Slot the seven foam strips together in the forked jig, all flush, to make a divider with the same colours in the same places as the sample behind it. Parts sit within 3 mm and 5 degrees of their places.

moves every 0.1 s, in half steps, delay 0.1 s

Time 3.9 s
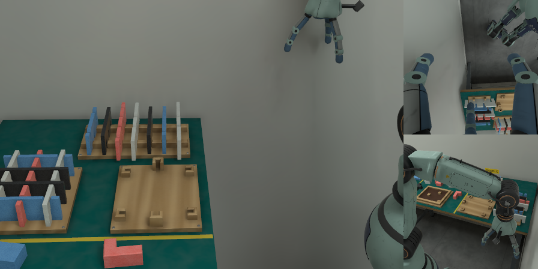C530 R584617575500600499447500415142t500418647i571541647m429541647e606529495

hold
B502499504
B507497514
B514494528
B521491541
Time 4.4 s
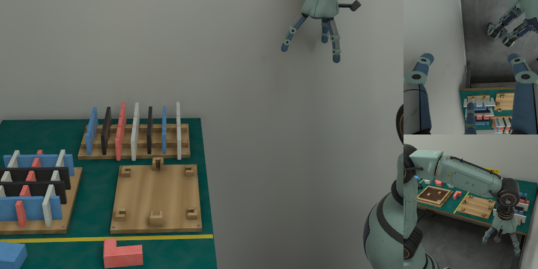C530 R580617575500600500450500413142t500418647i571541647m429541647e605529496

B527489553
B532487561
B535486568
B537486573
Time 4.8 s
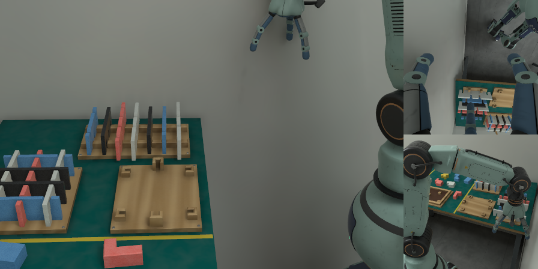C530 R557617579500600500465500406142t500418647i571541647m429541647e595529504

B538486575
B538486574
B536486571
B531487562
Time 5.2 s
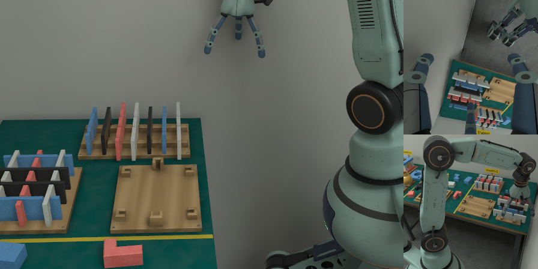C530 R525617577501600500487500401142t500418647i571541647m429541647e579529512

B527489555
B521492542
B515494529
B508497515
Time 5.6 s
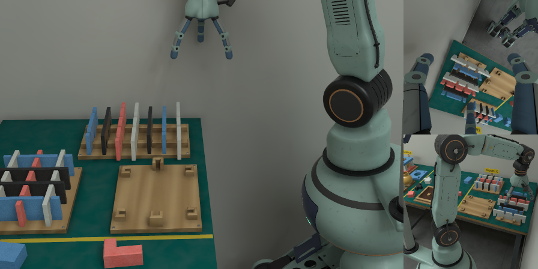C530 R504617572501600500502500400142t500418647i571541647m429541647e566529516

hold
hold
hold
hold
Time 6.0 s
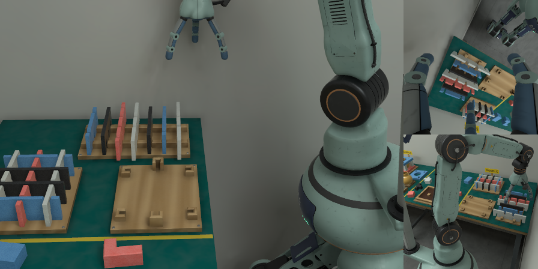C530 R502617571501600500503500400142t500418647i571541647m429541647e564529517

hold
hold
hold
R482510496500510500500t500512500i490494500m510494500
R461522492500524500500
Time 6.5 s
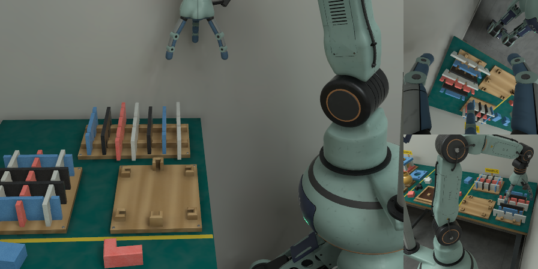C530 R502617571501600500503500400142t500418647i571541647m429541647e564529517

R438534490500542500500t500510499i491495499m509495499
R426542488500556500500t500507499i491495499m509495499
R422542486499564502500t500506500i490495500m510495500
R425540485499568502500t500506500i490494500m510494500
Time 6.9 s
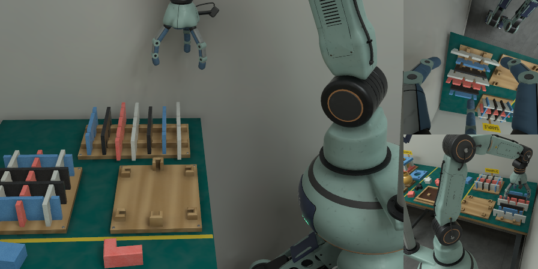C530 R490624569501600500475500403119t500432646i558534647m442533647e556532521

R431538486499566502500t500506500i489494500m511494500
R432538489501568503500t500507500i490494500m510494500
R432536489501568503500t500508500i490494500m510494500
R431538486499568502500t500508500i490494500m510494500
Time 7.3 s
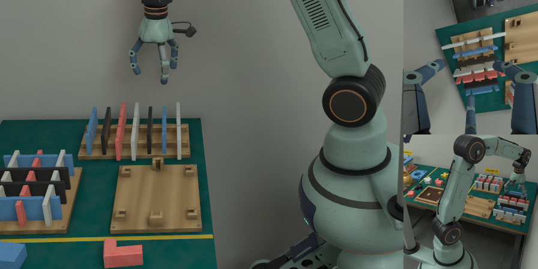C530 R474632566501600500431500427094t500440646i545526647m455526647e545538526

R428540487499568502500t500509500i490494500m510494500
R427544486500568500500t500509500i490494500m510494500
R428552487499562502500t500511500i490494500m510494500
R435558488499554502500t500512500i489494500m511494500
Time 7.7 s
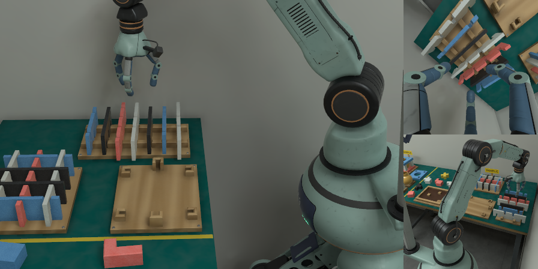C530 R459641563501600500404501471069t500451647i534519647m466519647e532547529

R455556491499534502500t500512500i489494500m511494500
R478546496t500512500i495497500m505497500
R494526499t500512500i495497500m505497500
R499510502t500511500
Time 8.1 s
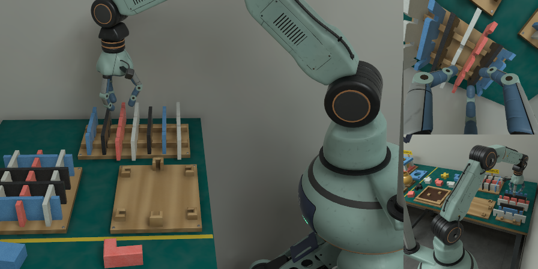C530 R449653561501600500400501497041t500466647i522513647m478513647e523556531

Rt500504499i491495497m509495497
Rt500504500i499499500m501499500
Rt500506498i493496497m507496497
Rt500502500i503502501m497502501
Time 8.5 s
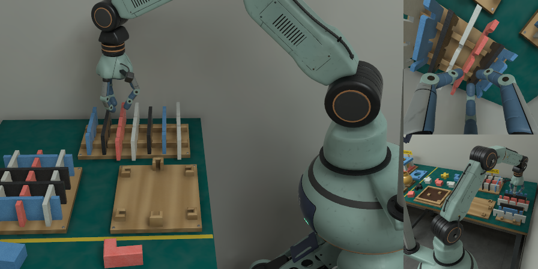C530 R449654561500600500400500496026t500475646i516510645m484510645e522557531

hold
hold
R501518498502500501500
R501536498
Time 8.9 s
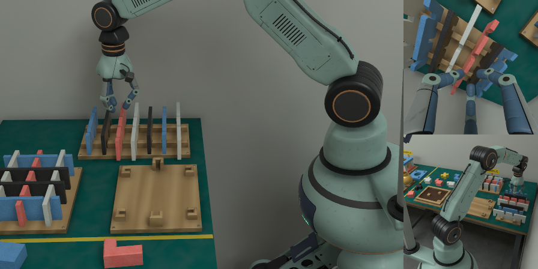C530 R449654561500600500400500496028t500478646i519511646m481511646e522557531

R501544498
R501540498
R501534498
R502526501
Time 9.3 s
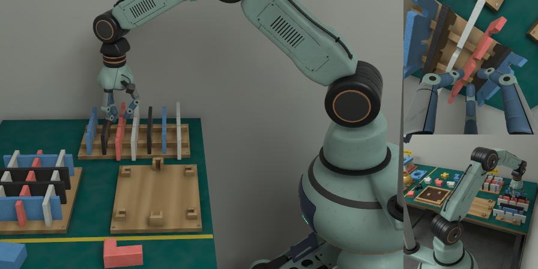C530 R449662561500600500400500496029t500478646i519511646m481511646e520559531

R502516501
hold
hold
hold
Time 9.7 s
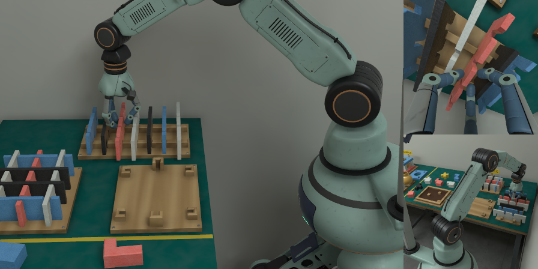C530 R449666561499600500400499496029t500478646i519511646m481511646e519561532

R500502500t500504500i496498500m504498500
R500504500
Ri496497500m504497500
R500496500t500504500i496497500m504497500
R500476500i496497500m504497500
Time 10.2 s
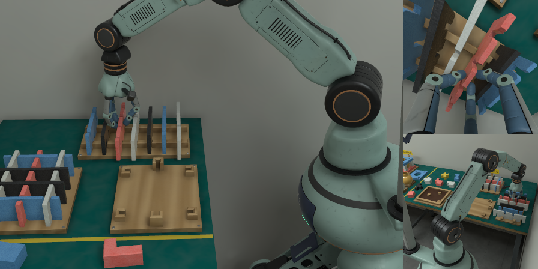C530 R449667561499600500400499496020t500481646i515509646m485509646e519561532

R501450498t500504500i496498500m504498500
R503416495t500499500i495497500m505497500
R508400484501500498500i495497500m501500500
R524426447i495497499m499500499
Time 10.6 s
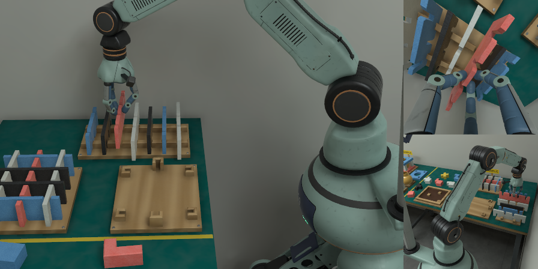C530 R449653560499600501400499496013t500483647i511507647m489507647e523556530

R540468408502500496500i495497499
R549494386504500497500t500501500i498499499m502499499
R549504386504502497500t500505498i495497497m507496497
R550506384502500496500t500508497i492495495m511494496
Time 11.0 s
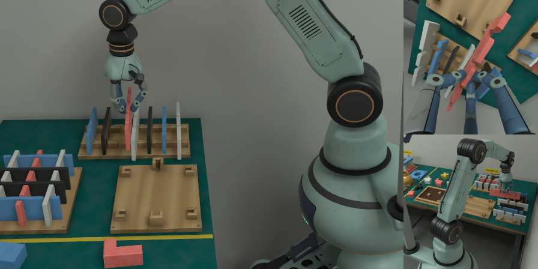C530 R458647540501600503400501496011t500482647i508505647m489507646e532546521

R549506386501500494500t500509496i491493494m510494495
R551506387m507495496
R549508386502500496500t500508496
R548514388502500496500t500507497i491494494m508496496
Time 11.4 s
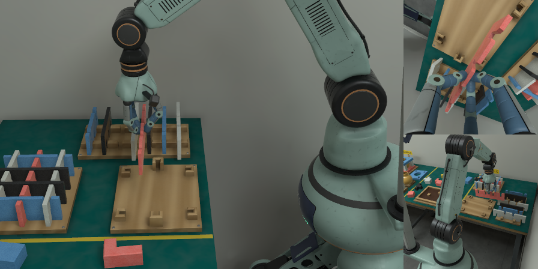C530 R469648516503600505400504497004t500484646i506504646m493504645e540539511

R546524398502500496500
R531534433
R513540469
R503530488
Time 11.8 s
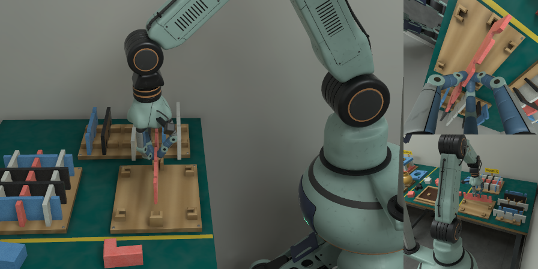C530 R477654498505600507400505497004t500485645i506503645m494504645e543537505

R499512497498500499500t500507497
hold
R500500500i490495494
hold
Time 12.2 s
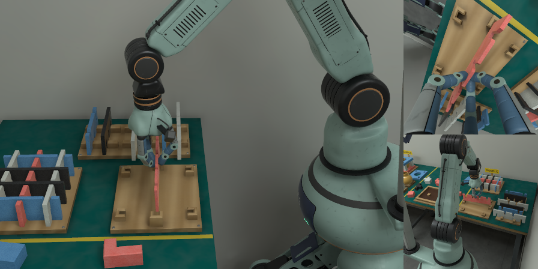C530 R478656497505600506400506497003t500485645i506503645m494504645e541539504

hold
hold
R500502500498500504500
R501506503497500505500
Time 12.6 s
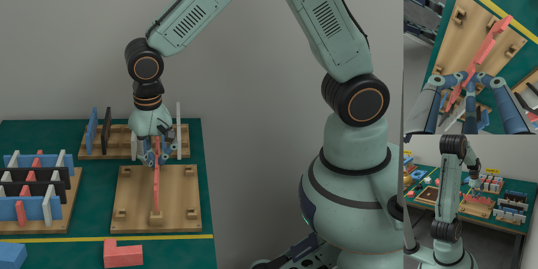C530 R478656497505600506400505497003t500485645i506504645m494504645e541539504

R501510503
R500512500499500502500
R498514499
R500514500
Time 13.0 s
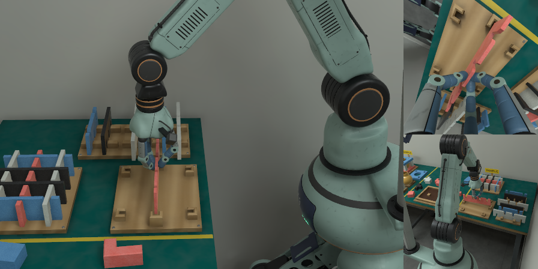C530 R477659497502600505400503497003t500485645i506504645m494504645e541539504

R500508496
R499504493
R500506496497500501500
R499508502494500499500
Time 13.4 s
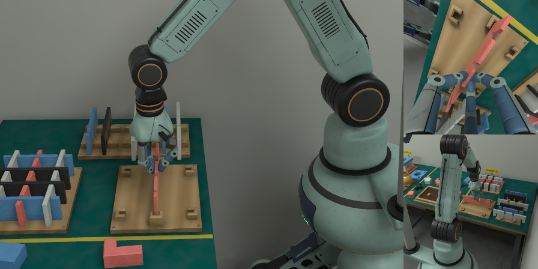C530 R477660496502600505400503497003t500485645i506504645m494504645e540539504

R500510504494500499500
R500512504494500499500
R501514503496500500500
R501516503
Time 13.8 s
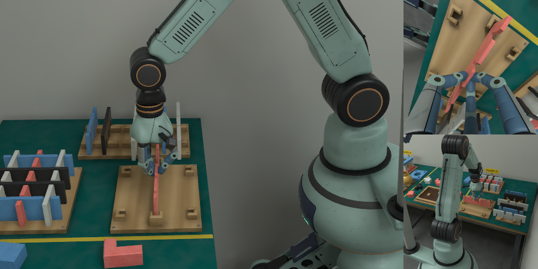C530 R477663497503600500400503497003t500485645i506504645m494504645e538540505

R501518503m507496495
R499516502
R500510500
R500504500m507496496
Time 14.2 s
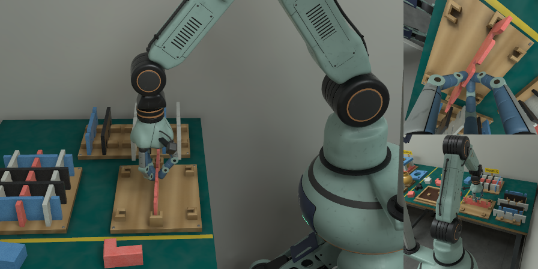C530 R477666497503600500400503496003t500485645i506504645m494504644e537541505

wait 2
Rt500503499i495497498m504498498
Rt500499500i499500500m501500500
Rt500498500i502501500m498501500
Rt500496500i504502500m496502500
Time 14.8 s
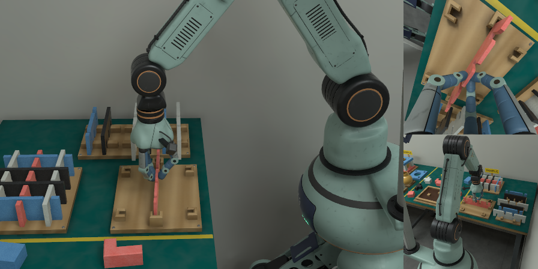C530 R478666497503600500400503497004t500485646i506504646m493504645e536541505

Rt500492500i511506500m491505500
Rt500491500i512507500m490505501
Rt500496501i509505501m492505502
Rt500501501m495503502
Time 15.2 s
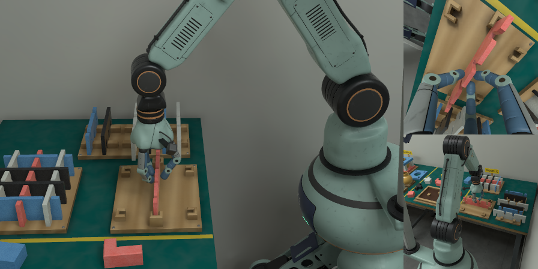C530 R478666497503600500400503497022t500477646i515509646m486508645e536542505

R500486500
R500464500
R498452521
R501454563m499500500
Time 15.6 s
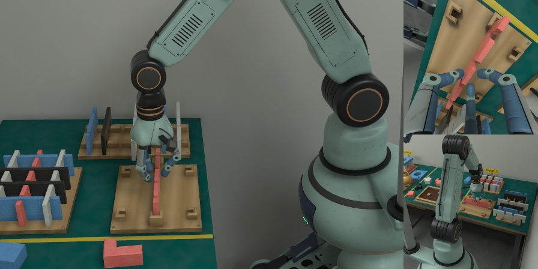C530 R477663497503600500400503497028t500477647i519511647m481511647e538540505

R501466598502500501500
R503484617501500503500
R505494623
R504496624502500501500
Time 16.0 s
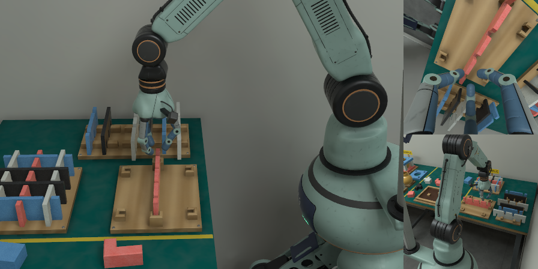C530 R478656516501600499400501497028t500477647i519511647m481511647e543537511

R504496624504500502500
R503496626
R503500622
R502508619502500501500
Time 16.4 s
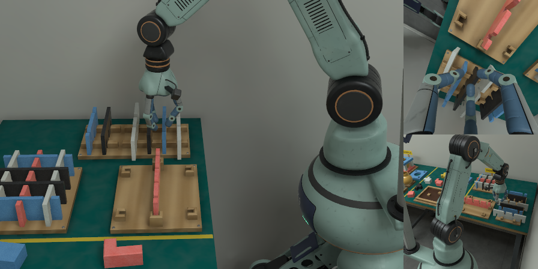C530 R478655542500600500400500497029t500477647i519511647m481511647e542538520

R501520589
R502536546504500502500
R502544514
R501538503
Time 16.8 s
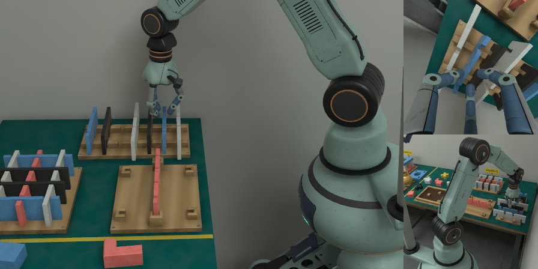C530 R479659562500600500400500497029t500477647i519511647m481511647e538542528

R500528500
R500516500
hold
R501502498
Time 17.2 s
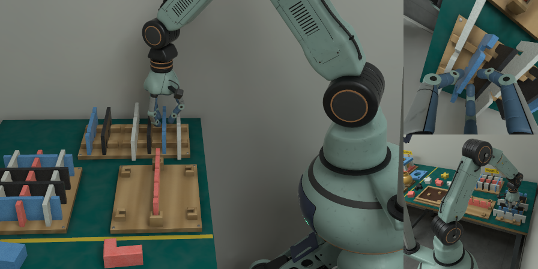C530 R479665562499600501400499497029t500477647i519511647m481511647e536544529

hold
R500500500
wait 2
R500498500498500499500t500506500i496497500m505498500
hold
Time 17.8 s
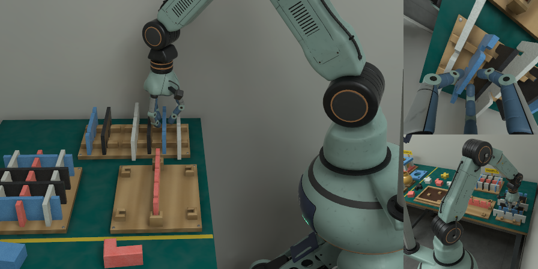C530 R479666562499600501400499497029t500477647i519511647m481511647e536545529

Rt500506500i496497500m505498500
R500496500t500506500i495498500m505497500
R500480500t500506500i495498500m504497500
R500458500500498500500t500500499i499500500m505497500
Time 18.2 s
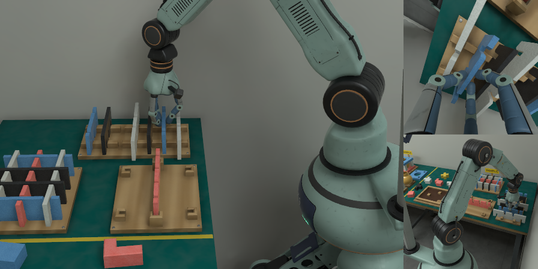C530 R479665562500600500400500497017t500484647i515508647m486509647e536544529

R501428498500496500500m506496499
R501408494500490500500t500504498i497497498m503498498
R501422471502468501500t500509497i493495496m504497496
R500450449502446501500t500512496i489493495m507495495
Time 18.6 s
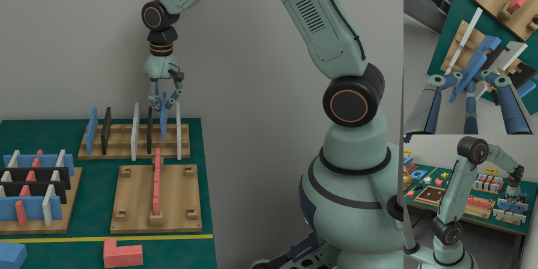C530 R479651561499600500400499493013t500484647i513508647m490507647e542539526

R499476437504436500500t500512495i489493494m509493494
R498494437504436500500i492493495m508492495
R498500437504434502500
R500500440503436499500t500509496i496493497m506493496
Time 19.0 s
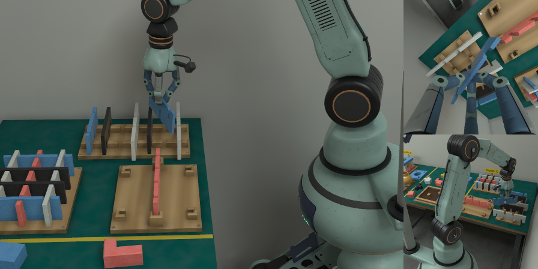C530 R479644549498600503413500451005t500489646i507507645m492506645e548535519

R500500440504434500500
R500500442504434500500
R500500440504434500500i493494496m507494496
R499500437504436500500
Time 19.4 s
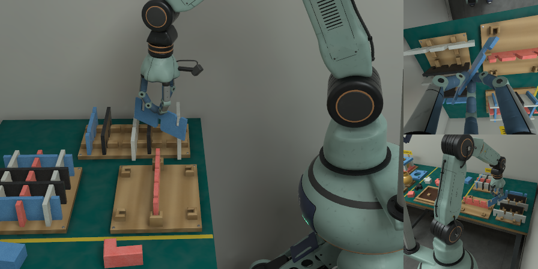C530 R479644536496600504447502415005t500489646i508506645m492506645e551533515

R500504431505436498500
R499508430505438498500
R498518445503454499500
R500526469503476499500
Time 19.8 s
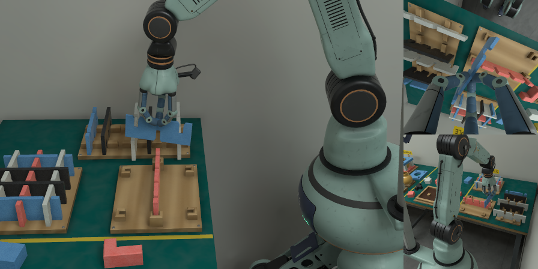C530 R479645522494600506493506400004t500489646i507506645m493506645e553532511

R500520487
R500510496
hold
hold
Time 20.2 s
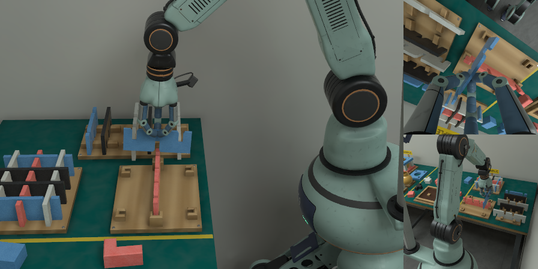C530 R479649517494600507504507400004t500489646i507506645m493506645e551533510

hold
R498506499501500498500
R498516499502498496500
R498524499502498496500
R498528499
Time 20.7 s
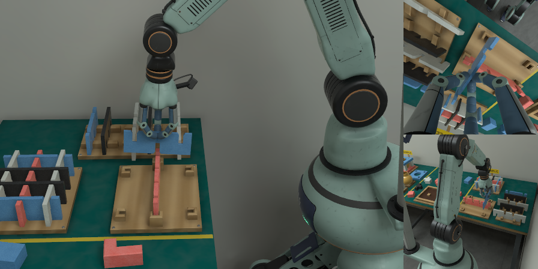C530 R479651517495600508504508400004t500489646i507506645m493506645e549534510

R500532500
R500530500
R500524500
R500516500
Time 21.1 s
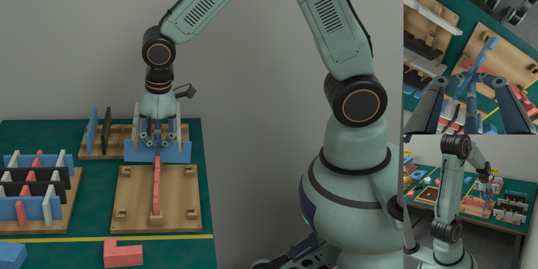C530 R478657517496600508505508400004t500489646i507506645m493506645e545536510

R500512500
R500514500
R500516500
R500516500
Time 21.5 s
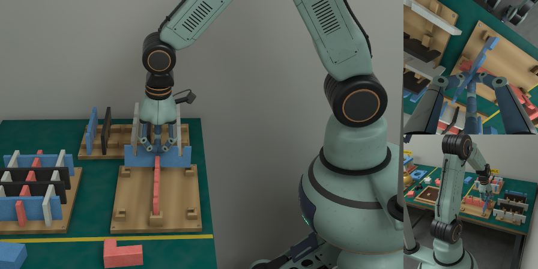C530 R478660517496600508505508400004t500489646i507506645m493506645e543537510

R502512501
R503506499501500498500
hold
hold
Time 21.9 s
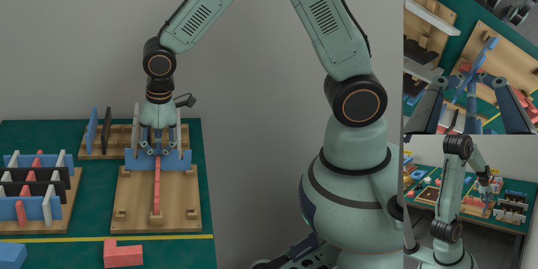C530 R479662517497600508505508400004t500489646i507506645m493506645e542538510

hold
Rt500504498i497497498m503497498
Rt500499500i499500500m500500501
Rt500498500i502501500m498501500
Rt500496500i504502500m496502500
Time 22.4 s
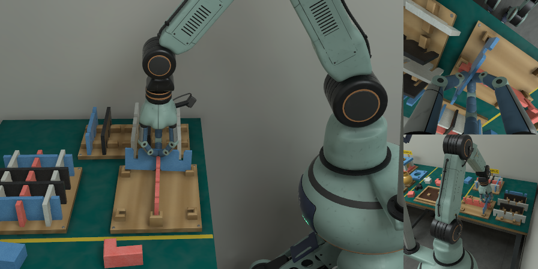C530 R479662517497600508505509400006t500487647i507506645m493506645e542538510

Rt500491499i510505500m490505500
Rt500490499i513506501m488506501
Rt500493500i509503502m487506502
Rt500498500i504501501m494502501
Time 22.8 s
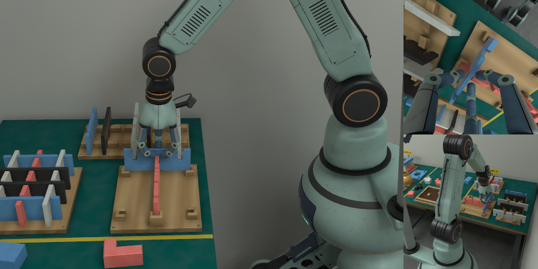C530 R479663517497600508505508400026t500477646i517511645m483511645e542538510

R500492500497500501500t500501501m499500501
R500476500496500500500
R501470503494500499500t500501500
R498478508494500499500
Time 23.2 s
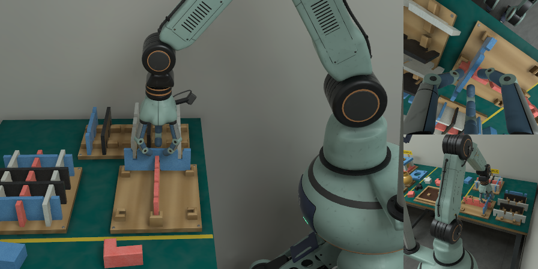C530 R479659517497600506505506400030t500477647i519511646m480512647e543537510

R497494514492502498500
R497504519492502498500
R497510516494500499500
R498514508
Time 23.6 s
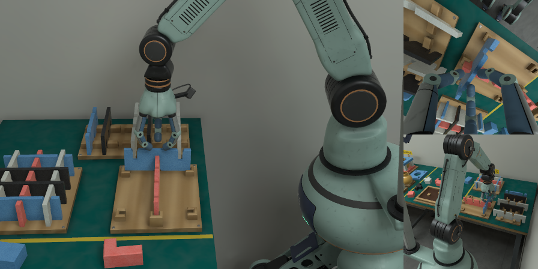C530 R478658520498600501504501400029t500478646i519511646m480512647e544537512

R499518502
R500520500i500500501
R500516500m500499500
R500512500
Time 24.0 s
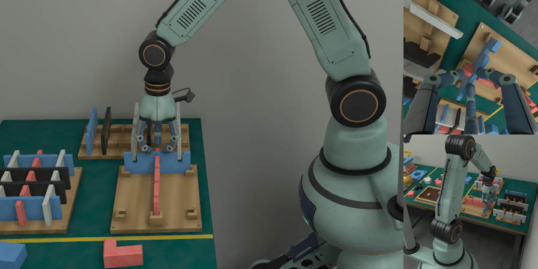C530 R478662520498600500504500400029t500478646i519511646m480512647e542538513

R500508500i501500501
hold
R500506500i502500501
hold
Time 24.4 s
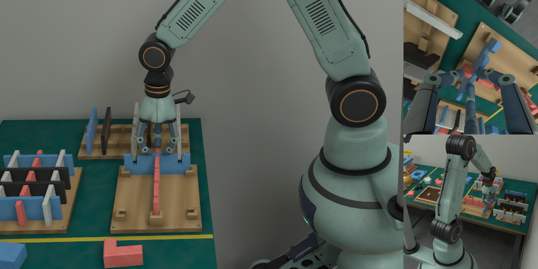C530 R478663520498600500504500400028t500478646i518511646m480511647e541539513

Ri503501501
hold
hold
R496480503500502500500
R489460508500508500500
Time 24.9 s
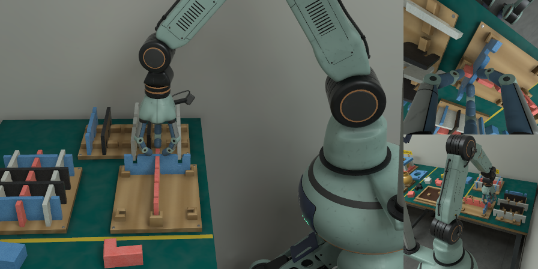C530 R478663521498600500504500400029t500478646i519511646m480511647e541539513

R460462532500530500500i500500501
R432478556498552499500i499500500
R420492563498564499500
R424496559500570500500
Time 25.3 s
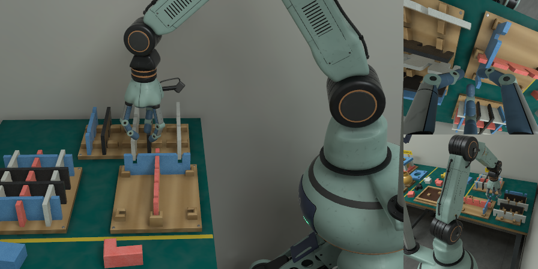C530 R468656529499600499476499403030t500478646i520512647m480511647e539540515

R432496556500570500500
R434496552500570500500
R433498554500572500500
R432498553500572500500
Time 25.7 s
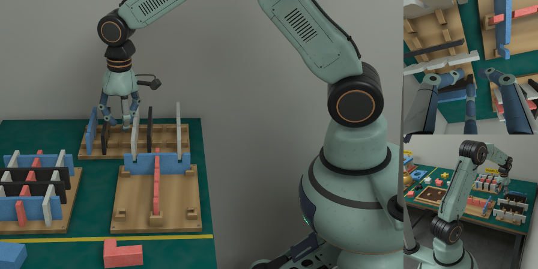C530 R453655541499600500431500428029t500478646i520512647m480511647e528549521

R431498555499572502500
R428498556499570502500
R425504561502568501500
R426514560502560501500
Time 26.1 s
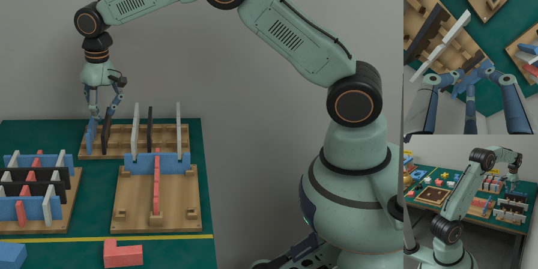C530 R438655553500600500404500473029t500478646i520512647m480511647e518561527

R450530538501538503500
R480540514
R496538503501502503500
R500532500500500500500
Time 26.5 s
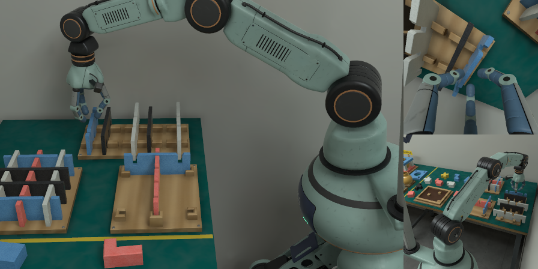C530 R429662560500600501400500496029t500478646i520512647m480511647e509576533

R500520500
R500510500
hold
hold
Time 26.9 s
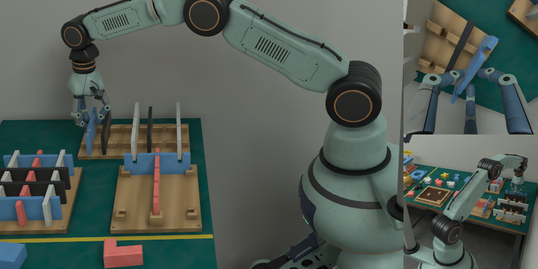C530 R429665560500600501400500496029t500478646i520512647m480511647e508578533

R500500500
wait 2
Rt500505500i495497499m505498500
hold
Rt500505500i495497500m505498500
Rt500505500i496498500m505497500
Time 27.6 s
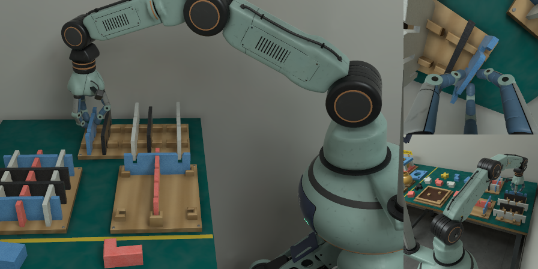C530 R429665560500600501400500496022t500481646i517510646m483510647e508578533

Rt500505500i496498500m505497500
Rt500501500i496497500m505497500
Rt500499500i500499500m506496500
Rm506496499
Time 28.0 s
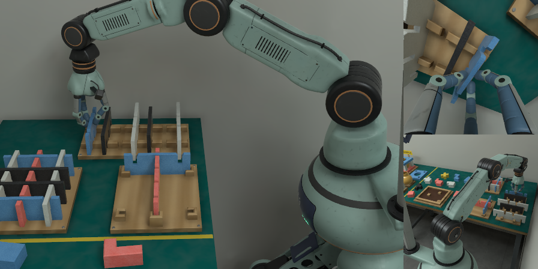C530 R429665560500600501400500496014t500485647i513508647m487508648e508578533

Rm506496499
Rt500503499i497498499m504497498
Rt500507497i492496497m506496496
Rt500511495i489494494m509493493
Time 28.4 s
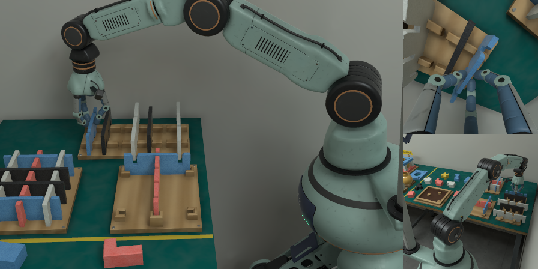C530 R429665560500600501400500496012t500483647i513507647m492505648e508578533

R500496500i491494495m510493493
R500476500t500510496i494495496m508492494
R500452500t500509496i495495497
R504420495500504500500
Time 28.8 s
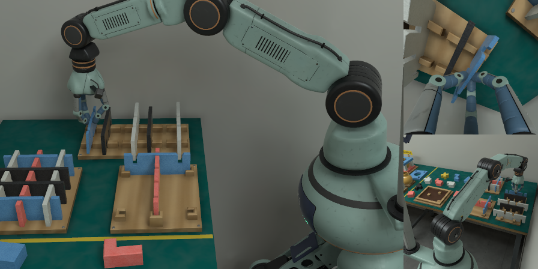C530 R429663560500600501400500496004t500486646i508505645m494505646e509577533

R509400487500510500500t500507497i493495496m509493494
R527422453498524499500
R549464417496540498500
R561486398497550496500
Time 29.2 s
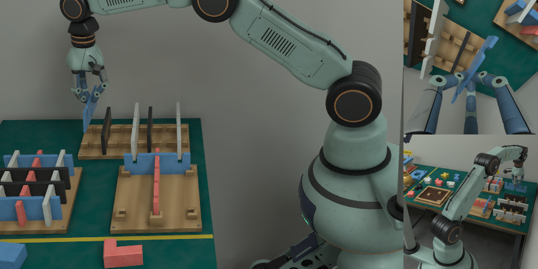C530 R432646555500600500400500505003t500487646i507504644m494504646e514567530

R563494395497556496500
R562500397497560496500
R563502395497562496500
R564500393497564496500
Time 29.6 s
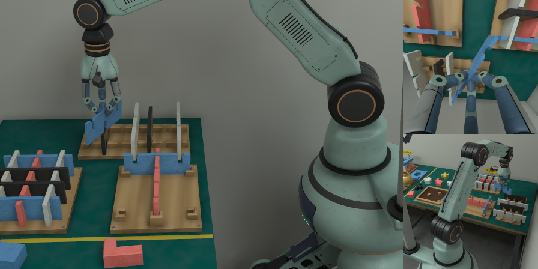C530 R445644533501600499410501545003t500486646i507504644m494504646e525551519

R562500397498566495500
R562500397496566494500
R562500397496564494500
R562500397498562495500
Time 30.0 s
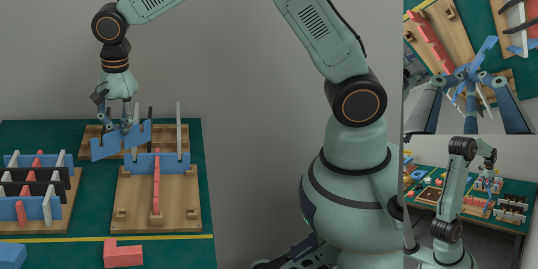C530 R459645510503600497442504581003t500486646i507504644m494504646e535542510

R563500395498560495500
R561500398498552495500
R558504404498544495500
R541516431497530496500
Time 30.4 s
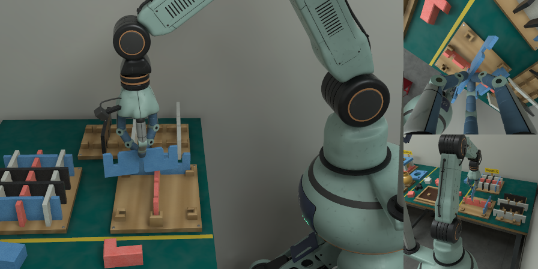C530 R473645488504600496482505598003t500486646i507504644m494504646e544537504

R522526460499516497500
R508522484498506499500
R503512495
hold
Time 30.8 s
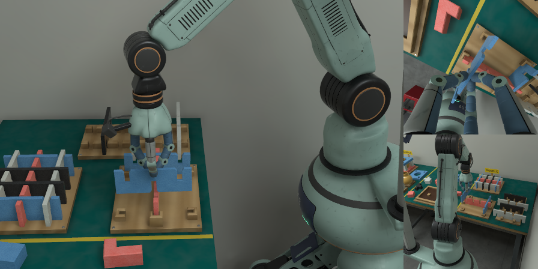C530 R479649477505600495496506600003t500486646i507504644m494504646e545537501

hold
hold
R501506503499500497500
R503514504498502495500
R501524503
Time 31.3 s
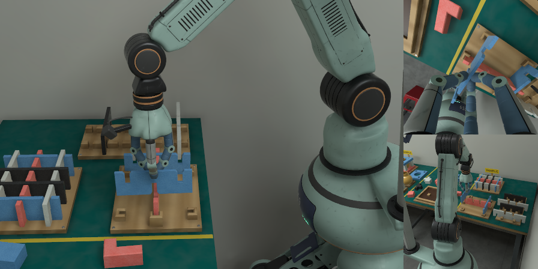C530 R479649477506600494496506600003t500486646i507504644m494504646e544537501

R500530500
R500532500
R500530500
R500524500
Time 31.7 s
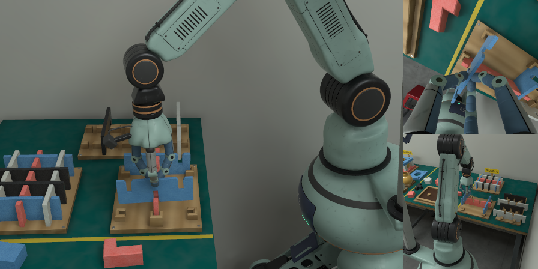C530 R479656478507600493497507600003t500486646i507504644m494504646e541539501

R500518500
R500514500
R500512500
R500514500t500508496i494497497
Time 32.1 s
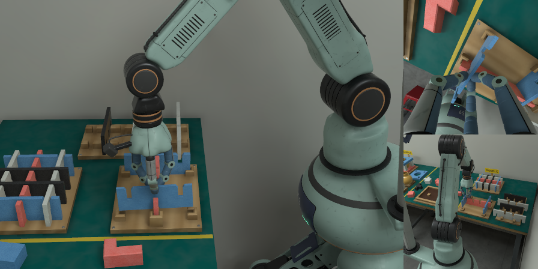C530 R479660478507600493497507600003t500486646i507504644m494504646e538541500

R500518500
R500514500
R498508499i494496496
hold
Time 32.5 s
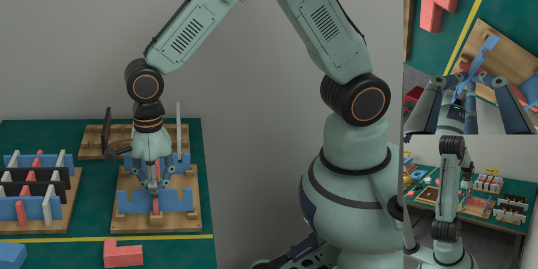C530 R479662478507600493497507600003t500487646i507505644m494504646e537542500

hold
hold
Rt500504498i497498498m505497497
Rt500499500i499500500m500500501
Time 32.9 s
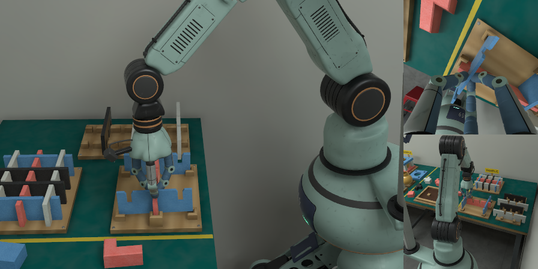C530 R479662478507600493497507600003t500487646i507505644m494504645e537542500

Rt500498500i502501500m498501500
Rt500496500i504502500m496502500
Rt500492500i508505501m488507500
Rt500491500i509505502m485508501
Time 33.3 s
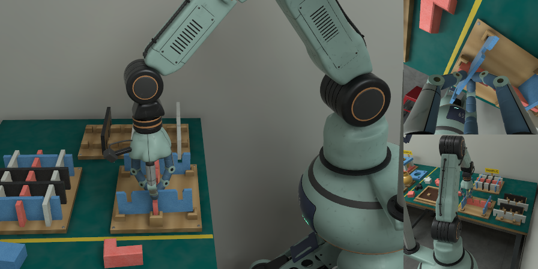C530 R479663477507600493497507600009t500483646i510506644m493505645e537542500

Rt500495500i508504501m484508501
Ri505502501m494503501
R499490502502498501500t500500501m500500501
R499474502505498503500
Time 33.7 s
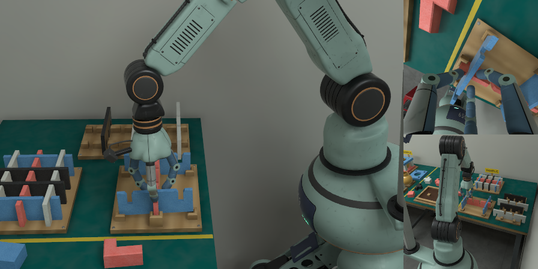C530 R479663478507600493497507600031t500476646i518511646m478513646e537542500

R501470498507500504500t500501500
R503480490507500504500t500501500m501499500
R504494482507498504500
R504504478507498504500
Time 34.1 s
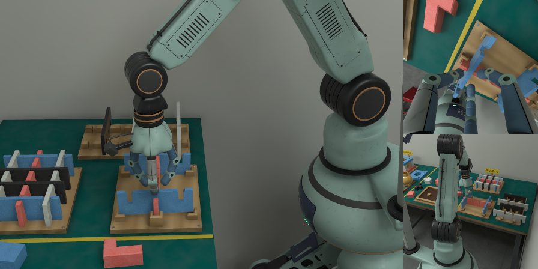C530 R479658476505600498496502600029t500477647i519511646m480512647e540540499

R502510483505500503500
R502516492
R500518500
R500522500
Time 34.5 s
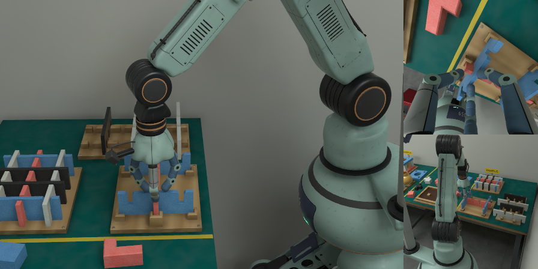C530 R480660474503600501496499600028t500477647i519511646m481511647e539540497

R500520500i501501501
R500514500
Ri502501501
R500508500
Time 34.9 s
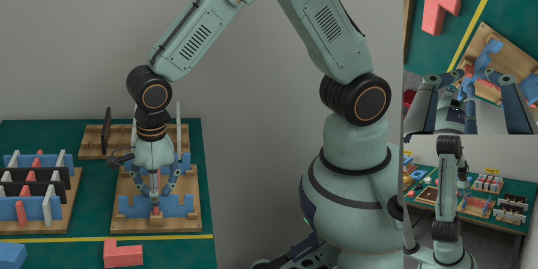C530 R480663474503600502496499600028t500477647i518511646m481511647e538541496

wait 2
Ri503502502
Rm499500500
hold
R499492502
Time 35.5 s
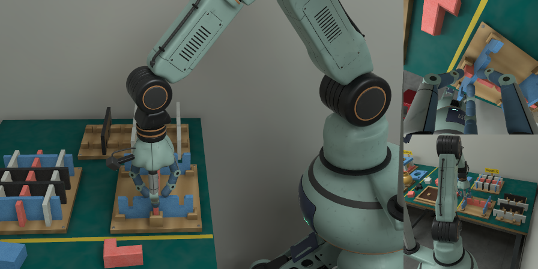C530 R480663474503600501496499600028t500477647i519511646m481511647e538542496

R499470506501498498500
R492460530500488500500i501500500
R483468572500472500500i499499499
R475484606500456500500
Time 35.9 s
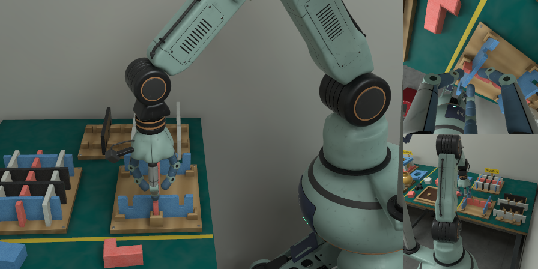C530 R479658476503600502492499600031t500477647i521512648m480511647e540540498

R472492616498446499500
R472496616497440501500
R471498617499434502500
R471496617501432503500
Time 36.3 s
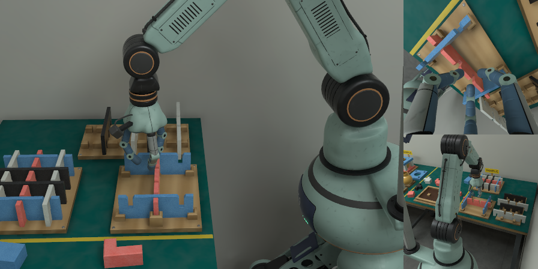C530 R473656500502600500455501590030t500477647i520511647m480511647e540539506

R472496616502430501500
R473498618502428501500
R473498618502430501500
R472498616502434501500
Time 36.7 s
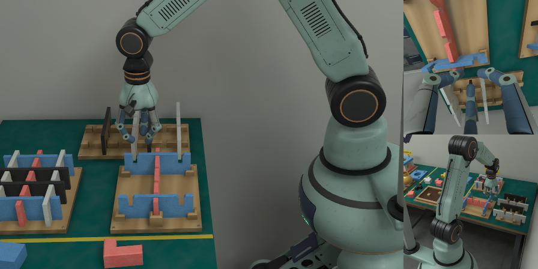C530 R467655525501600501417501556030t500477647i520511647m480511647e536541515

R472496616502438501500
R474504612502442501500
R476516604501452503500
R480528577502466501500
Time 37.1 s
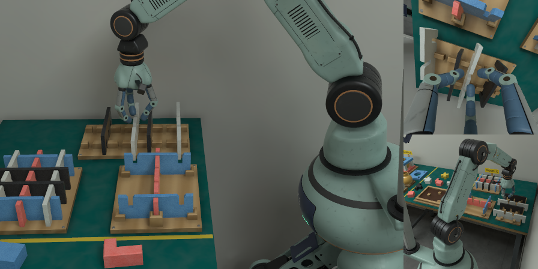C530 R461655550500600500401500512030t500477647i520511647m480511647e531547524

R491540536502484501500
R498542508502494501500
R500538500
R501526498500500500500
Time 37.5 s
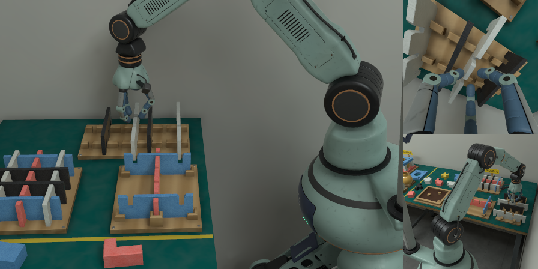C530 R459662561500600501400500496030t500477647i520511647m480511647e526553530

R501516498
hold
hold
R500500500
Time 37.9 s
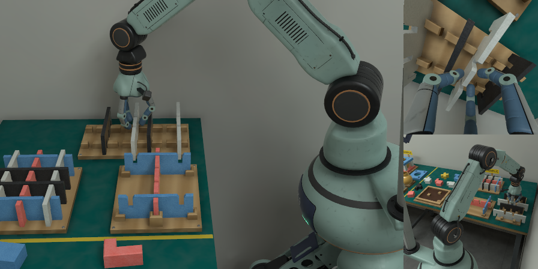C530 R459666561500600500400500496030t500477647i520511647m480511647e525554531

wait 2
Rt500505500i495497500m504498500
hold
Rt500505500i495497500m504498500
Rt500505500i495497500m505498500
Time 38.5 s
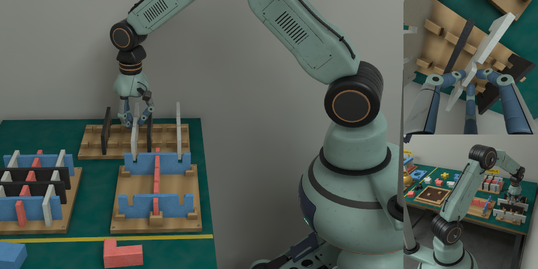C530 R459666561500600501400500496022t500482647i516509647m483510647e525554531

Rt500505500i495497500m504498500
Rt500505500i495497500m504497500
Rt500500499i499500499m505497499
Ri500500499m505497499
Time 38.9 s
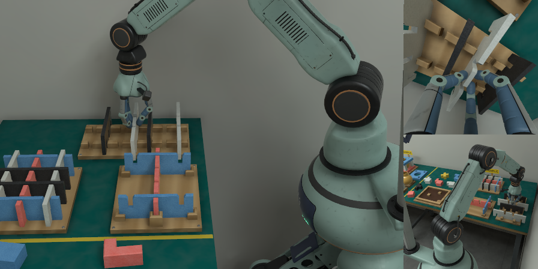C530 R459666561500600501400500496014t500485648i512508648m487508647e525554531

Rm505496499
Rt500504499i496497499m502498499
Rt500508497i492495496m504497497
Rt500511496i488493494m508495494
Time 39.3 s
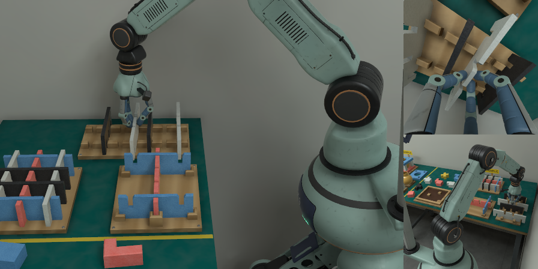C530 R459666561500600501400500496011t500484647i511507647m490506647e525554531

R500488500i490493494m509494494
R500468500t500509496i494494496m507493495
R501440498
R502410496
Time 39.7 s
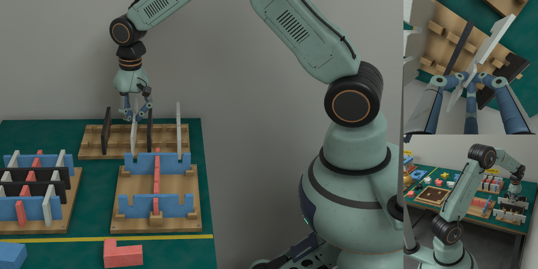C530 R459662561500600500400500496004t500487646i507506645m493506645e526553530

R504410473i493495496m507495496
R506440434499500497500
R505470402500500496500
R508490388500500496500
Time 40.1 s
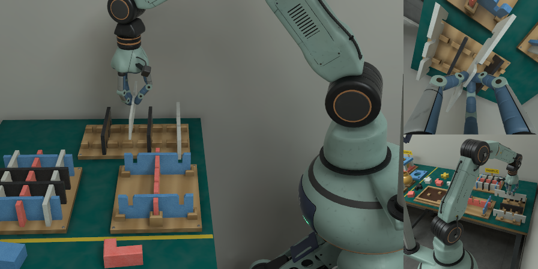C530 R460646551500600501400500496004t500487646i506505645m493505645e533546525

R507498385499500497500
R507500385499500497500
R509502386498500495500
R510502385498500495500
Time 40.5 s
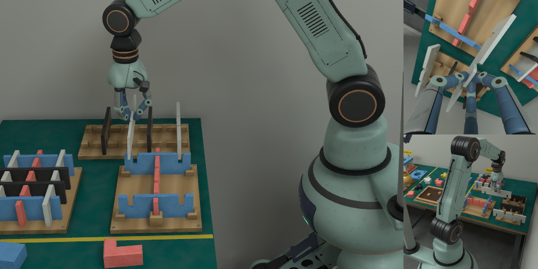C530 R462645526503600501400503496004t500487646i506505645m493505645e536542516

R508502388
R509502386499500497500
R506510410
R502524445
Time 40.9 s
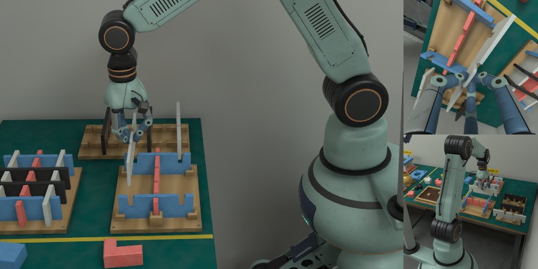C530 R464646502505600502400505496004t500487646i506505645m493505645e537541507

R501526476498500499500
R501516494
R500506500498500499500
hold
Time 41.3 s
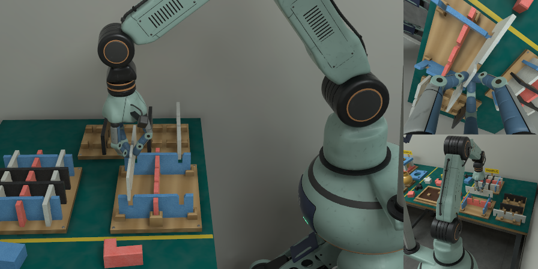C530 R464650497506600501400506496004t500487646i506505645m493505645e535543505

hold
hold
R499506502
R499514502500498500500
R499522502
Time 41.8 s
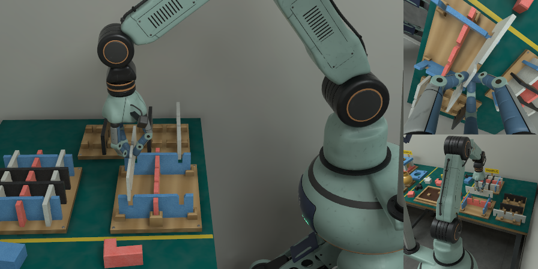C530 R464651497506600501400506496004t500487646i506505645m493505645e534543505

R500530500
R500532500
R500530500
R500524500
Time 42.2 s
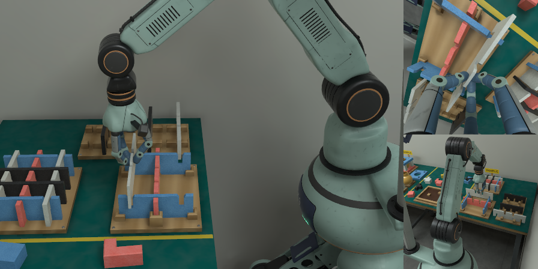C530 R464656497506600501400506495004t500487646i506505645m493505645e532545505

R500518500
R500514500
R500514500
R500518500
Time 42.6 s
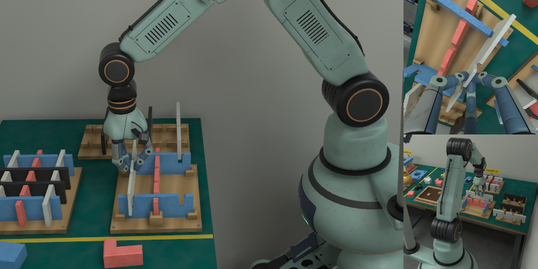C530 R464661497506600501400506495004t500487646i506505645m493505645e530547505

R500522500
R500524500
R499522502
R499516502
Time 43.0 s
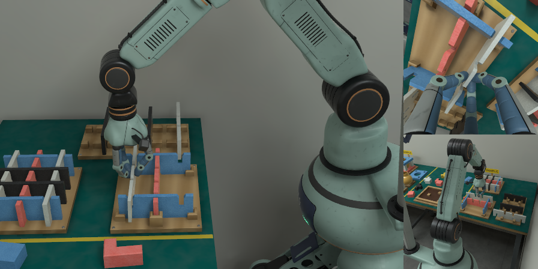C530 R464665497506600501400506495004t500487646i506506645m493506645e528548504

R500510500
hold
hold
hold
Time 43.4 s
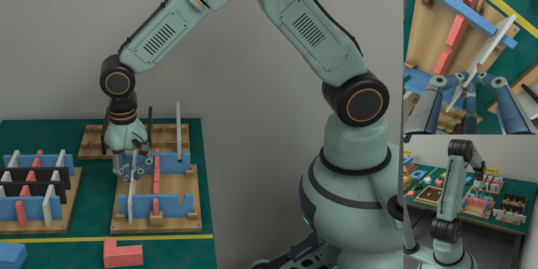C530 R464667497506600501400506495003t500488646i506505645m493505644e527549504

Rt500504498i497497498m503498498
Rt500499500i499500500m501500500
Rt500498500i502501500m498501500
Rt500496500i504502500m496502500
Rt500491500i510505500m490505500
Rt500490500i513505501m488505501
Rt500495501i510504502m491504502
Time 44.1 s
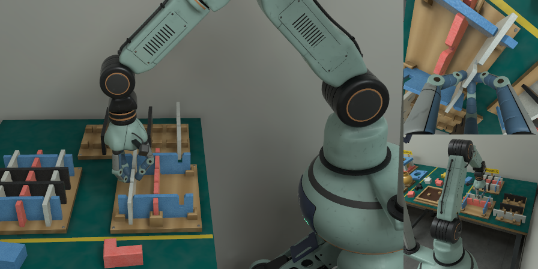C530 R464667497506600501400506495013t500482646i510508645m489508645e527549504

R500500500
R500488500t500501500i501500501m499500501
R500468500
R506452516
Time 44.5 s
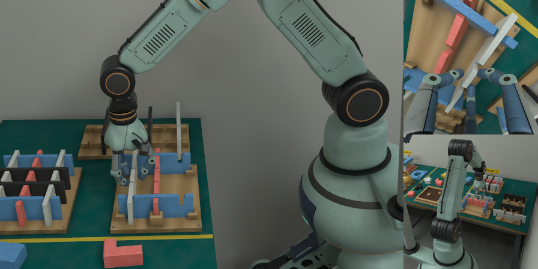C530 R464666497506600501400506495030t500477647i519512646m481512646e527549504

R516448545499500502500
R527458576
R537478598499500502500
R541492607501500503500
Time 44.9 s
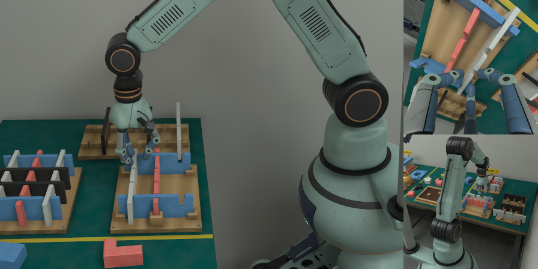C530 R467656506505600500400505495029t500477646i519511646m481511646e534543508

R544496611501500503500
R544496611501502503500
R544496611501502503500i501500500
R544496611503500504500
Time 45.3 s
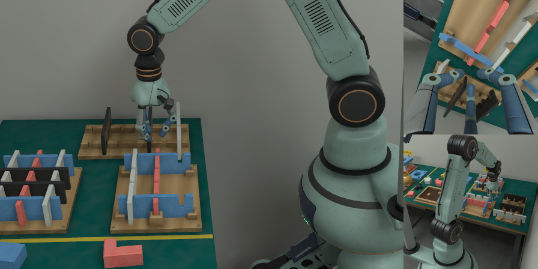C530 R476655529503600499400503496029t500477646i519511646m481511646e541538516

R544496611
R540504604502500501500
R537516596501502503500
R527530571
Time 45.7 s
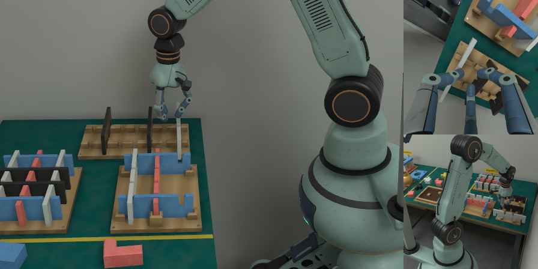C530 R485655553500600499400500496029t500477646i520511647m481511646e545537522

R513540533
R501540507
R498536499
R501526498
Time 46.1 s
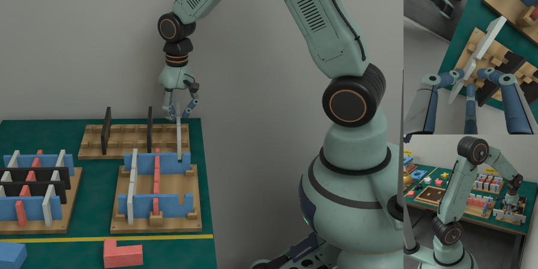C530 R489662562500600500400500497029t500477646i520511647m481511646e542540528

R503514499
R502506501
R500502500
hold
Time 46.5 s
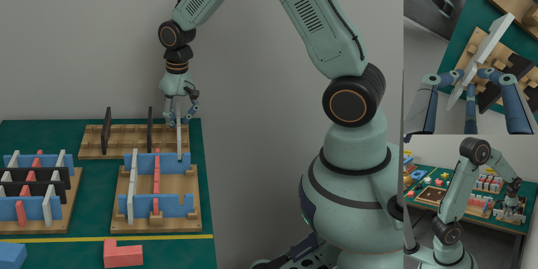C530 R489666562500600500400500497029t500477646i520511647m481511646e540541529

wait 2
Rt500504500i496498500m504498500
hold
Rt500504500i496498500m504498500
Rt500504500i496498500m504497500
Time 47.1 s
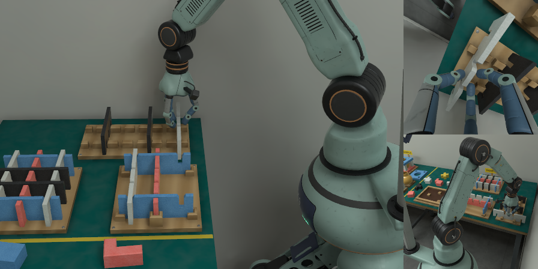C530 R489666562500600500400500497024t500480646i517510647m483510647e540541529

Rt500504500i496498500m504497500
Rt500504500i496498500m504497500
Rt500499500i495497500m505497500
Rt500499500i495497500m505497500
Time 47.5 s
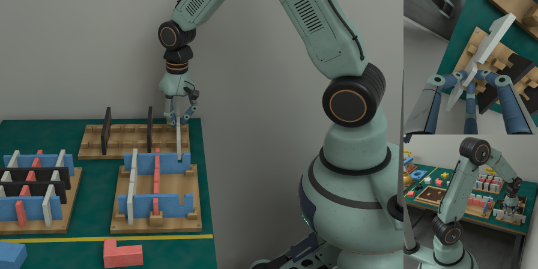C530 R489666562500600500400500497015t500484647i513508647m487508647e540541529

Ri500500499m506497500
Rm506496499
Rm506496499
Rt500504498i494496498m505496496
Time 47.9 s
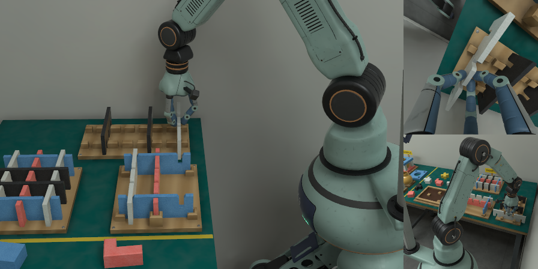C530 R489666562500600500400500497011t500482647i511507646m492505648e540541529

Rt500508497i490494496m508495494
Rt500510496i488493494m510493492
R500488500t500509496
R500468500
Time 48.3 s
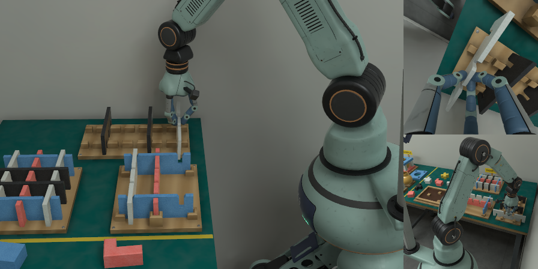C530 R489666562500600500400500497005t500484646i507504645m494504646e540541529

R501440498
R502410496m510494494
R502410472501500498500
R504440433
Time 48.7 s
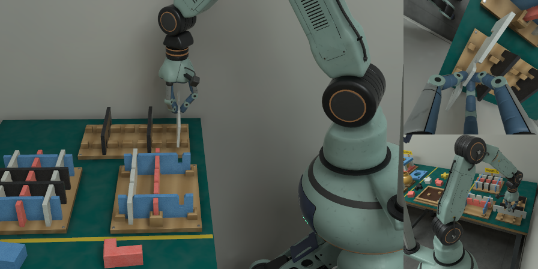C530 R489654562499600500400499497003t500485646i507504644m494503646e547537525

R502472401499500497500
R504490386500498496500
R504498382498498495500
R504500382497500496500
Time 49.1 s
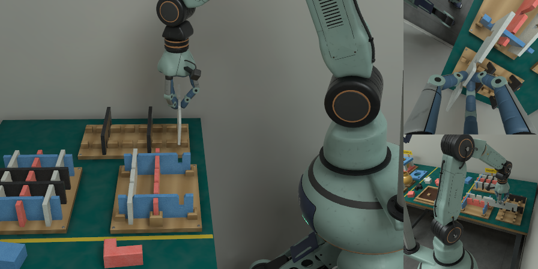C530 R490645543501600501400501496003t500485646i507504644m494503646e555532516

R503502384497500496500
R504502382499500497500
R503502384499500497500
R504504386497500496500
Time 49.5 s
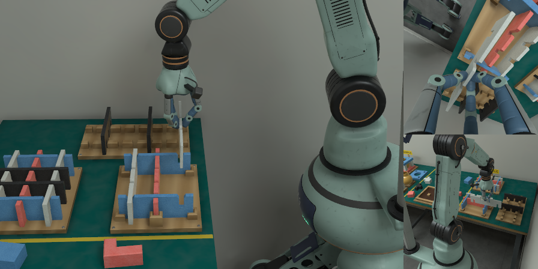C530 R491645518504600501400504496003t500485646i507504644m494503646e558530510

R503514408497500496500
R501528443
R500528473
R500516491
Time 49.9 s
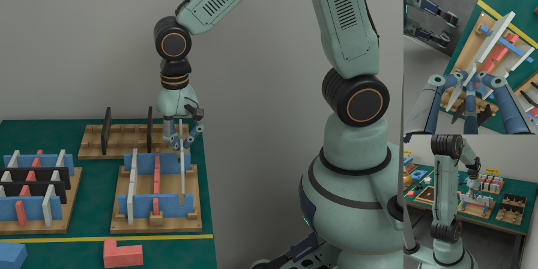C530 R492648499506600501400506496003t500485646i507504644m494503646e556531507

R501506498
hold
hold
hold
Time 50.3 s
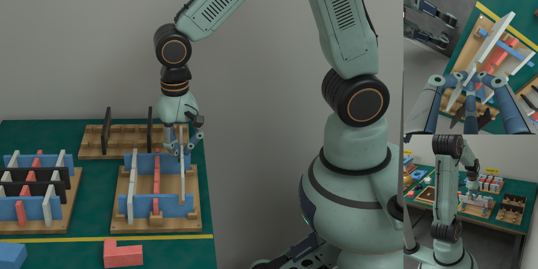C530 R492650498506600501400506496003t500485646i507504644m494503646e555532507

R496506503
R496514505499500502500
R496524503
R500528500
R500532500
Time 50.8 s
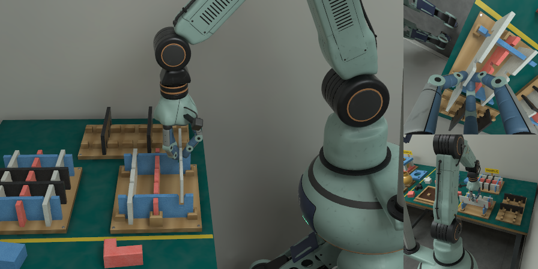C530 R491653498505600500400505496003t500485646i507504644m494503646e553532507

R500532500
R500524500
R500516500
R500514500
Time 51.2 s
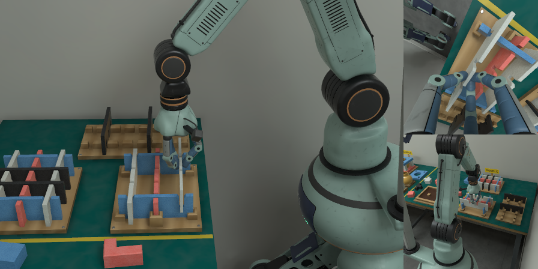C530 R491659498505600500400505496003t500485646i507504644m494503646e549534506

R500514500
R500518500
R500522500
R500524500
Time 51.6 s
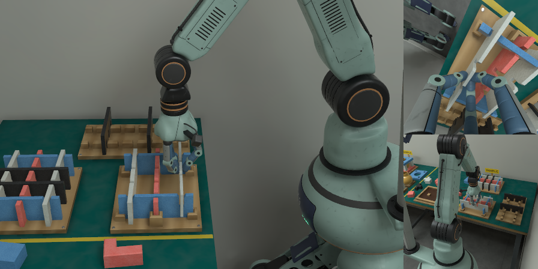C530 R491662498505600500400505496003t500485646i507504644m495503646e546535506

R500522500
R500516500
R500508500
R500504500
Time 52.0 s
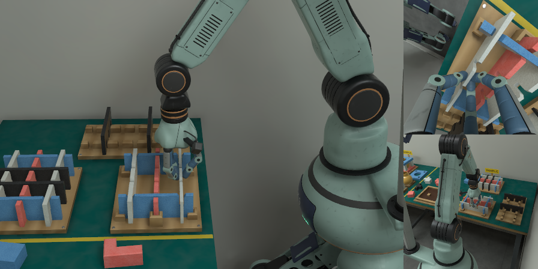C530 R491667498505600500400505496003t500485646i507504644m495504646e543537506

R500504500
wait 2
Rt500503499i496498498m505497497
Rt500499500i499500500m501500500
Rt500498500i502501500m498501500
R500504500t500496500i504502500m496502500
Rt500492500i509505500m488507500
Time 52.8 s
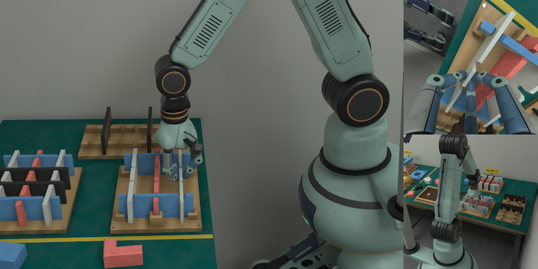C530 R491667498505600500400505496007t500483646i508505645m493504646e543537506

Rt500490500i510506501m486508500
Rt500495501i508505502m490506501
Rt500501501m495502501
R500488500i502501501
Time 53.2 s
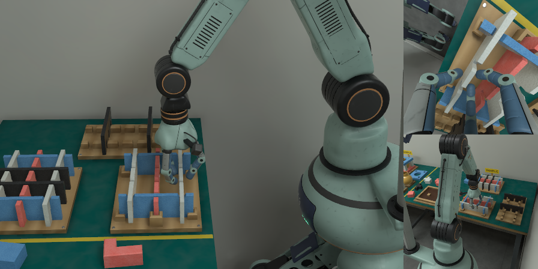C530 R491667498505600500400505496029t500475646i517510646m481511646e543537506

R498470499
R493454514i501501500
R483446543501500503500
R474456572
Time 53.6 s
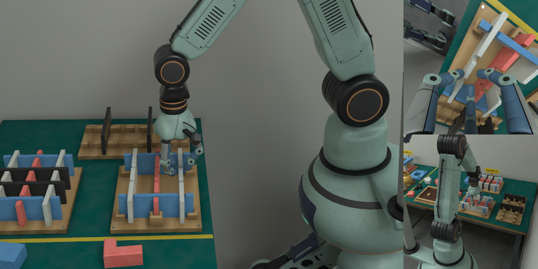C530 R490660501505600500400505496029t500477647i519511646m480511647e547535506

R468478593
R462492606501500503500
R462496609
R463496607501500503500
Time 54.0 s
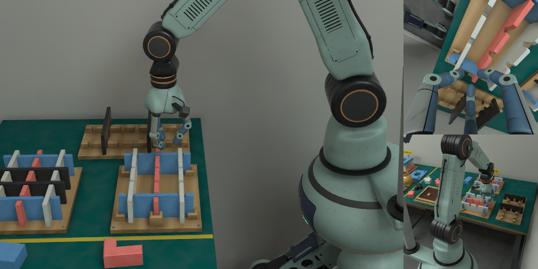C530 R483655521503600500400503496029t500477647i519511646m480511647e547535512

R462498609501500503500
R462496610503500504500
R462496609503500504500
R464502600
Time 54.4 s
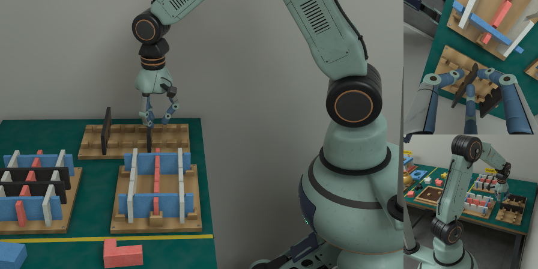C530 R475654545501600500400501496029t500477647i519511646m480511647e541539520

R469516590
R476528566501500503500
R488536530
R497538505
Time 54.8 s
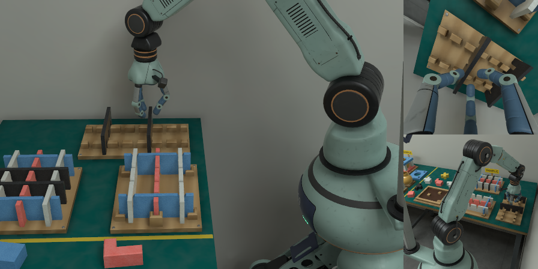C530 R469659561500600499400500496029t500477647i519511646m480511647e533546529

R501534498
R503526499
R502514501
hold
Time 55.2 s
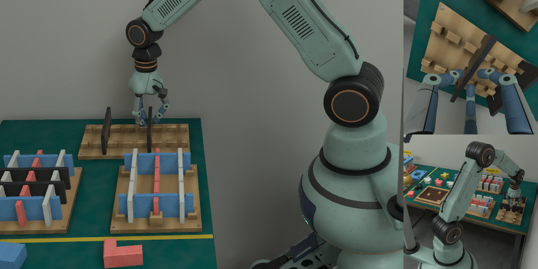C530 R469665561500600500400500496029t500477647i519511646m480511647e530549530

R500502500
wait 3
Rt500505500i497498500m505498500
hold
Rt500505500i497498501m505497500
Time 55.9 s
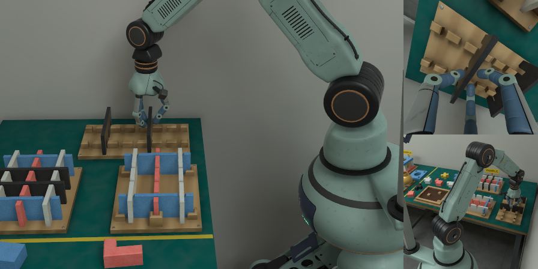C530 R469666562499600500400499496025t500480647i518511646m482510647e530549530

Rt500505500i496498501m505497500
Rt500505500i496497500m505497500
Rt500506500i495497500m505497500
Rt500500499i494496499m500499499
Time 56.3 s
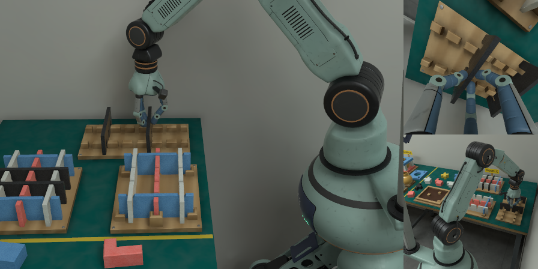C530 R469666562499600500400499496015t500485647i514509647m487508648e530549530

Rt500499499i494496499
Ri494496499
Rt500506498i497498498m505497498
Rt500510496i495496496m510495496
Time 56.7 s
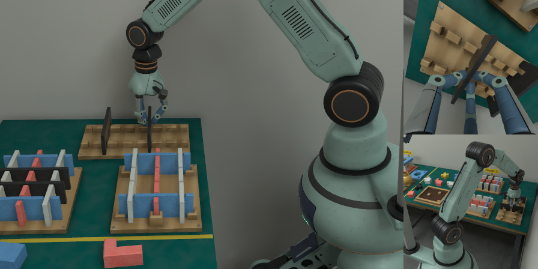C530 R469666562499600500400499496013t500484647i510506647m487507647e530549530

Rt500512495i492494494m513493494
R500488500i492493494m509493495
R500468500i491493494m507493495
R501440498m506494496
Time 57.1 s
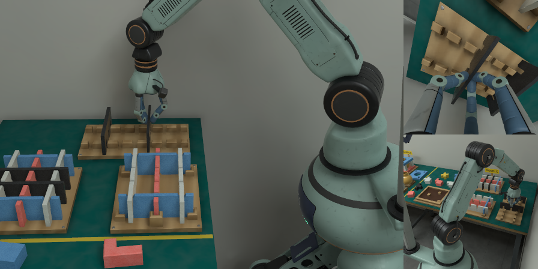C530 R469664562499600500400499496005t500488646i508506645m493506645e531549530

R502412496500496500500i493494495
R505412476501480498500
R510438443503456499500
R514468418503440499500
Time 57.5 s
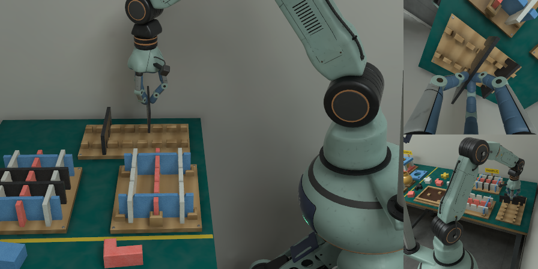C530 R470647558499600501401500485004t500488646i507505645m493505645e537542526

R514488413503434499500
R512498417502432496500
R512502421502434496500
R514502422503434499500
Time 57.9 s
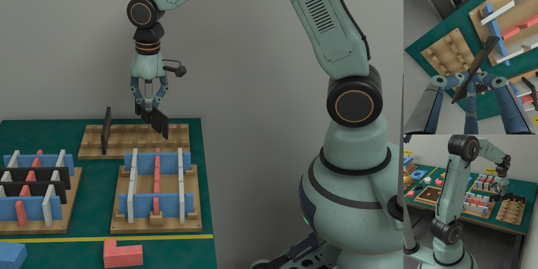C530 R473644540500600503420502440004t500488646i507505645m493505645e544537518

R515500420503432499500
R513498419502432496500
R513500419502434496500
R513502415502436496500
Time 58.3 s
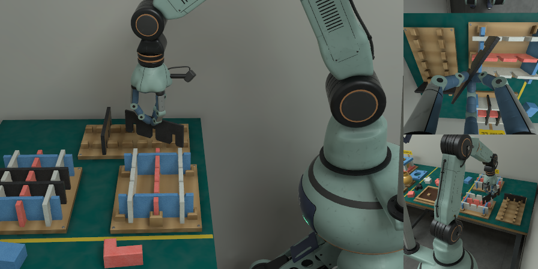C530 R475644523499600505460504409004t500488646i507505645m493505645e548535512

R514504407502436496500
R513512419502448496500
R509526451501470498500
R502526477498488499500
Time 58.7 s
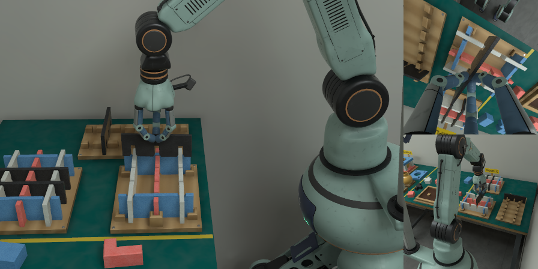C530 R478646505499600507501507400004t500488646i507505645m493505645e550534508

R502516492498496499500
R501506498
hold
hold
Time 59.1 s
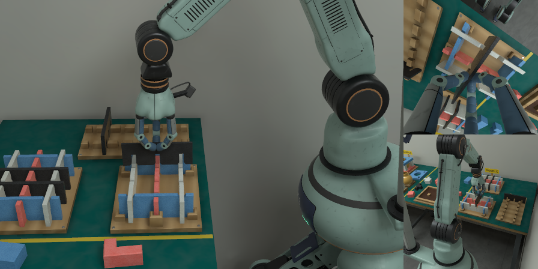C530 R479650503499600506504506400004t500488646i507505645m493505644e548535507

R499500502
hold
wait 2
R498506499499500502500
R497512501498500504500
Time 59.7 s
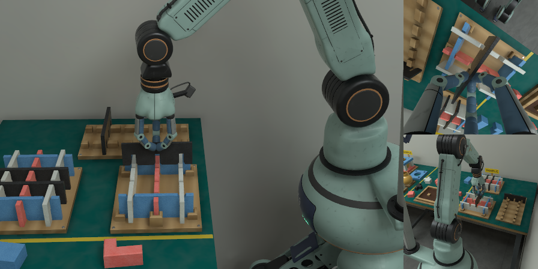C530 R479650503499600506504506400004t500488646i507505645m493505645e548535507

R497522501
R498528499
R500532500
R500532500
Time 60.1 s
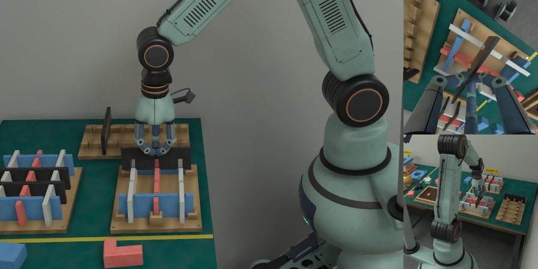C530 R478654503498600505504505400004t500488646i507505645m493505645e546536507

R500526500
R500520500
R500518500
R500518500
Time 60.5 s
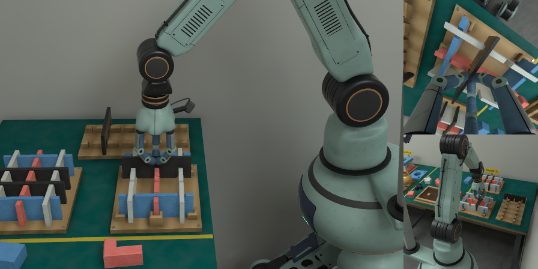C530 R478660503498600505504505400004t500488646i507505645m493505644e543538506

R500512500
R500508500
hold
hold
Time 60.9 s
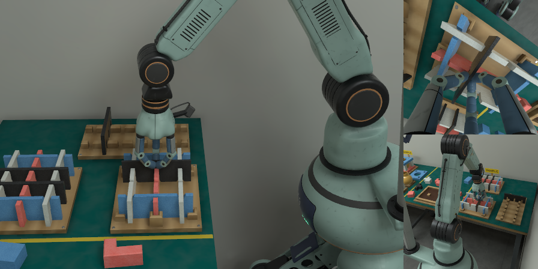C530 R478662503498600505504505400003t500488646i507505645m494505644e541538506

hold
Rt500504498i496497498m503497498
Rt500501500i499500500m501500500
Rt500498500i502501500m498501500
Rt500496500i504502500m496502500
Rt500491499i510504500m490504500
Rt500490500i512505501m487505501
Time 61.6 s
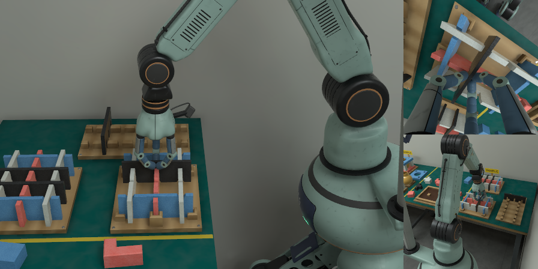C530 R478662503498600505504505400008t500485646i508507645m492507644e541538506

Ri513505502m490504502
Rt500498501i506503502m495502502
R500490500498498499500i501500501
R501472498496498498500
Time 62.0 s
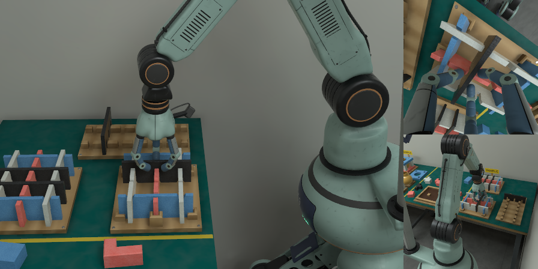C530 R478662503498600505504505400031t500476646i521512646m481511646e541538506

R502468501495500497500t500501500
R500480509
R499494515496500498500
R500502518494500499500
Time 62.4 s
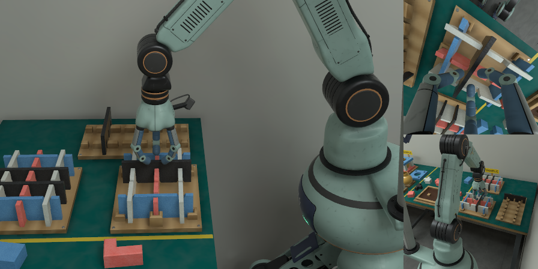C530 R478657504499600502505502400030t500477647i520511647m480512647e544537507

R499510515494500499500
R501518507
R500522500
R500524500
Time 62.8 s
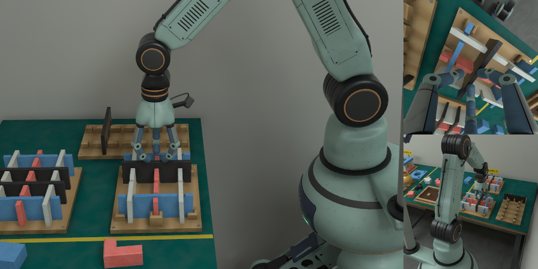C530 R478659507500600499505499400029t500477646i519511646m480511647e543537509

R500520500
R500514500
R500510500
Ri501501501
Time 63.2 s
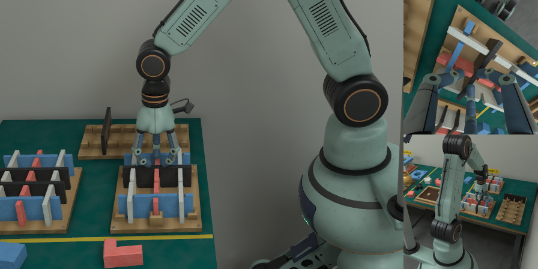C530 R478662507500600499505499400028t500478646i519511646m481511646e541539509

R501508498501500498500
Ri501501501
Rt500499501
Ri501502501
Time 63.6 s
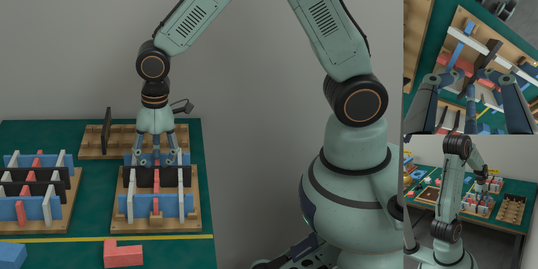C530 R478662507500600499505499400028t500478646i519511646m481511646e540539509

hold
R499494502
R498472504500502500500i502502501m499500501
R481462524500518500500i501500500
R457470561500542500500
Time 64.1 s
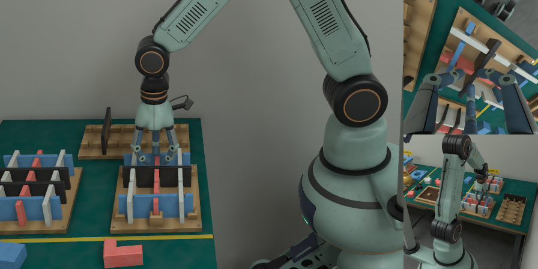C530 R478659507500600499503499400030t500477647i520512647m480511647e542538509

R439486584500560500500i499499499m501500499
R435494586500570500500
R441496580500572500500
R445496576502572501500
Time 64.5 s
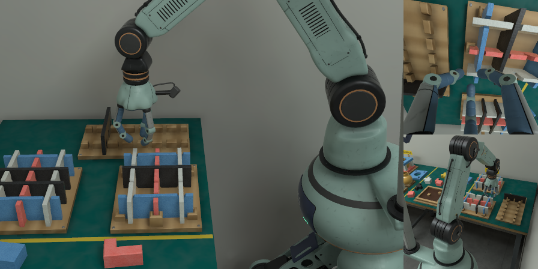C530 R465656524500600499458499409029t500477647i519512646m481511646e536542514

R446496574502572501500
R446496574502572501500
R446498574502572501500
R444498577502572501500
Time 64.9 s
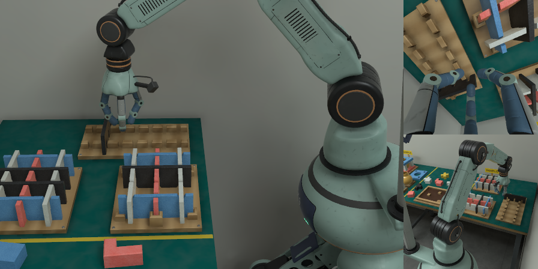C530 R453655541500600500417500444029t500477647i519511646m481511646e528549520

R441502580501568503500
R439510584501564503500
R451522567499548502500
R474538534500524500500
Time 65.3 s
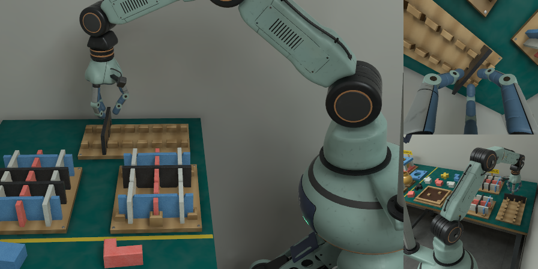C530 R441656558500600500401500490029t500477647i519511646m481511646e519561529

R491542509502508501500
R498538499
R502526501
R502514501
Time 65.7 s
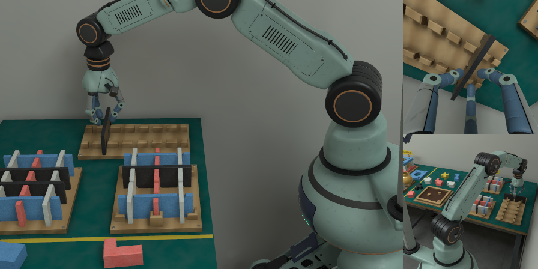C530 R439664560500600501400500497029t500477647i519511646m481511646e514568532

R503506499
hold
R500500500
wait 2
Rt500506499i496498500m503498500
hold
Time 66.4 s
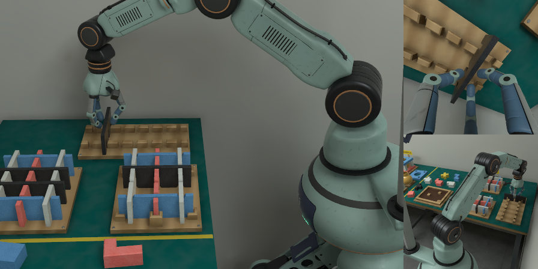C530 R439666560500600501400500496029t500477647i519511646m481511646e514568532

Rt500506499i496497500m503498500
Rt500504500i496497500m504498500
Rt500504500i496497500m504498500
Rt500504500i496497500m504498500
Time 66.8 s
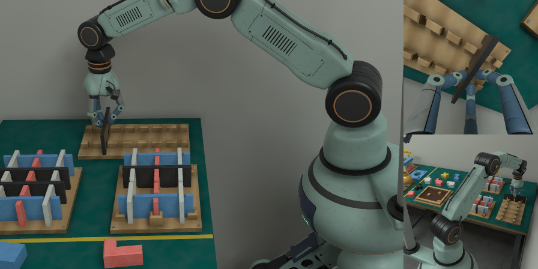C530 R439666560500600501400500496019t500484646i515509647m484509646e514568532

Rt500499500i500500499m504497500
Rm504497500
Ri501500500m505497500
Rm505497500
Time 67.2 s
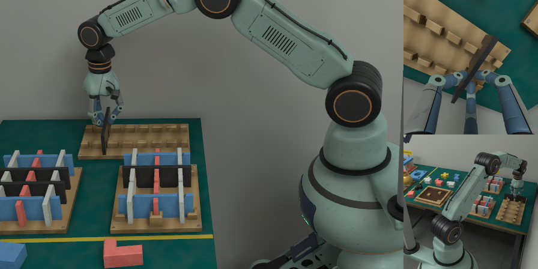C530 R439665560500600501400500496015t500484647i514508646m488508647e514568532

Rm505496499
Rm506496499
Rt500502499i497499499m503497498
Rt500506498i493496497m507495496
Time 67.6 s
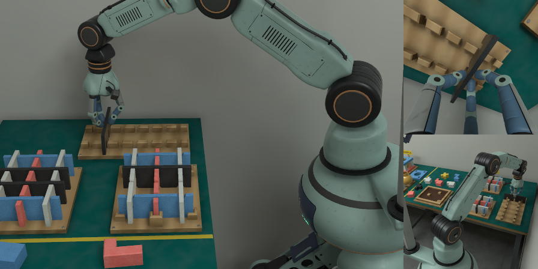C530 R439666560500600501400500496013t500483647i515508647m492505648e514568532

Rt500509496i489494494m510493493
Rt500509496i490494495m510493493
R500488500t500509496m510492493
R500466500i495497498
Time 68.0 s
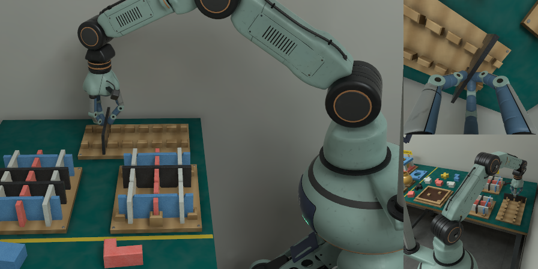C530 R439666560500600501400500496005t500485646i508505644m495505646e514568532

R501434498500502500500i494496497m509493494
R503404495500506500500
R519410471498520499500
R540444433498540499500
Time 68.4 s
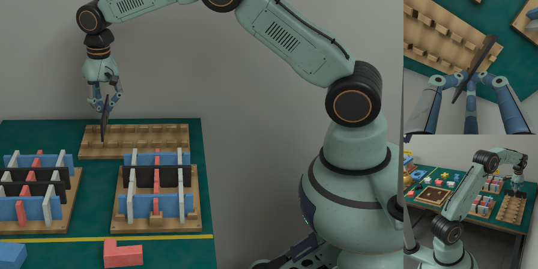C530 R439652560499600501400499498004t500486646i508504644m495504646e517563531

R553478406496556498500
R558492395496564498500
R559498398496570498500
R557500401496572498500
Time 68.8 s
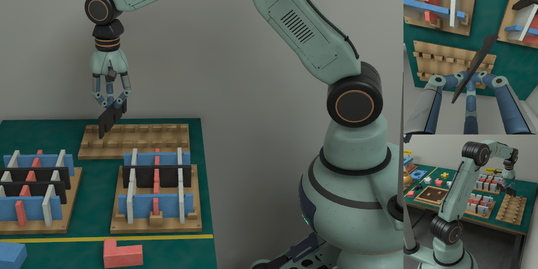C530 R449645542500600499406500535003t500486646i508504644m495504646e528549522

R556500405495572497500
R556500405495572497500
R557500401495572497500
R558500399495570496500
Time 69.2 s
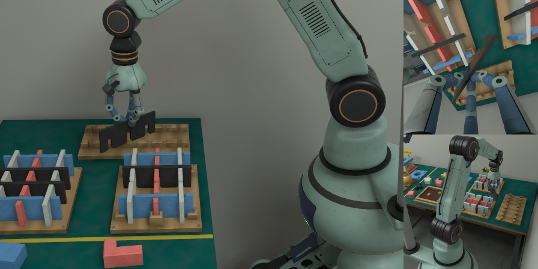C530 R462645521500600497438502579003t500486646i508504644m495504646e538540513

R559502398495566496500
R558502399495560496500
R549510417497548496500
R531524446496528498500
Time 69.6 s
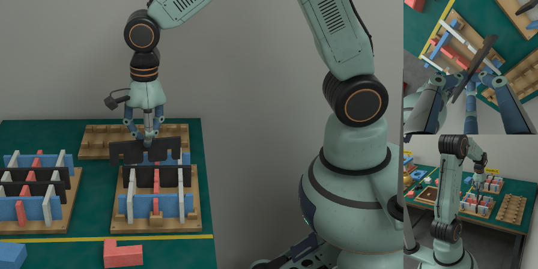C530 R475645499500600495482504598003t500486646i508504644m495504646e548535507

R513528473496514498500
R502516492
R500506500
hold
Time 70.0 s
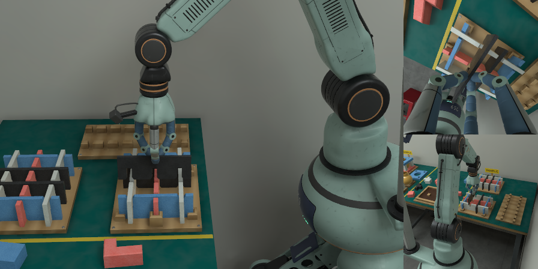C530 R479649491500600494496506600003t500486646i508504644m495504646e548535506

hold
hold
R500502500503500499500
R503504499505500498500
R504506500505502498500
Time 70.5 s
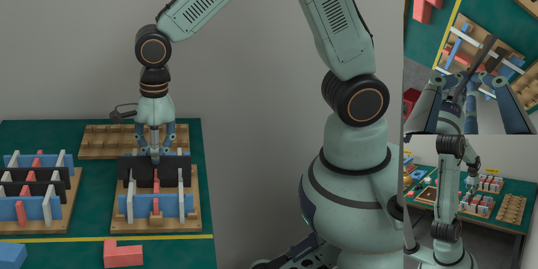C530 R479650492501600495496505600003t500486646i508504644m495504646e548535505

R504508502
R502518501503500499500
R500528500
R500532500
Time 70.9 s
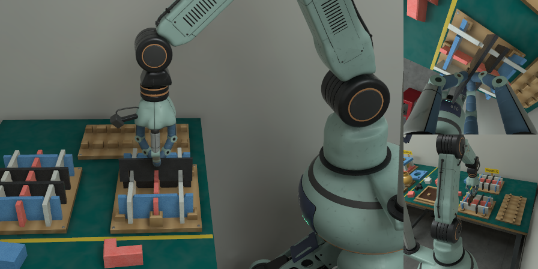C530 R480652492502600498497503600003t500486646i508504644m495504646e546535505

R500532500m508494495
R500526500
R498522499
R500518500
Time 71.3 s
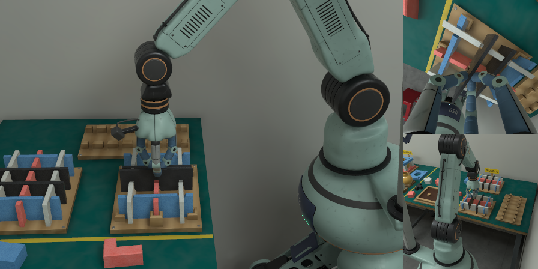C530 R480659492502600498497502600004t500486646i508504644m495504646e543538504

R500518500
R500514500
hold
hold
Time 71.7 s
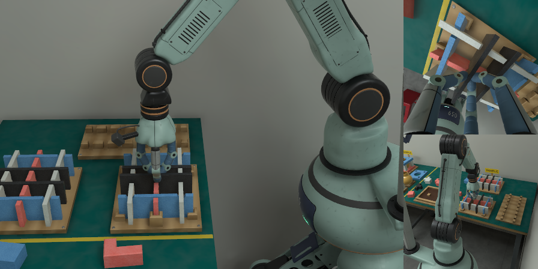C530 R480662492502600498497502600004t500486646i507505644m495505646e540539504

hold
R500502500t500504498i497498498m504496497
Rt500499500i499500500m501500500
Rt500498500i502501500m498501500
Rt500497500i504502500m496502500
Rt500492500i508504501m487506500
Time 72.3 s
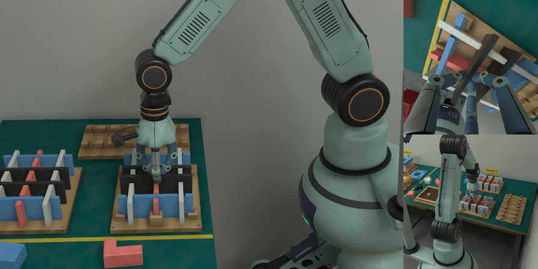C530 R480662492502600498497502600008t500483646i509506645m494506646e540539504

Rt500491500i510505501m484507500
Rt500491500i508503501m489504500
Rt500493500m496501500
R502490501t500496501i502501501
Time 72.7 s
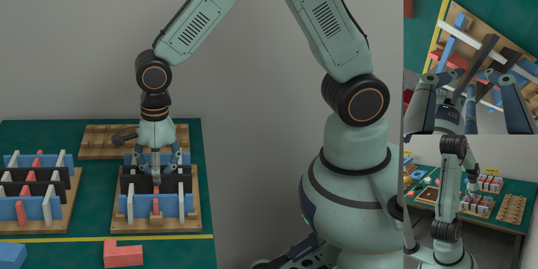C530 R480662492502600498497502600031t500474646i518511646m480512646e540539504

R501474503t500501501
R501470498502500501500t500506500
R499480488504500500500t500506500
R498492481
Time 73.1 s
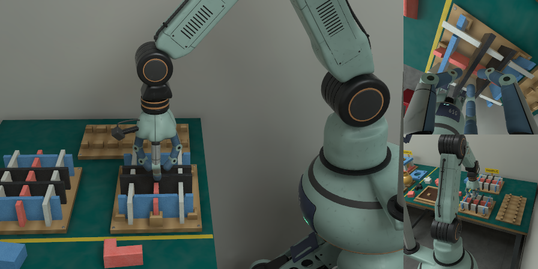C530 R480658491501600499497501600031t500475647i519511647m480512646e543537504

R499502479503498499500
R500510482502498501500
R500518491
R498522499
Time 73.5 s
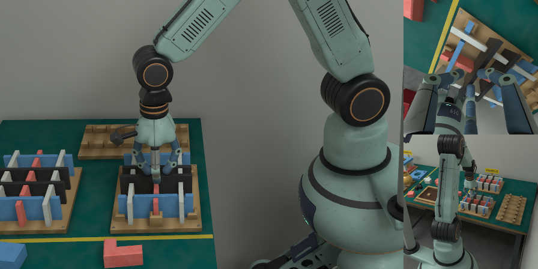C530 R480659488501600501496499600029t500477647i519511647m480512646e542538502

R500524500
R500520500
R500514500
R500510500i501500501
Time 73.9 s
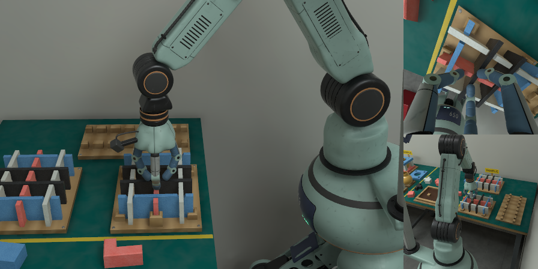C530 R480662487501600501496499600029t500477647i519511646m480511646e540539502

Rm500500501
hold
Ri502500501
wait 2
R504486502t500487500i513506500m489506500
R507462504t500482500i517508500m485508500
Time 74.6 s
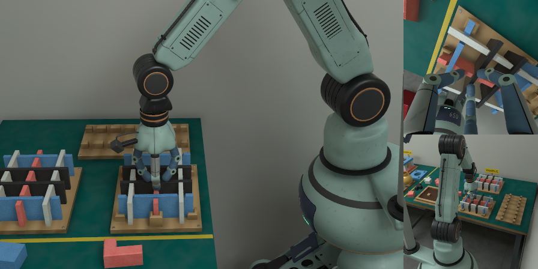C530 R480663487501600501496499600028t500478646i519511647m481511647e540539502

R528440507t500487500i511506500m489506500
R548430510499500502500t500497500i504503500m495503500
R560428514i499500500m500500499
R564432516
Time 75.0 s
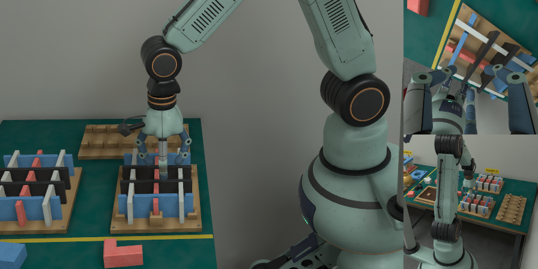C530 R485651489500600500496500600058t500462647i533518647m468518647e551533504

R554446513500500500500
R540460509
R524476505
R510490503
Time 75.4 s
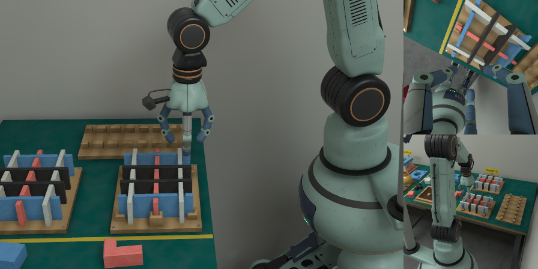C530 R497639492499600500496500600056t500464647i532518647m469518646e567528508

R503498499
hold
R500500500
hold
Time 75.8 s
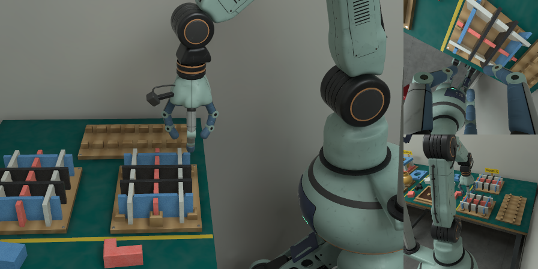C530 R498638492500600500496500600056t500464647i531518647m469518646e569527508

hold
hold
hold
hold
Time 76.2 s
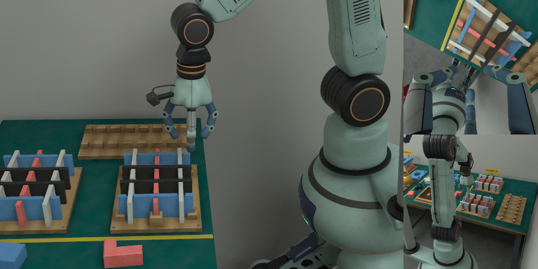C530 R498638492500600500496500600056t500464647i531518647m469518646e569527508

hold
hold
hold
hold
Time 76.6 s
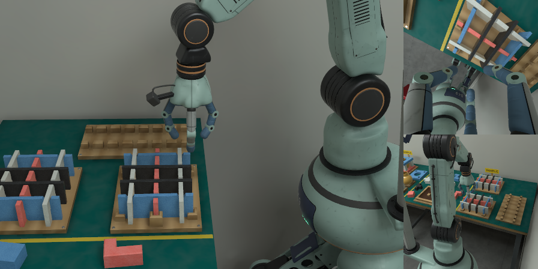C530 R498638492500600500496500600056t500464647i531518647m469518646e569527508

done
